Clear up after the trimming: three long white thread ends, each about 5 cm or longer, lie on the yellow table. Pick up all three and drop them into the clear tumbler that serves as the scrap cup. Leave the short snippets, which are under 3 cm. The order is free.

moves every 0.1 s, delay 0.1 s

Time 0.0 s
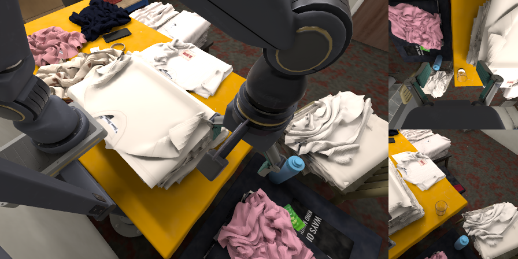C559 R522575283500600500424500565096e454495306

hold
R502501506
R506504516
R510509526
R513514534
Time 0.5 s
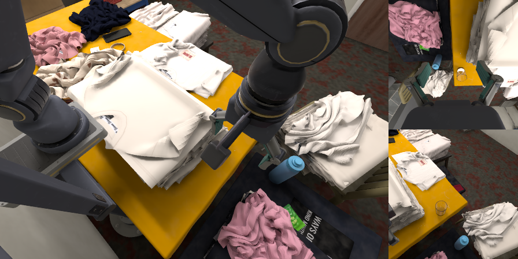C559 R523577288500600500424500565096e455496307

R515519540
R516523542
R516526543
R516527543
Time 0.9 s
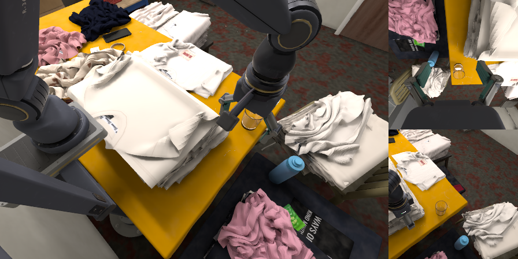C559 R529584303500600500424500565096e460500313

R516529542
R516530540
R514528536
R512526532
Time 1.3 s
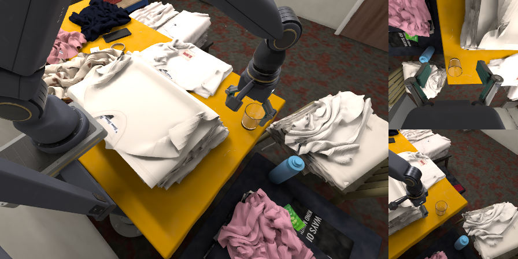C559 R537599324500600500424500565096e469508321

R510521525
R507515519
R504509511
R502504504
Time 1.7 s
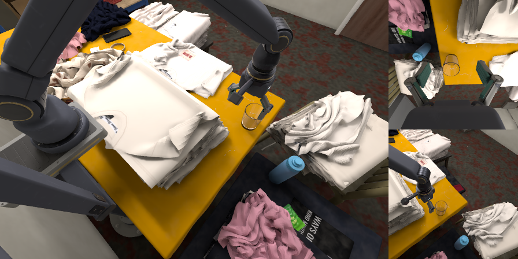C559 R541607334500600500424500565096e474516327

hold
hold
R500500499500501501460
R500506495498506502460
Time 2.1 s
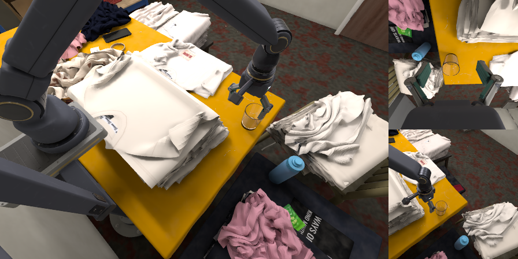C559 R541608334500600500424500565096e475516328

R500513490495511504460
R501519485493516507500
R500525482493520509460
R498533481493522510460
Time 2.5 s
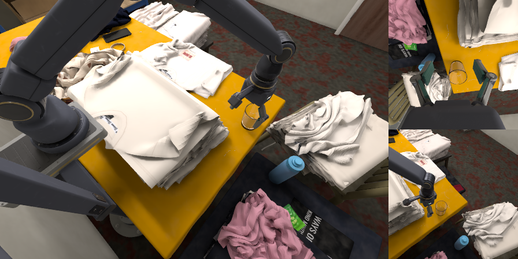C559 R541614329491599493438500579081e479522329

R496539483493521511460
R494543486494519511460
R493544489496517510462
R493542491497514509500
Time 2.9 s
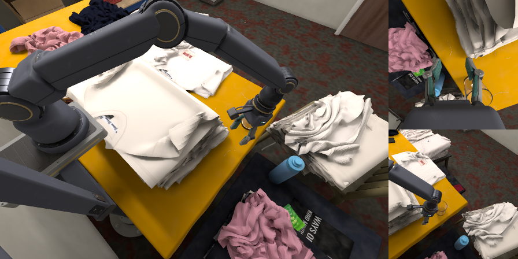C559 R539632323472595489465500594052e488541329

R494537493498511508500
R495529496499509506500
R496520496499507504500
R498510498
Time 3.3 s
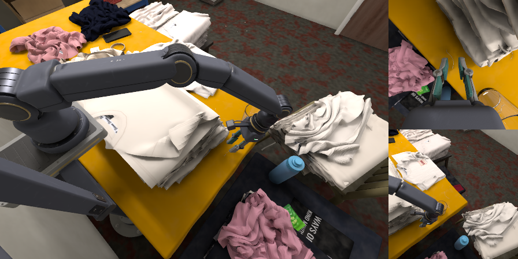C559 R536647320459591492481500598020e493560324

hold
R501500500500500500500
R500500500
R500501500500500500487
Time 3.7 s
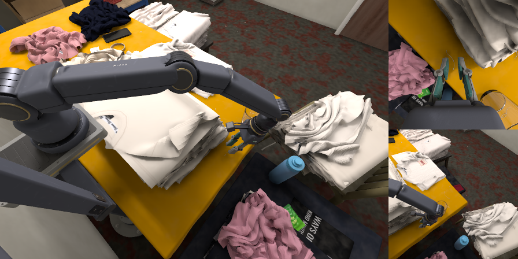C559 R536648319458591493483500599020e493563323

R500502501500499500500
R500504501
R500505500500498500500
R500505500
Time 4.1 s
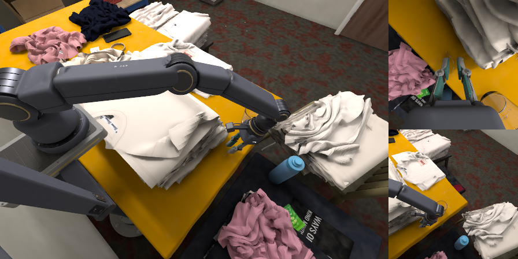C559 R536649320458591492482500598017e493564323

R500505500500498500500
R500506500
R500506500
R500504500
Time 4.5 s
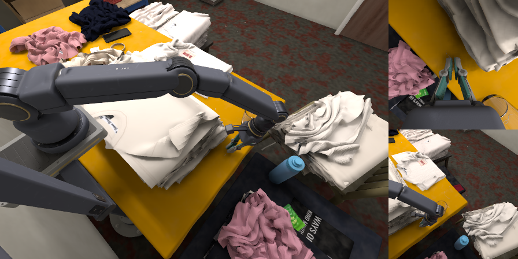C559 R536652320458590491480500598004e493567323

R500504500
R500504500
R500505500
R500507500
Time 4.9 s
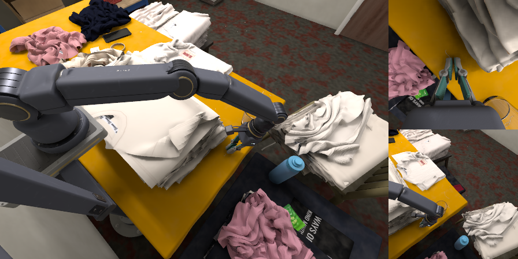C559 R536653320458590491480500598004e493568323

R500508500
hold
hold
R500506500
R500505500
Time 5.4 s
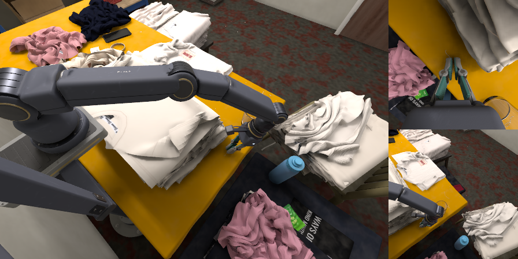C559 R536653320458590491480500598004e493569322

hold
hold
R500505500500500499497
hold
hold
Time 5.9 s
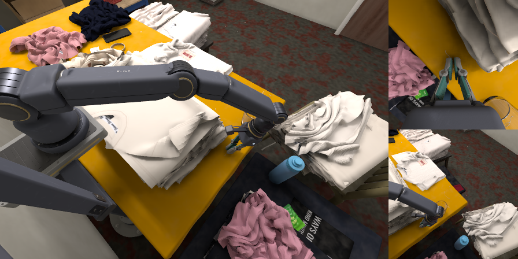C559 R536653320458590491480500598004e493569323

R500505500500500500507
hold
R500505500500500499490
R499504500500500499497
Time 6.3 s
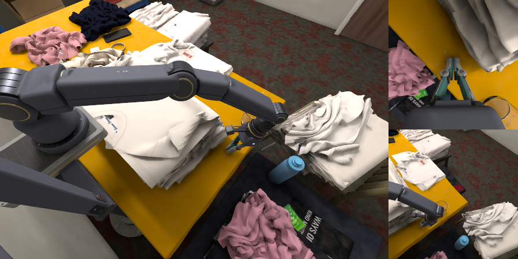C559 R536653320458590491480500598001e493569322

hold
hold
hold
hold
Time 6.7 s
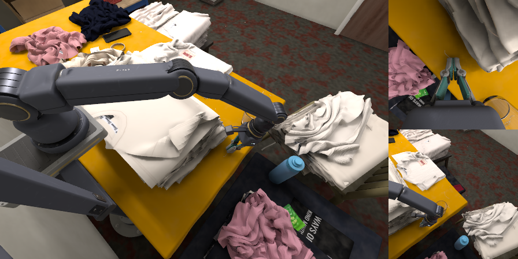C559 R536653320459591491480500598000e493568323

hold
hold
hold
hold
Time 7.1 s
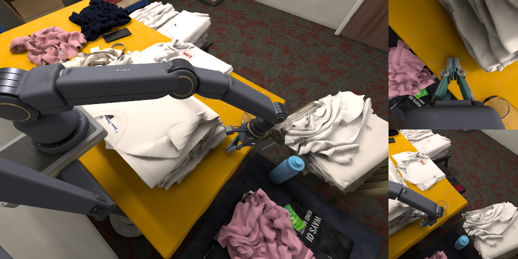C559 R536653320459591491480500598000e493568323

hold
hold
hold
hold
R500500500
hold
hold
hold
hold
R500500500500500500514
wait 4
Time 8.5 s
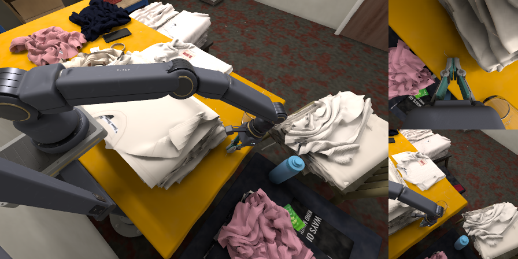C559 R536653320459591491480500598003e493568323

hold
hold
hold
hold
R499496501
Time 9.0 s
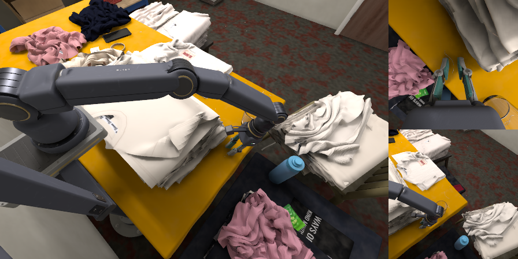C559 R536653319459591491480500598020e493568323

R499491501
R500487500
R500487499
R500492499
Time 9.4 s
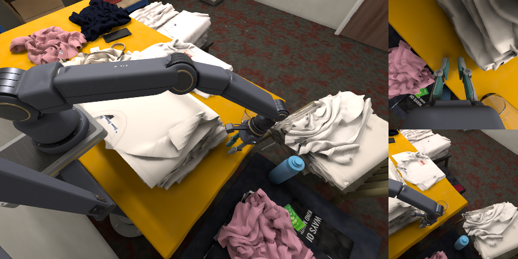C559 R536650320459591491480500598020e493564324

R500498500
hold
R500500500
R500500500500500500488
R500502500
R500504500
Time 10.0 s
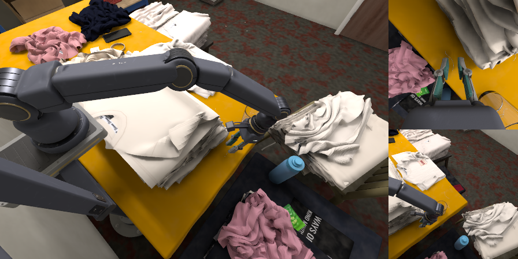C559 R536648320459591491480500598020e493562324

R500505499500499500500
R500506499
R500506500500499500500
R500506500
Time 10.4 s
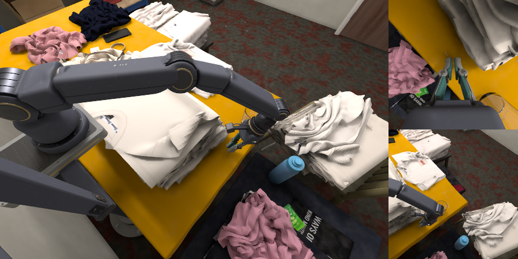C559 R536650319459591491479500598006e493564323

R501505500
R501504500
R500504500
R500504500
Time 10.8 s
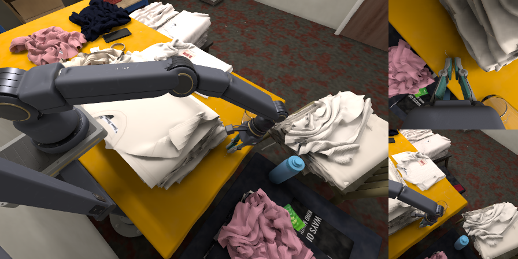C559 R536652319459591490478500598006e493567323

R500505500
R500505500
R500505500
hold
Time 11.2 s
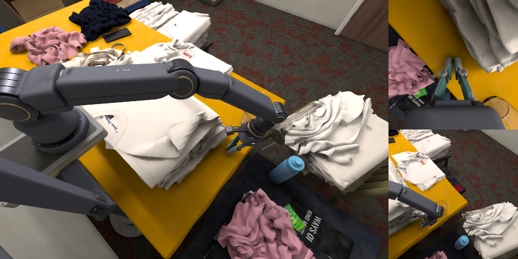C559 R536653319459591491478500598006e493568323

hold
R499505500500500500497
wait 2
R499505500500500500507
hold
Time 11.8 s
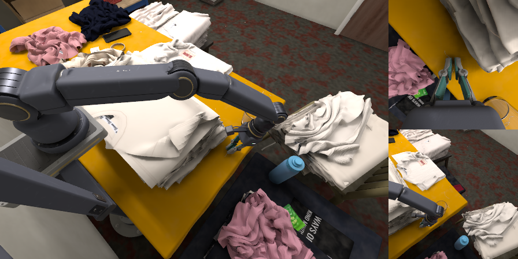C559 R536653319459591491478500598006e493568323

R499505500500500500510
R499504500500500500497
hold
R499505500
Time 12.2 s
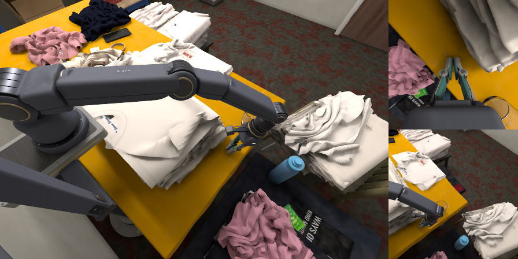C559 R537653319459591490478500598008e493569323

R499505500500500500493
hold
hold
hold
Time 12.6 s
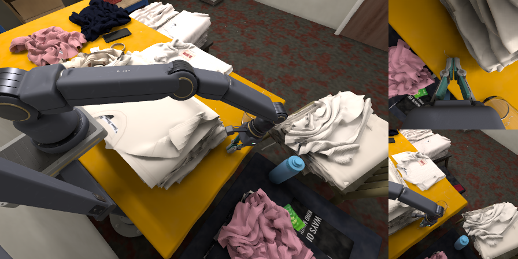C559 R537653320459591491478500598001e493569323

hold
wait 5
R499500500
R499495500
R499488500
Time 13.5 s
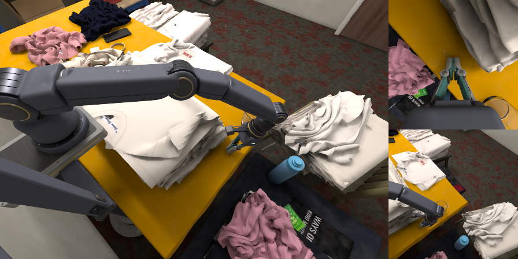C559 R536653319459591491478500598001e493568323

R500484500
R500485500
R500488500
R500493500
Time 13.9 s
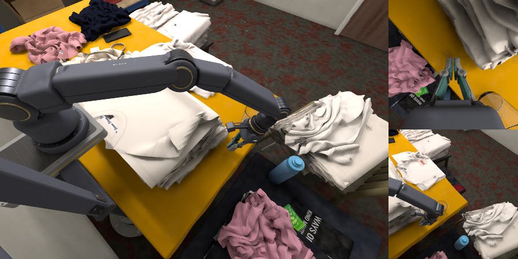C559 R536647320459591490478500598003e493562324

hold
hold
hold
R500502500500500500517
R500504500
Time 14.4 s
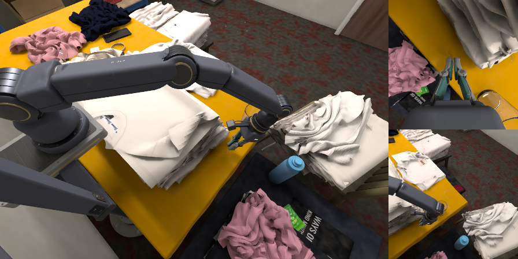C559 R536646320459591490478500598003e493561324

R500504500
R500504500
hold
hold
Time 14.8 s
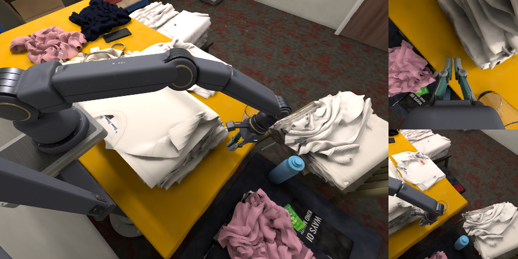C559 R536647320459591490478500598008e493562324

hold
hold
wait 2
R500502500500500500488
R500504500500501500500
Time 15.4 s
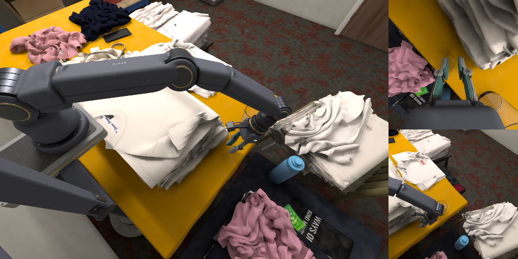C559 R536647320459591490478500598020e493562324

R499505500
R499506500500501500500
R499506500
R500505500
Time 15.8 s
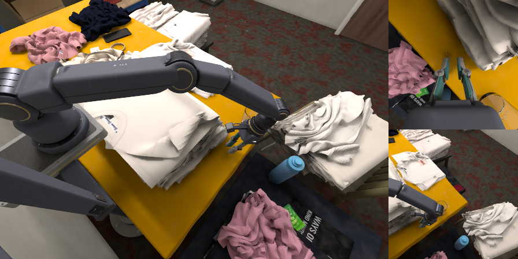C559 R536649320459591491479500598017e493564323

R500505500
R500505500
R500504500
R500504500
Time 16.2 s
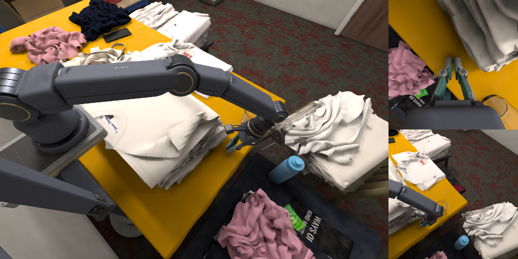C559 R536652320459591491480500598006e493566323

R500505500
R500505500
R500504500
hold
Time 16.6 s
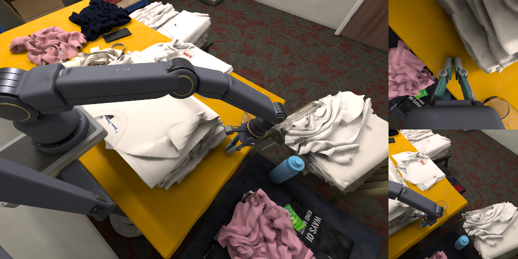C559 R536653320459591491480500598006e493568323

hold
R500504500500500500497
hold
hold
hold
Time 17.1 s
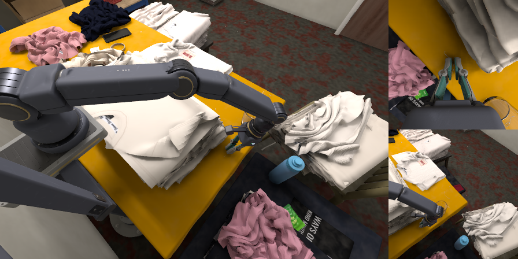C559 R536653320458590491480500598006e493568323

hold
hold
hold
hold
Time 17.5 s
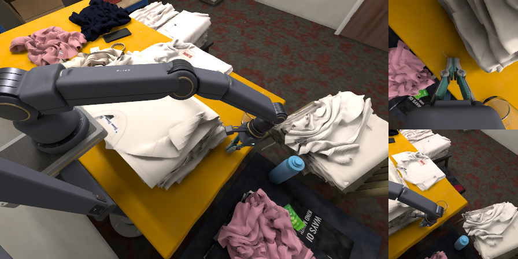C559 R536653320458590491480500598000e493568323

hold
hold
hold
hold
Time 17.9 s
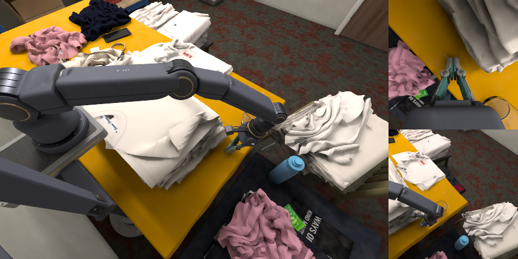C559 R536653320458590491480500598000e493568323

hold
hold
R500500500
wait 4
R500500500500500500514
hold
hold
hold
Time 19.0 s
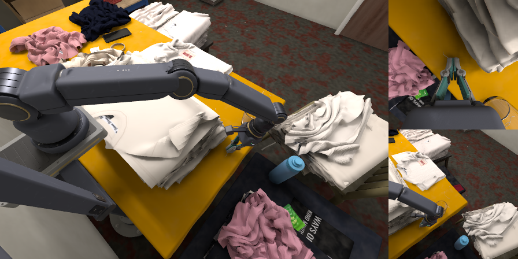C559 R536653319458590491480500598000e493568323

hold
hold
R500500500
R499496500
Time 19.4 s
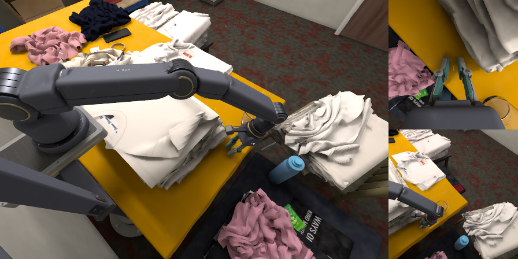C559 R536653319458590491480500598020e493568323

R499491501
R500487501
R500487500
R500492499
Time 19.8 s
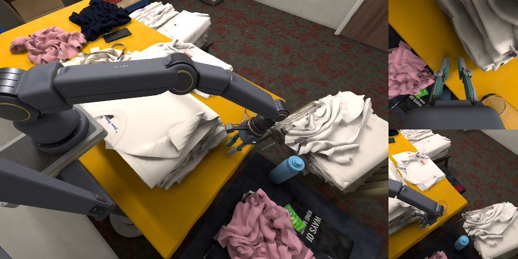C559 R536650320458591491480500598020e493564323

R500497500
hold
R500500500
R500501500500500500488
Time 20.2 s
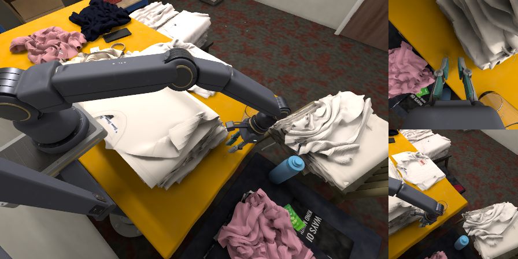C559 R536647320458590491480500598020e493562324

R500502499500499500500
R500504499500498500500
R500505500500497500500
R500506500500497500500
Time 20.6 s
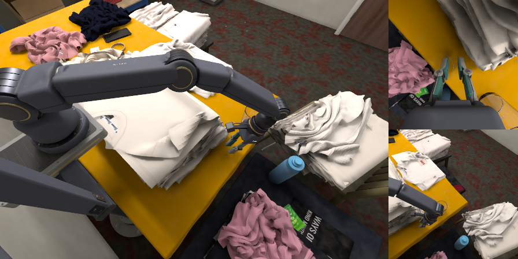C559 R536649319459590490477500597018e493563324

R500506500
R500505500500499500500
R500505500
R500505500
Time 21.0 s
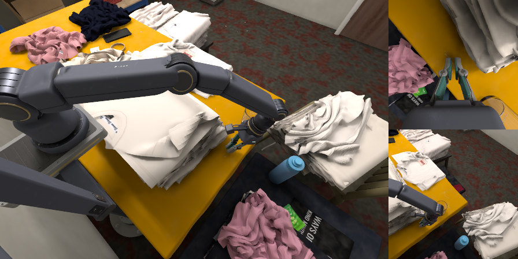C559 R536651319459590489475500597006e493565324

R500504499
R500504500
R500505500
R500505500
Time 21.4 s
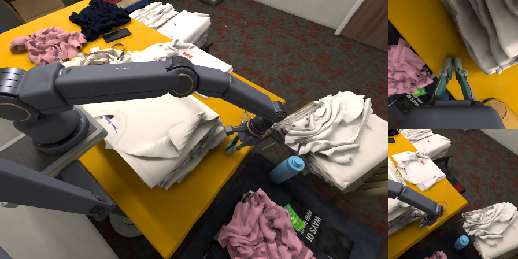C559 R536653319459590489475500597006e493567323

hold
R500504500
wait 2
R500504500500500499497
hold
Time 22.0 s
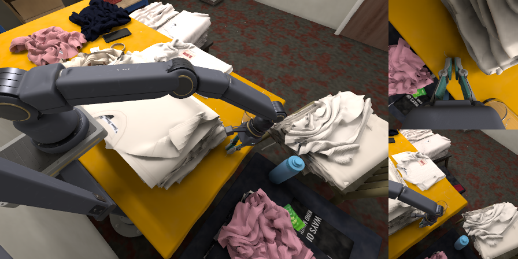C559 R536653319459590489475500597006e493568323

hold
R500504500500500500507
hold
R500504499
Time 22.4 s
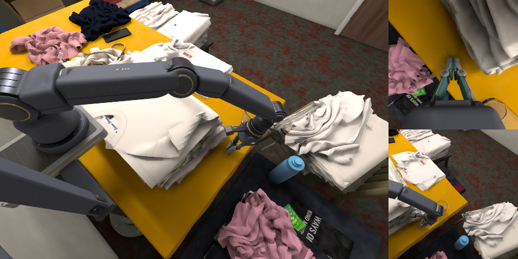C559 R536653320459590489475500597001e493567323

hold
hold
hold
hold
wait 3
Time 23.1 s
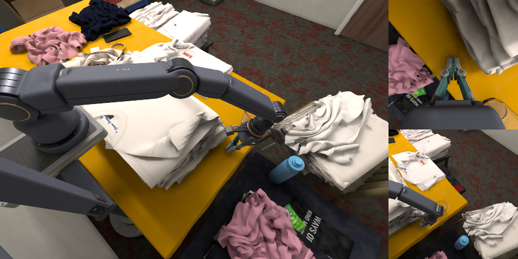C559 R536653320459590489475500597001e493568323

R500499499
R500494499
R500488500
R500484500
R500485500
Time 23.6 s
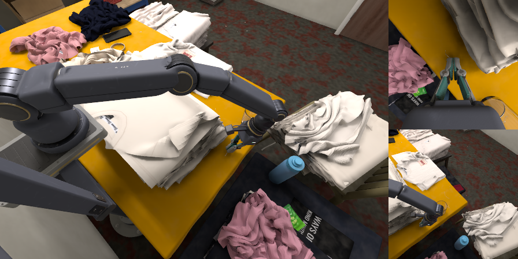C559 R536651319459591489475500597001e493565324

R500488500
R500493500
hold
hold
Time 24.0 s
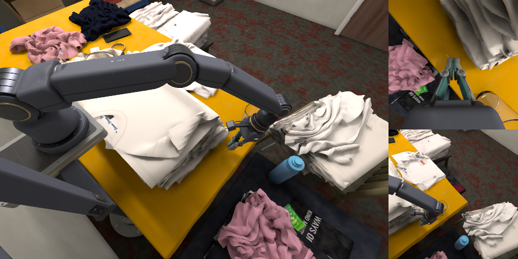C559 R536645319459591489475500597001e493560324

hold
R502493503501493499500
R505485507501485498500
R508478510501478498500
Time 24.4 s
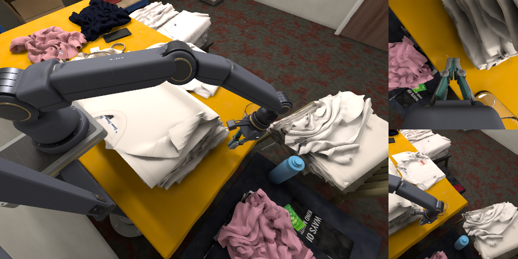C559 R537643320461591487468500595001e493559325

R509475511501474498500
R510476512501472498500
R510479512501471498500
R510483513502471498500
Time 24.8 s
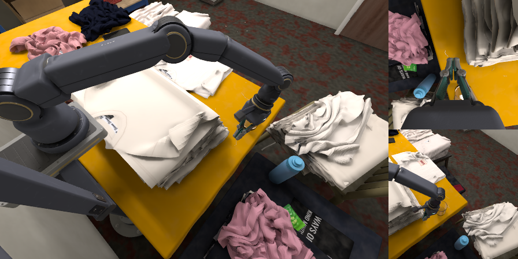C559 R541633325472593475433500574001e490551331

R510486513503472498500
R509490512503472498500
R509492512503472498500
R510494512503471499500
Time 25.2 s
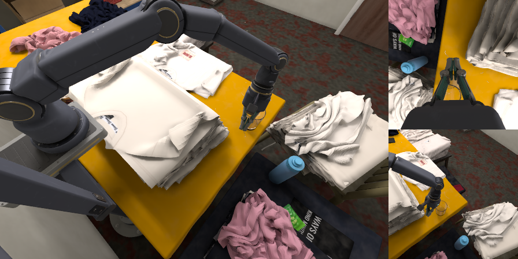C559 R545627331487594469408500538001e486543336

R510495513503471499500
R509497513503472499500
R509498513503472500500
R510499512503471501500
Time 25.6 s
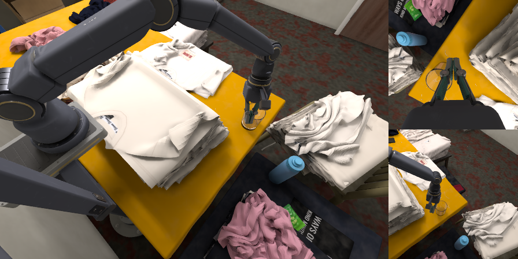C559 R549625337501596471400500495001e484538337

R510499512503471501500
R510500513503472500500
R509501514503472501500
R509504514503473502500
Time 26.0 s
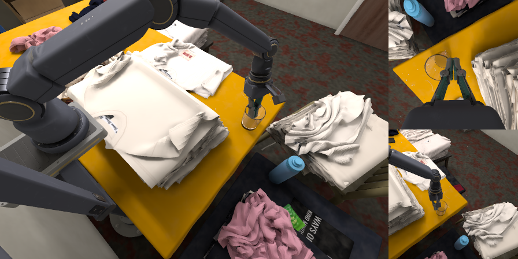C559 R553625342511597477409500458001e484536335

R510507514502475501500
R509509512502479501500
R506509509502485501500
R504506505501493500500
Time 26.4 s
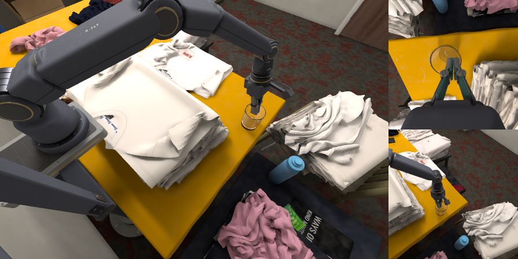C559 R557628348516598486434500425001e486539333

R501502502500498500500
hold
hold
R500499500500500500514
hold
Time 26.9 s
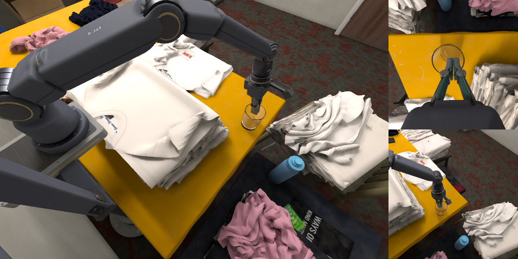C559 R558629349516598487437500422001e486540333

R500500500
hold
hold
hold
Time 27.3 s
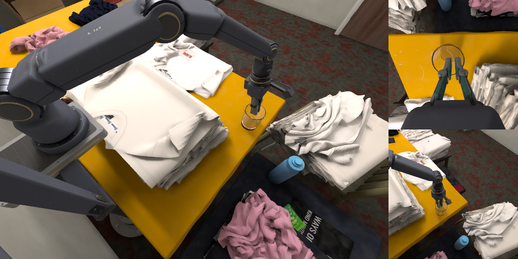C559 R558629349516598487437500422011e486540333

hold
hold
R503493508498498497500
R506487517495495493500
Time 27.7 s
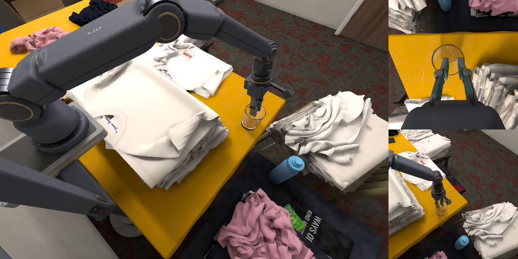C559 R558629349516598486437500422020e486540333

R510490531492491489500
R513496543491488487500
R514499550491487485500
R515502550491487483500
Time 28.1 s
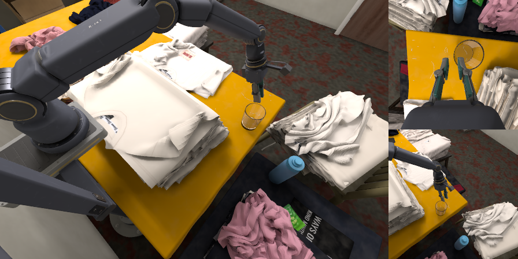C559 R563625365535591479449500414020e483542343

R514514544492487483500
R511527536493487483500
R507537522495489486500
R503542508497492490500
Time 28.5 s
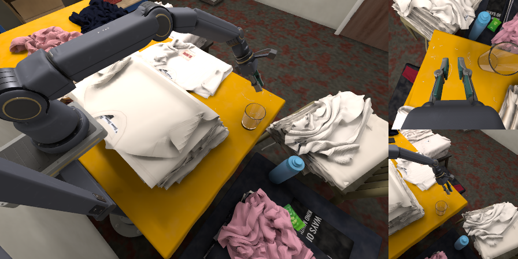C559 R568633383561577479467500406020e477556358

R501537501498495493500
R500527499499497495500
R500514499500498497500
hold
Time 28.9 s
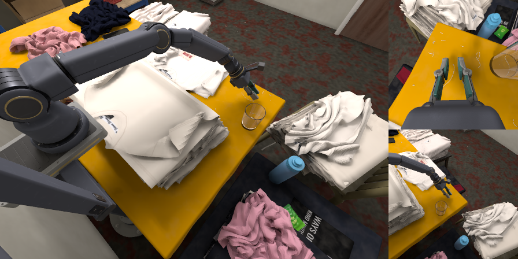C559 R568646384569570481473500404020e474568362

hold
R500500500
R500501500500500500488
R500502500
R500504500
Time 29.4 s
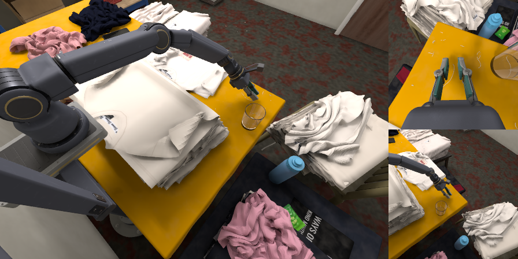C559 R569647384569570482474500403020e474569362

R500505499
R499505499
R499506500
R500506500
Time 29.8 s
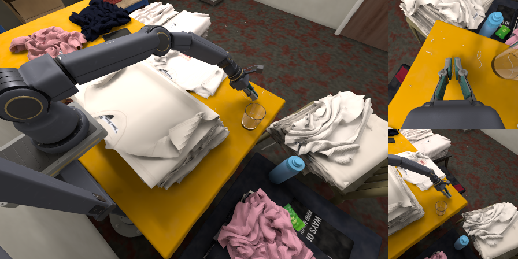C559 R568649383570569481474500403006e474570362

R500505500
R500504500
R500504500
R500504500
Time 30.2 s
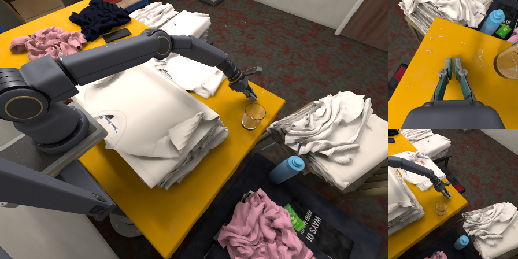C559 R568651383569569481474500403006e474573361

R500505500
R500506500
hold
hold
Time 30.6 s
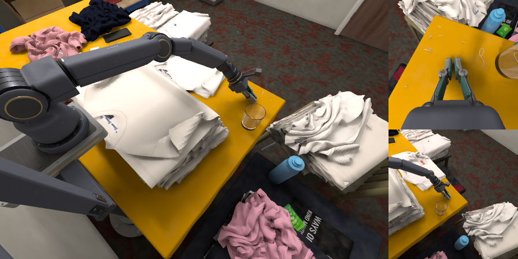C559 R568653383570569481474500404006e474575361

R500505500500500501497
hold
hold
R500505499500499500507
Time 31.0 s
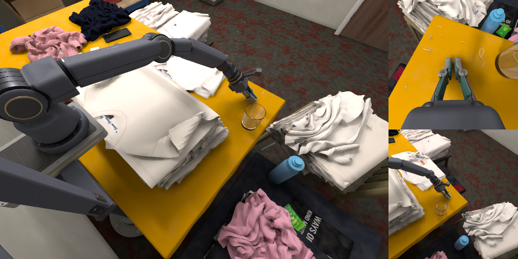C559 R568653383569570481474500404006e474575361

R500505499500500500490
R499504498500500501497
hold
hold
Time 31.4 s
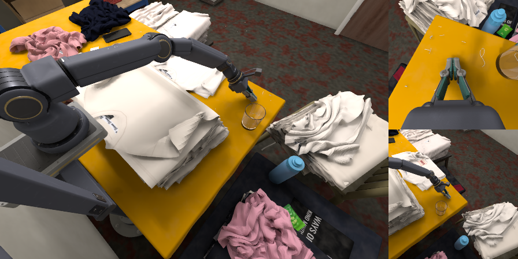C559 R568653384570569482475500403001e474575361

hold
hold
hold
hold
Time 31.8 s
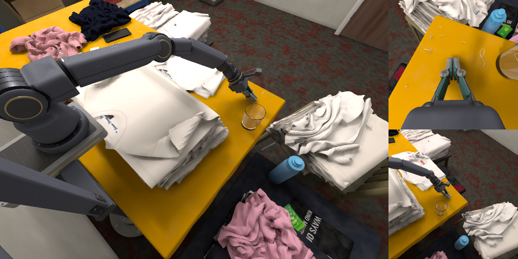C559 R568653384570569482475500403000e474575361

hold
hold
hold
R500500500500500500500
hold
hold
hold
R500500500500500500514
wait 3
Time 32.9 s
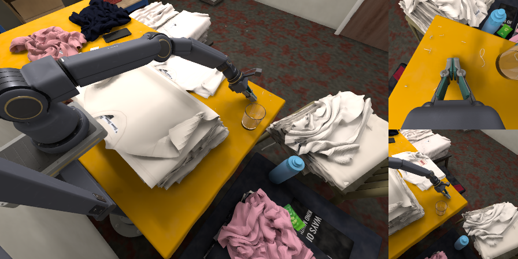C559 R568653384570569482475500403000e474575361

hold
hold
hold
hold
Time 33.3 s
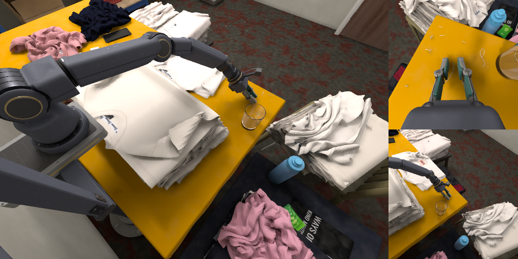C559 R568653384570569482475500403020e474574361

R500499499
R500495499
R500490500
R500487500
R500487500
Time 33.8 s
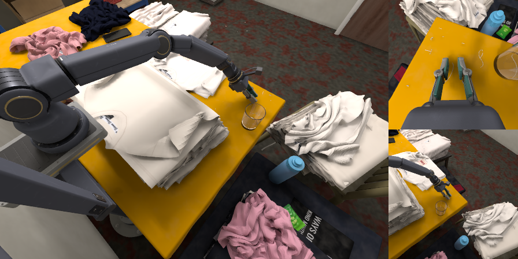C559 R568651383570569482475500403020e474572362

R500493500
hold
hold
R500502500500501500488
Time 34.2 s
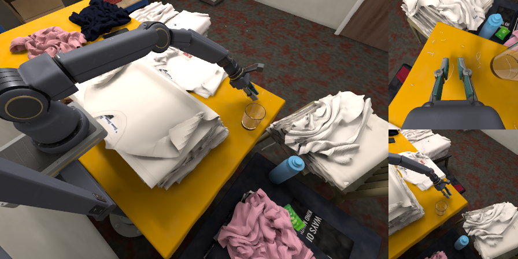C559 R568647383570569482475500403020e474568362

R500504500
R500505500
R501505501
R501506500
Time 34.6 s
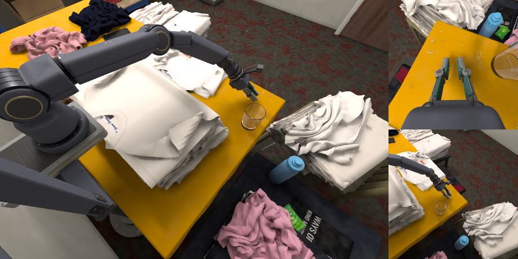C559 R568649383570569481474500403015e474570362

R500506500
R500504500
R500504500
R500505500
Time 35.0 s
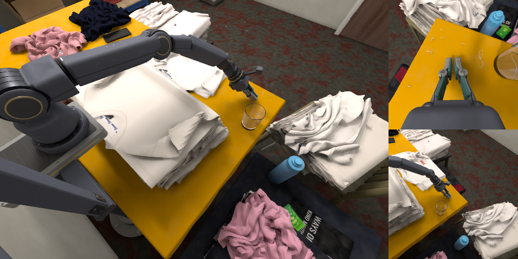C559 R569651384570569481474500403006e474573361

R500505500
R500505500
R500506500
hold
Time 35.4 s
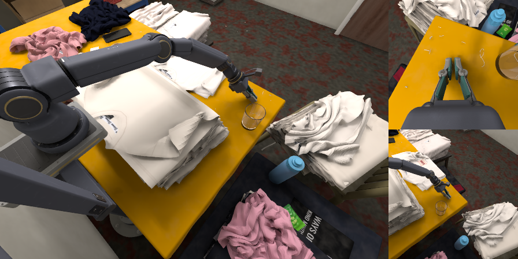C559 R569653383570569481474500403006e474575361

R500506500500499501500
hold
hold
R499506500500500500497
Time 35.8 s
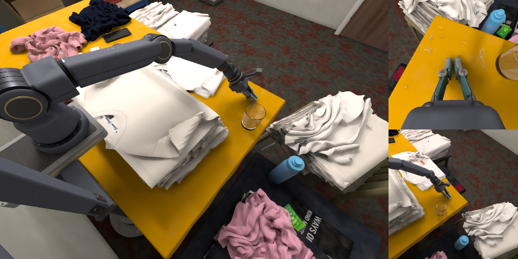C559 R569653384570569481474500403006e474575361

hold
hold
R500506500501500501507
hold
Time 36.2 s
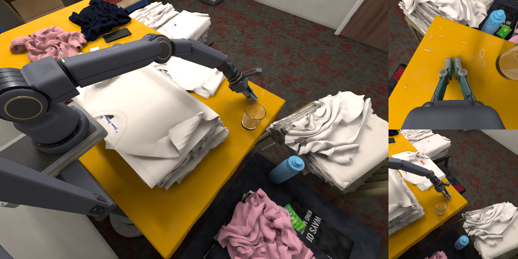C559 R569653384570569481474500403003e474576361

R500500500500500500500
hold
hold
hold
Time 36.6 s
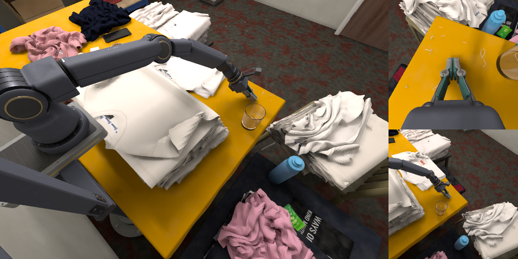C559 R569652384571568482474500403000e474575361

hold
R499492504501494503517
R498485509501488506500
R495487515501482509500
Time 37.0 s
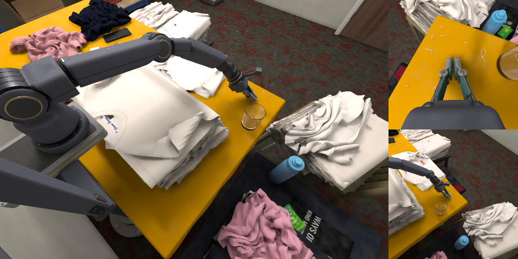C559 R569652385570570484478500402006e474573361

R492495518501477511500
R492498520500474512500
R492500522499473513500
R493499520498474512500
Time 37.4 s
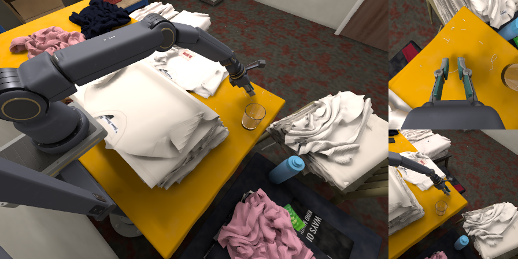C559 R565649392560580506511500401020e480562355

R494499517497476510500
R495500513497481508500
R496501509498487506500
R498501505499493503500
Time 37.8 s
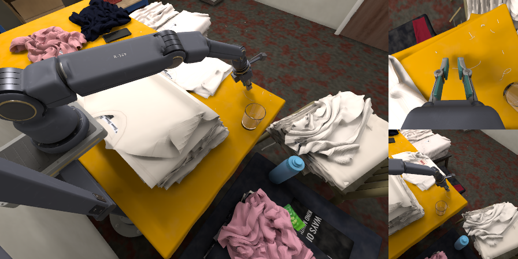C559 R563648399543588519541500409020e485568346

hold
R500500500
hold
R500500500
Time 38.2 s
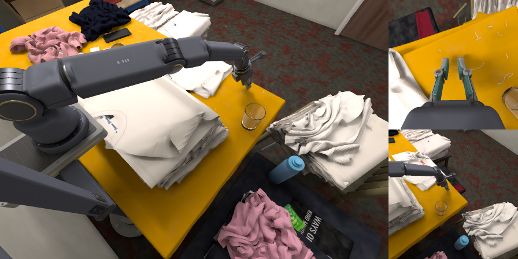C559 R562648401538590522549500413020e485571347

R500505500
R499509500
R499510501
R500509500
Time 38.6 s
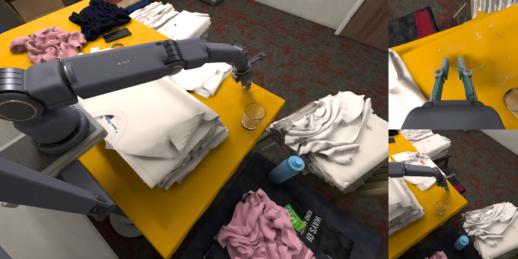C559 R562650401538590522549500413020e484573347

R500507500
R500506500
R498504499
R495504498
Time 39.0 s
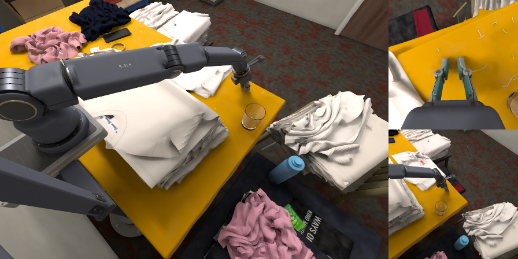C559 R562653401538590521549500413020e483577348

R491504496
R487504493
R485504492
R484504491
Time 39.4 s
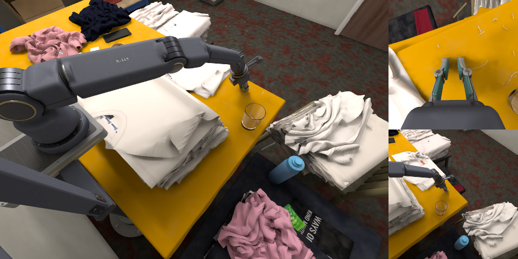C559 R559653400539589522549500413020e485568345

R484504490
R484504490
R484504490
R484505491
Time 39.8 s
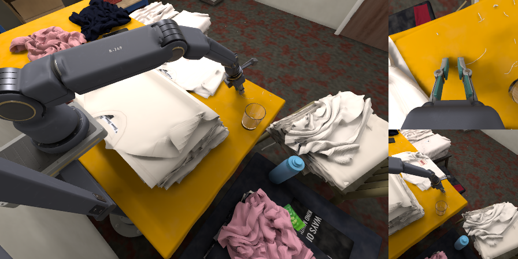C559 R554653396539589522549500413020e486558344

R486504492
R488503493
R492498495
R496493498
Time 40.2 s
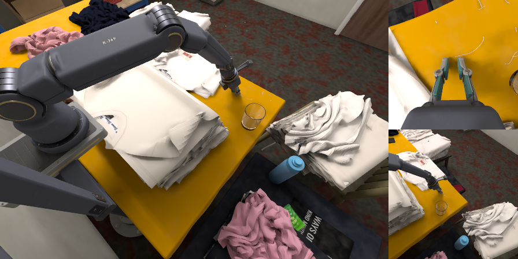C559 R549653394539589522549500413020e485552344

R500488499500505501500
R501489497500510500500
R502493495500516499500
R503497494500522499500
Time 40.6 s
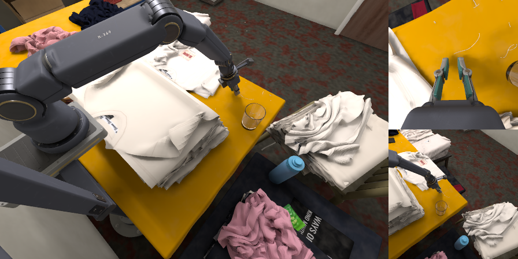C559 R548649392540590519543500410020e483548345

R503498494500525499500
R503498494500527499500
R503499493500527499500
R503499493500526499500
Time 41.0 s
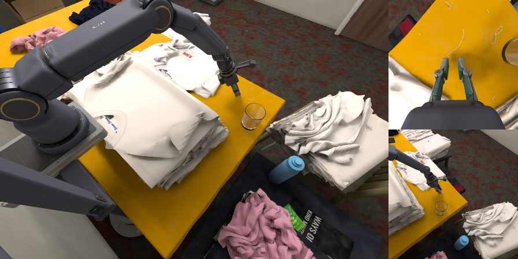C559 R549648390545589504507500400020e478549355

R503498494499522499500
R502499496499517499500
R501500498500509499500
hold
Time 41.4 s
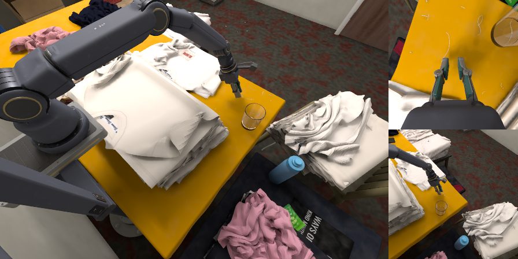C559 R551647387545589488473500404020e475554359

hold
R509500499499499497500
R520499498497498493500
R526500498497498490500
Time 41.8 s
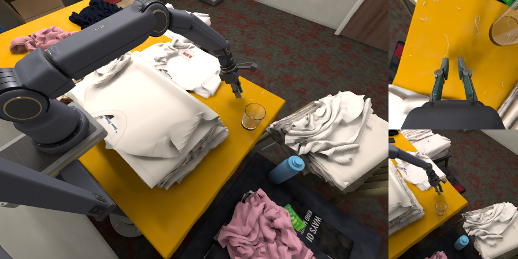C559 R552647387547587487472500404020e475555360

R528500498497498489500
R524500498498498491500
R518500499498498493500
R510500499499499496500
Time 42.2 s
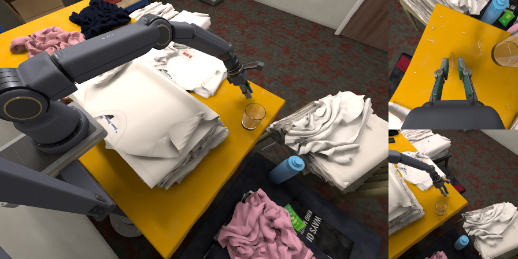C559 R562647386558580484474500403020e475564360

hold
R501499500500500499500
hold
hold
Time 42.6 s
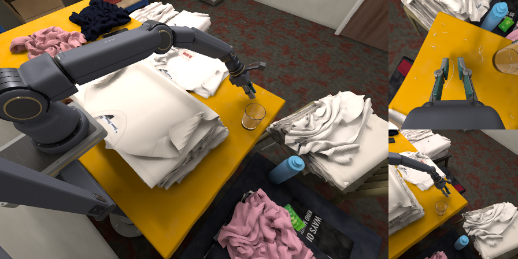C559 R566647386562577484475500403020e476567360

R499503500500500500488
R499504500
R500505500
R500506500
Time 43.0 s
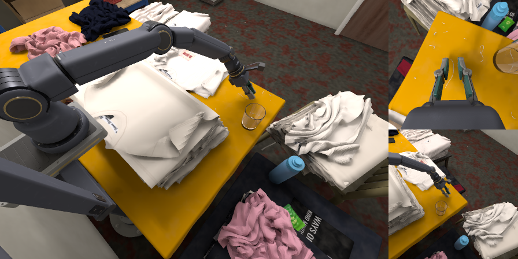C559 R566648386562577484475500403020e475567360

R500506500
R500506500
R500505500
R500504500
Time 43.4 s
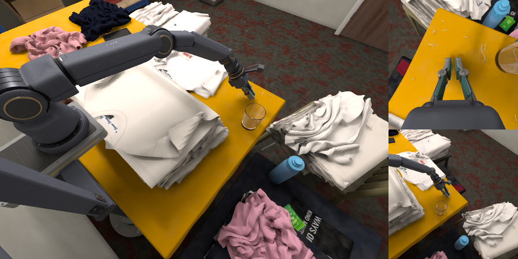C559 R566650386562577484475500403009e476570360

R500504500
R500505500
R500505500
R500505500
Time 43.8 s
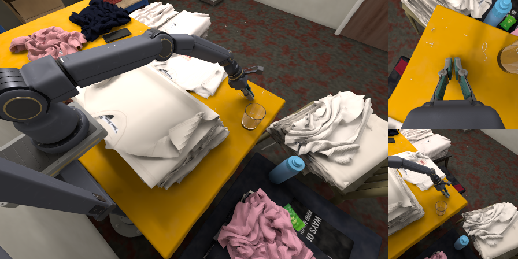C559 R566652386562577484475500403006e476572360

hold
hold
R500505500500500500497
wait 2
R500505500500500501506
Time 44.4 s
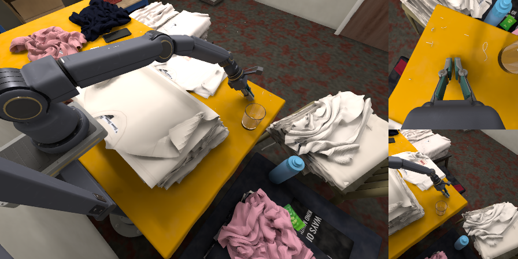C559 R566653386562576484475500403006e476573360

R499504498500500501500
R499504498
hold
hold
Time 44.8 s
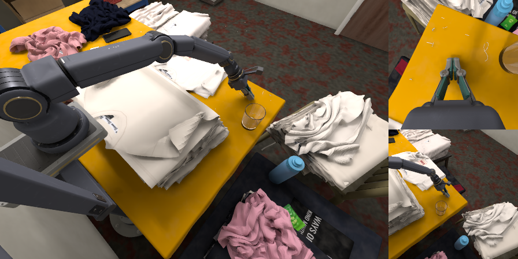C559 R566653386562577485476500403001e476573359

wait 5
R499499498
R499494498
R500488500
R500484501
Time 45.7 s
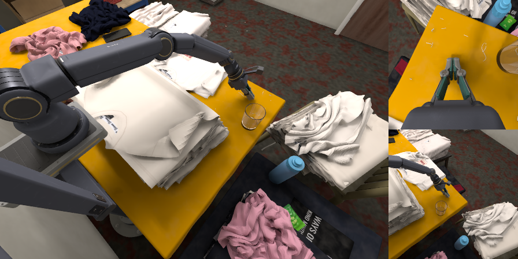C559 R566652386562577484475500403001e476571360

R500485500
R500488500
R500493500
hold
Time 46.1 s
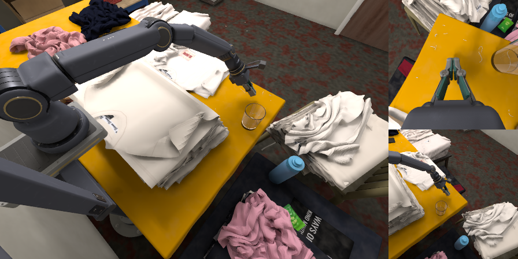C559 R566645386562577484475500403001e475565360

hold
R499491493501503503500
R498482486502507506500
R498474481503511509500
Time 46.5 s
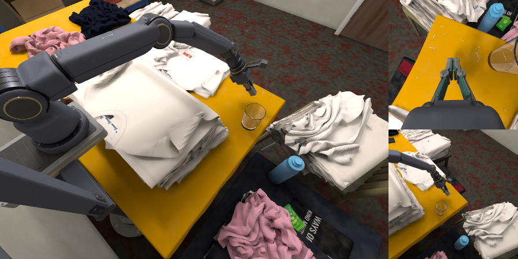C559 R566642384559579483472500404001e476563360

R496470476504514512500
R496471471506517514500
R495476468508519515500
R495482466510520516500
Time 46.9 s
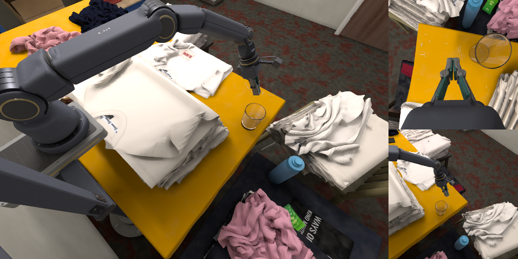C559 R564630373539589478451500413001e480553352

R495488466511521516500
R495495466512522515500
R495498466513521513500
R496502466514520511500
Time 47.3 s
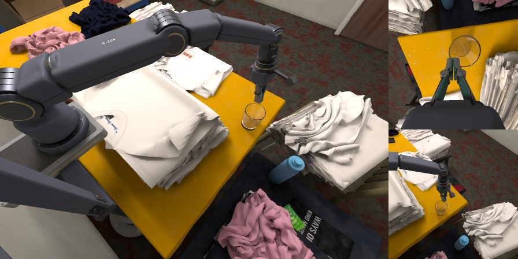C559 R562626358512599487426500433001e487552339

R496506468513518510500
R496509475509513507500
R498510483506507503500
R499507491503503501500
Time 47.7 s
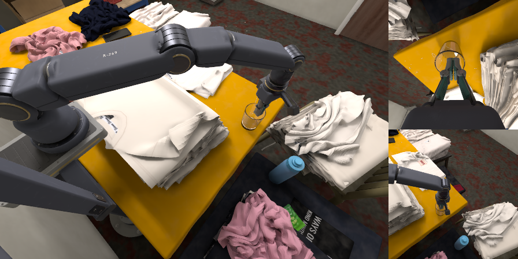C559 R560628346498600502413500451001e492552326

hold
hold
R500500500499500500500
hold
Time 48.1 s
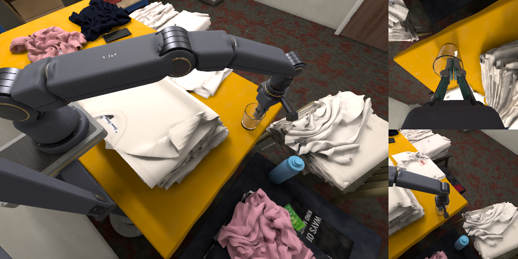C559 R560630344497600505412500453001e492552323

R500500500500500500514
hold
hold
hold
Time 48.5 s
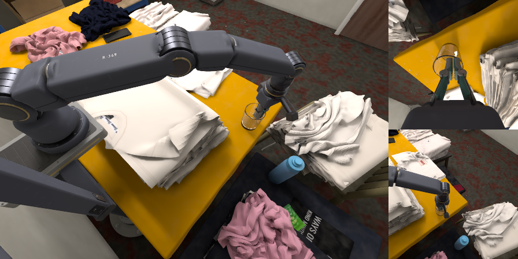C559 R560630344497600505412500453007e492552323

hold
hold
hold
hold
R504491505495496497486
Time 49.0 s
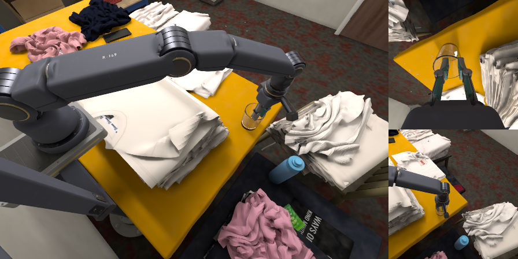C559 R560630344497600505412500453020e492552323

R508484511489492494500
R511487515485489491500
R512494518482487488500
R513498519481485485500
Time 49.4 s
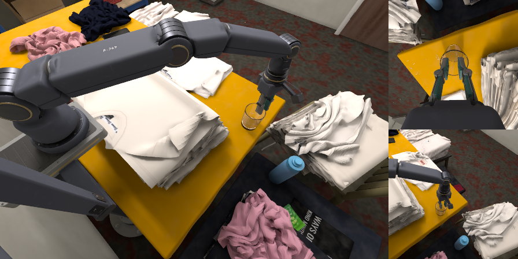C559 R563625348506599491417500444020e490552331

R514500519482485484500
R514501520483485483500
R514502520484485482500
R514503520485485481500
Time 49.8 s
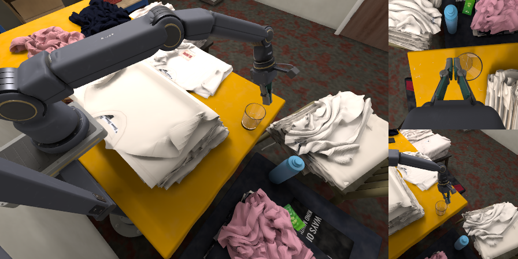C559 R570625358538587467434500425002e485553345

R513507519486486481500
R512517517488487481500
R511528514490488483500
R506536507495492490500
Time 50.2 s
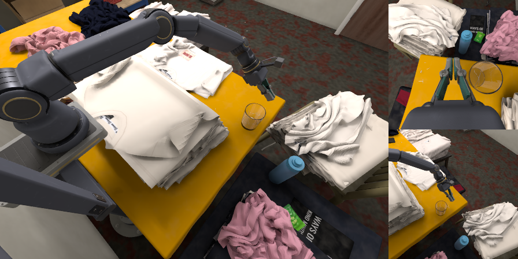C559 R575630366567564463451500413002e478558357

R502540500499497496500
R501535496
R500525497
R499513499
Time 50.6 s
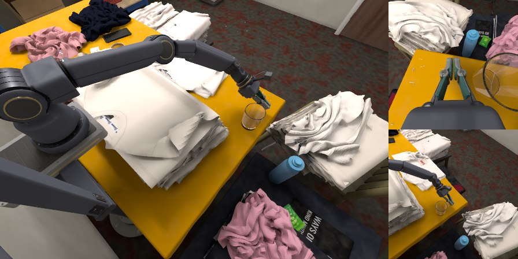C559 R576644366572559464455500410002e477574358

hold
hold
hold
R499504498
R498508496
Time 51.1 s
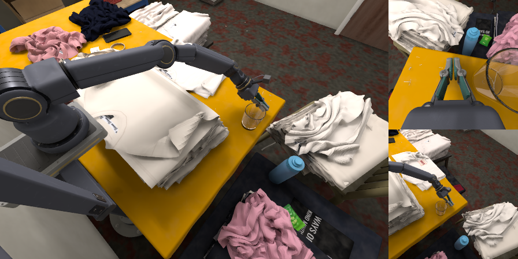C559 R576647366572559464455500410002e477577357

R498510496
R498510496
R499508497
R499506499
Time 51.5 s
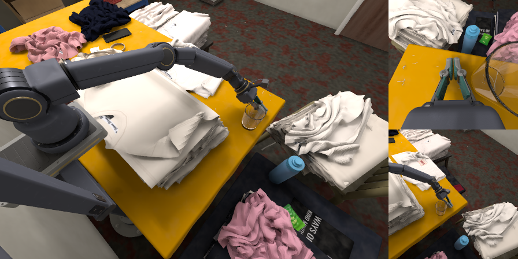C559 R576651365572559464456500410002e476579357

R499506499
R499506500
R498506500
R495505501
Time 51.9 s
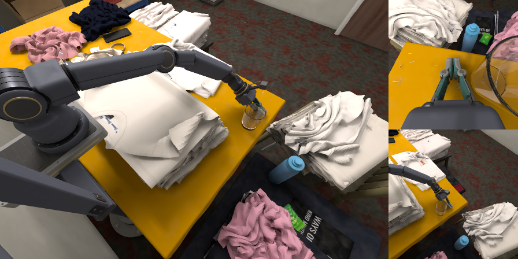C559 R575653364573559464455500410002e476581357

R492506503
R489506504
R486506505
R485506505
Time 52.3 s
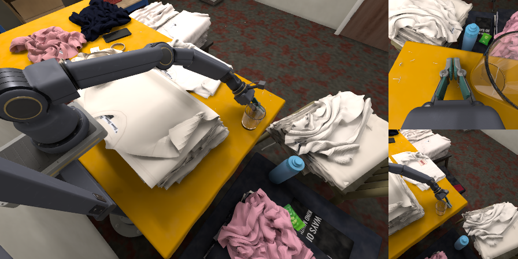C559 R573653365573558464456500410002e475580359

R485505505
R485505505
R485505505
R486506505
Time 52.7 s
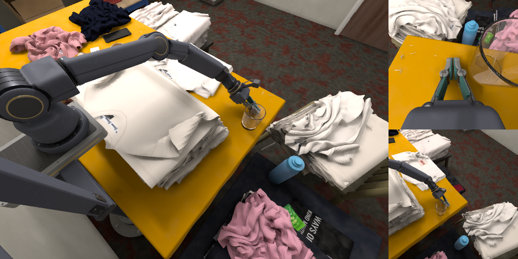C559 R569653366573558464456500410002e471576364

R488506504
R489506504
hold
hold
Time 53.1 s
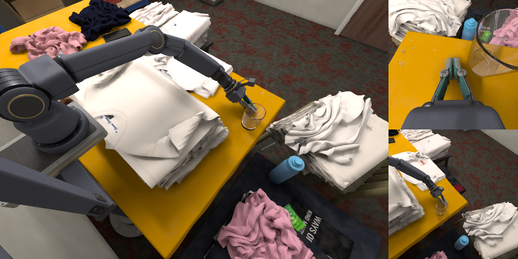C559 R565653368573558464456500410002e469574367

hold
R493505503
R490505504
R488506505
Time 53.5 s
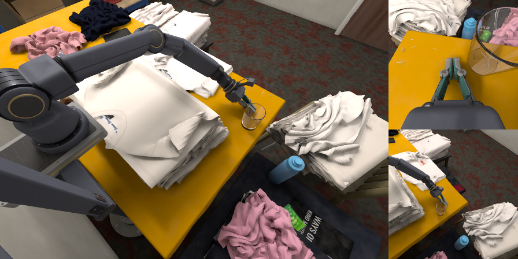C559 R564653368573558464456500410002e468574367

R488506506
R486506507
R485506507
R487506506
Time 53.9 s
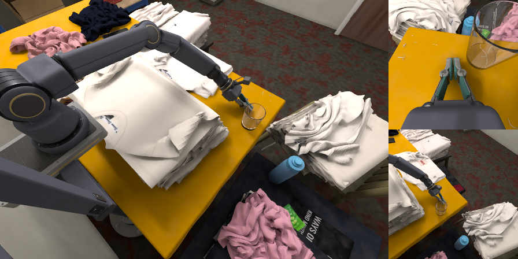C559 R561653370573557464456500410002e465572370

R489506506
R491506504
R494506503
hold
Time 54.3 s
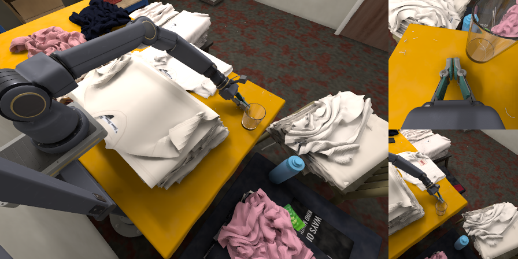C559 R558653371573558464456500410002e463571372

R496506502
R496504502501499502518
R495497503502496506500
R495489503504491510500
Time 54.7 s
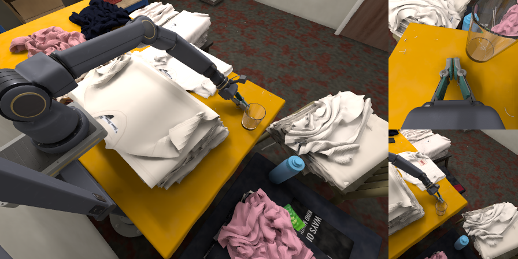C559 R557653372573559465457500410002e463571372

R496486501505485513500
R495490501505481515500
R495495501504478517500
R494499501503477518500
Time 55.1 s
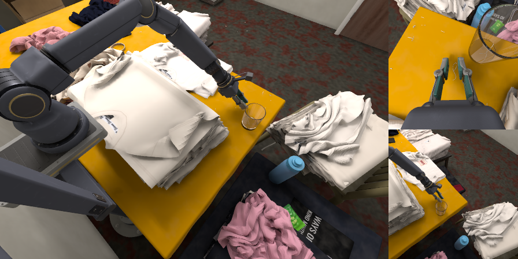C559 R555648373565575486480499402020e466554369

R495499502502478517500
R496498502501479515500
R498497501500483511500
R498498500499489508500
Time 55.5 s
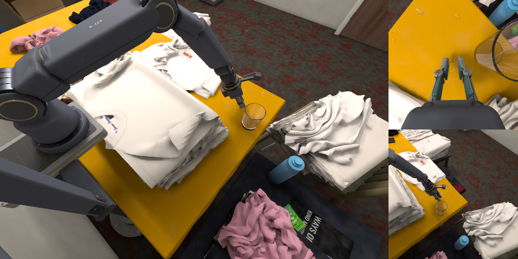C559 R552648373549587504510500400020e482543345

R499500500499494505500
hold
hold
hold
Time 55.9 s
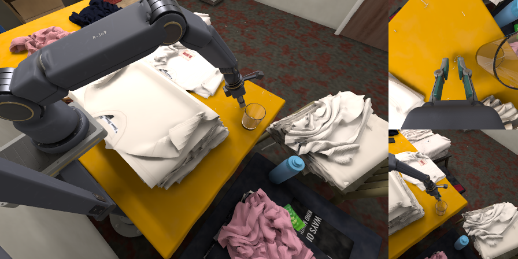C559 R552647373541591508521500402020e486544336

R500502499501501498488
R499504498501501495500
R499505499501501494500
R500505499501501495500
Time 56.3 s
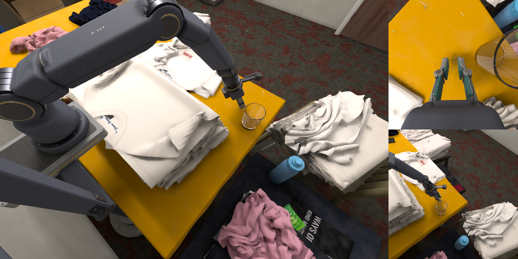C559 R552649373546589509520500402020e485543339

R500505499501501496500
R500505499
R500505500500500499500
R500505500500500499500
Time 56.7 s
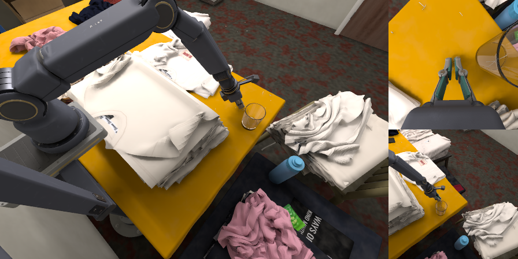C559 R552651372550586510519500402006e482543346

R500504501
R500503499
R500504500
R500506500
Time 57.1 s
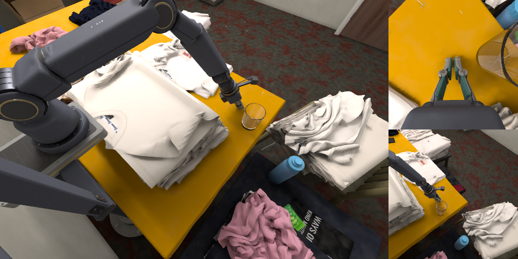C559 R552653372550586510519500402006e481545348

hold
hold
R500504500500500500497
hold
hold
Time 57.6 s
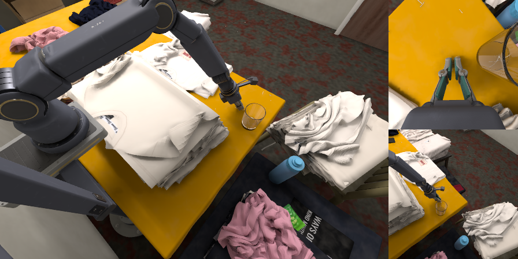C559 R552653372551586510519500402006e481546349

hold
hold
hold
hold
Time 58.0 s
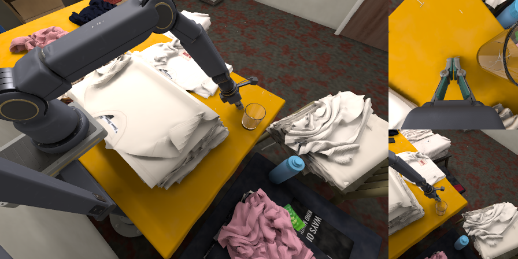C559 R552653372551586510519500402000e481546349

hold
hold
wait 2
R500500500
hold
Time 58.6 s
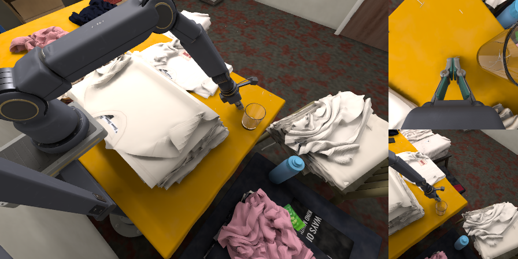C559 R552653372551586510519500402000e481546349

hold
hold
hold
R500500500500500500514
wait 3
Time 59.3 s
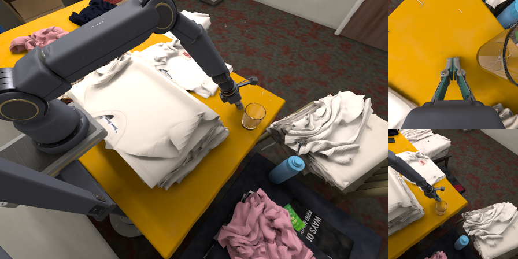C559 R552653372551586510519500402000e481546349

hold
hold
hold
hold
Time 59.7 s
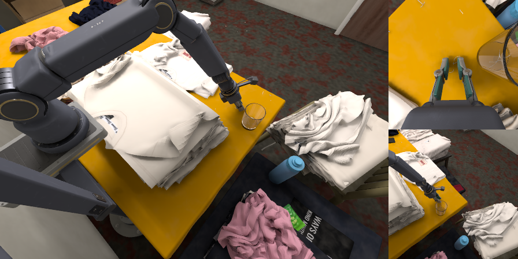C559 R552653373551586510519500402020e481545349

R500500499
R500496500
R500491501
R500487501
R500487500
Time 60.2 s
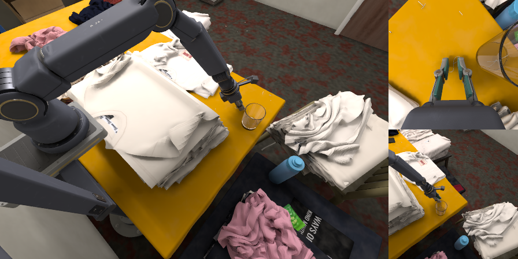C559 R552651373551586510519500402020e481544348

R500492500
hold
hold
R500501500500500500488
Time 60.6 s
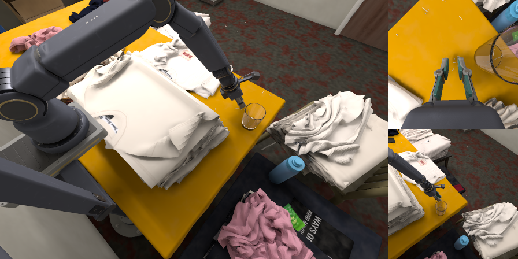C559 R552647373551586510519500402020e480541346

R500502500
R500504500
R500505499
R500505499
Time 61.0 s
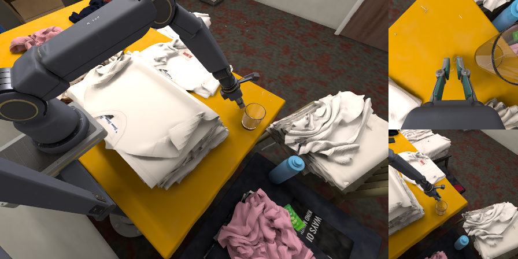C559 R552649373550586510519500402011e481542347

R500505499
R500505499
R500505500
R500505500
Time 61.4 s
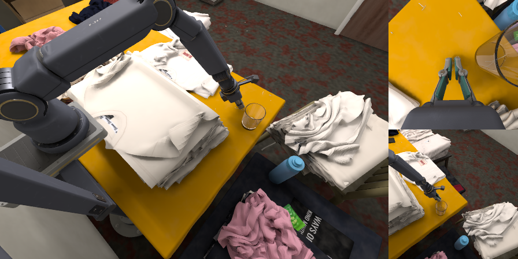C559 R552651372551586510519500402006e481543348

R500505500
R500504500
R500504500
R500505500
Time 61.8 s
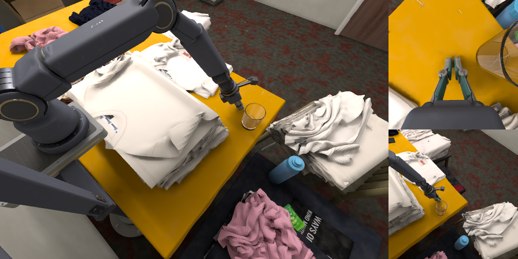C559 R552653372551586510519500402006e481545348

hold
R500505500
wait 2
R500505500500500501497
hold
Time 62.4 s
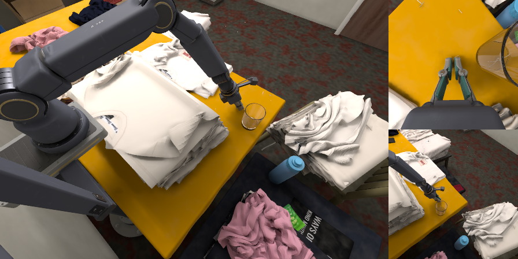C559 R552653372551586510519500402006e481545349

R500505500500500500500
R500505500500500500507
hold
hold
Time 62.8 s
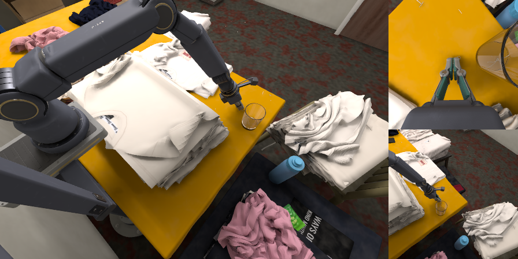C559 R552653372551586510519500402001e481546348

R499504501
hold
hold
hold
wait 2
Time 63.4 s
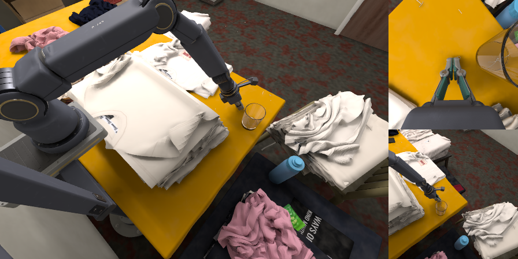C559 R552653372551586509519500402001e481546349

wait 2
R499499501
R499494501
R501488500
R501485500
R500486499
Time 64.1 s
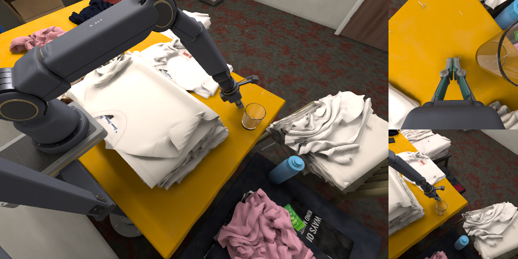C559 R552651372550586510519500402001e481543347

R500488500
R500493500
hold
hold
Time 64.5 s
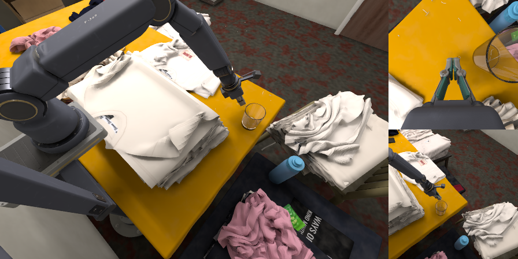C559 R552646372550586510519500402001e481539345

R501489499500500501500
R501476497500501502500
R502466494499502503500
R504463490499503504500
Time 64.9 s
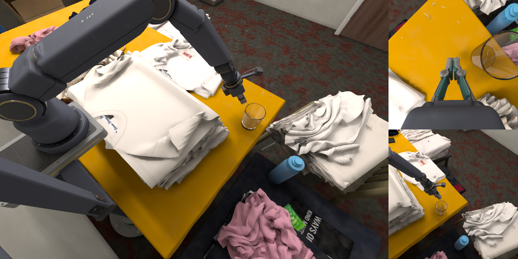C559 R552640372549587509518500402001e481535341

R509467479499503506500
R513476470499504507500
R515488465500504507500
R514499465500504506500
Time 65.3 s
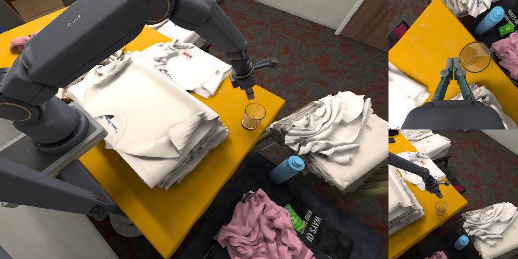C559 R555627365544590506514500401001e484529326

R511508474499503505500
R506513485499502503500
R502509494
R501503498
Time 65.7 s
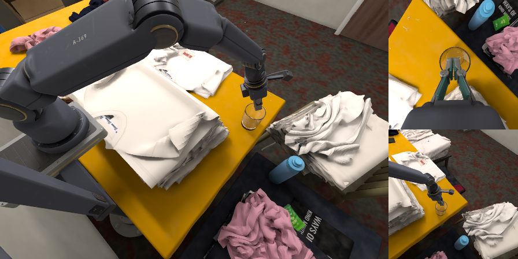C559 R560628352536593503509500400001e487534317

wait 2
R500500501500500500514
hold
R500500500
hold
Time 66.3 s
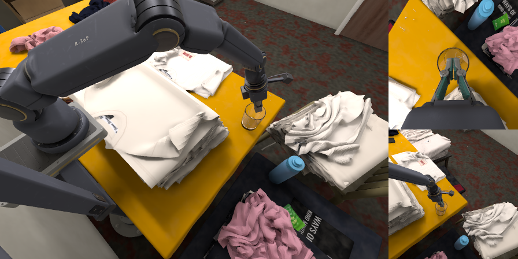C559 R561629351536593503508500400001e488534317

hold
hold
hold
hold
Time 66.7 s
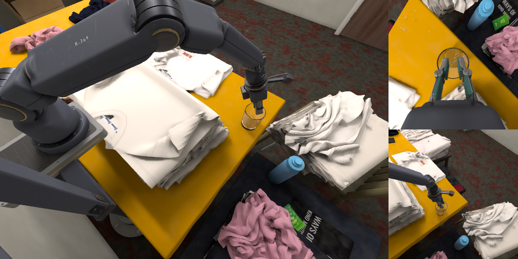C559 R561629351536593503508500400020e488534317

hold
hold
R500490500500500500540
R500480500500500500540
R498471499500500500540
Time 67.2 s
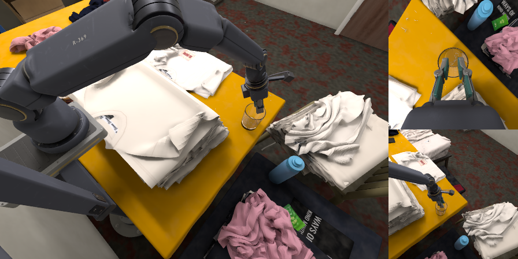C559 R561626351536593503508500400020e487533317

R496466496500500500540
R494467492500500500540
R491472488500500501540
R491479489500500501540
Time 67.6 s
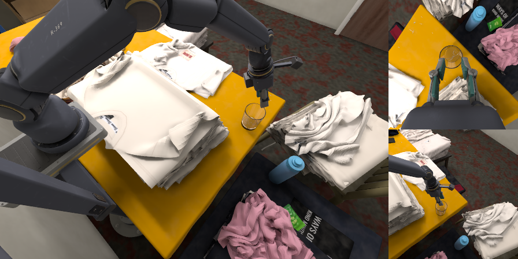C559 R559612349536593503508500400040e483524314

R493485491500500500540
R496493495500500500540
R498498499500500500534
hold
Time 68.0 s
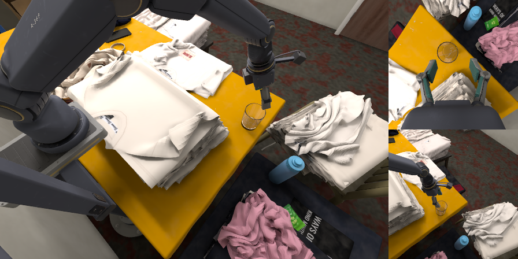C559 R556607345536593503508500400076e479518310

hold
hold
hold
hold
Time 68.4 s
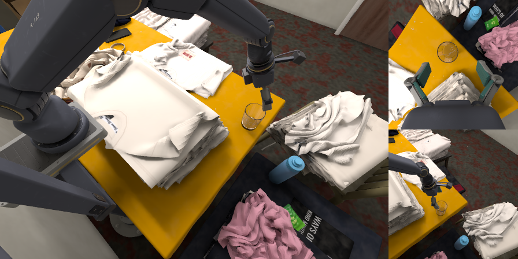C559 R556607345536593503508500400096e479518310

hold
hold
hold
hold
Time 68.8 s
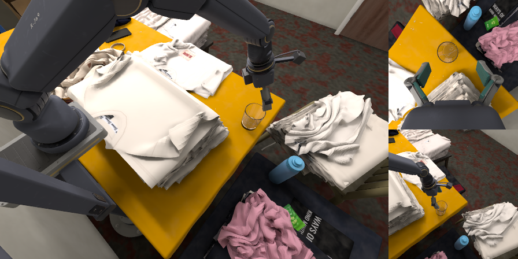C559 R556607345536593503508500400096e479518310

hold
hold
hold
hold
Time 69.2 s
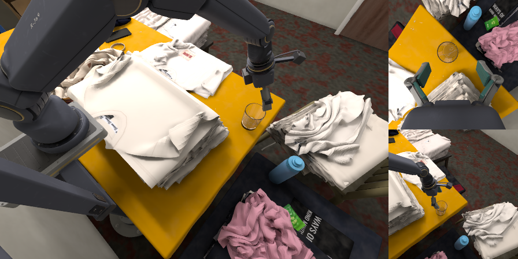C559 R556607345536593503508500400096e479518310

done
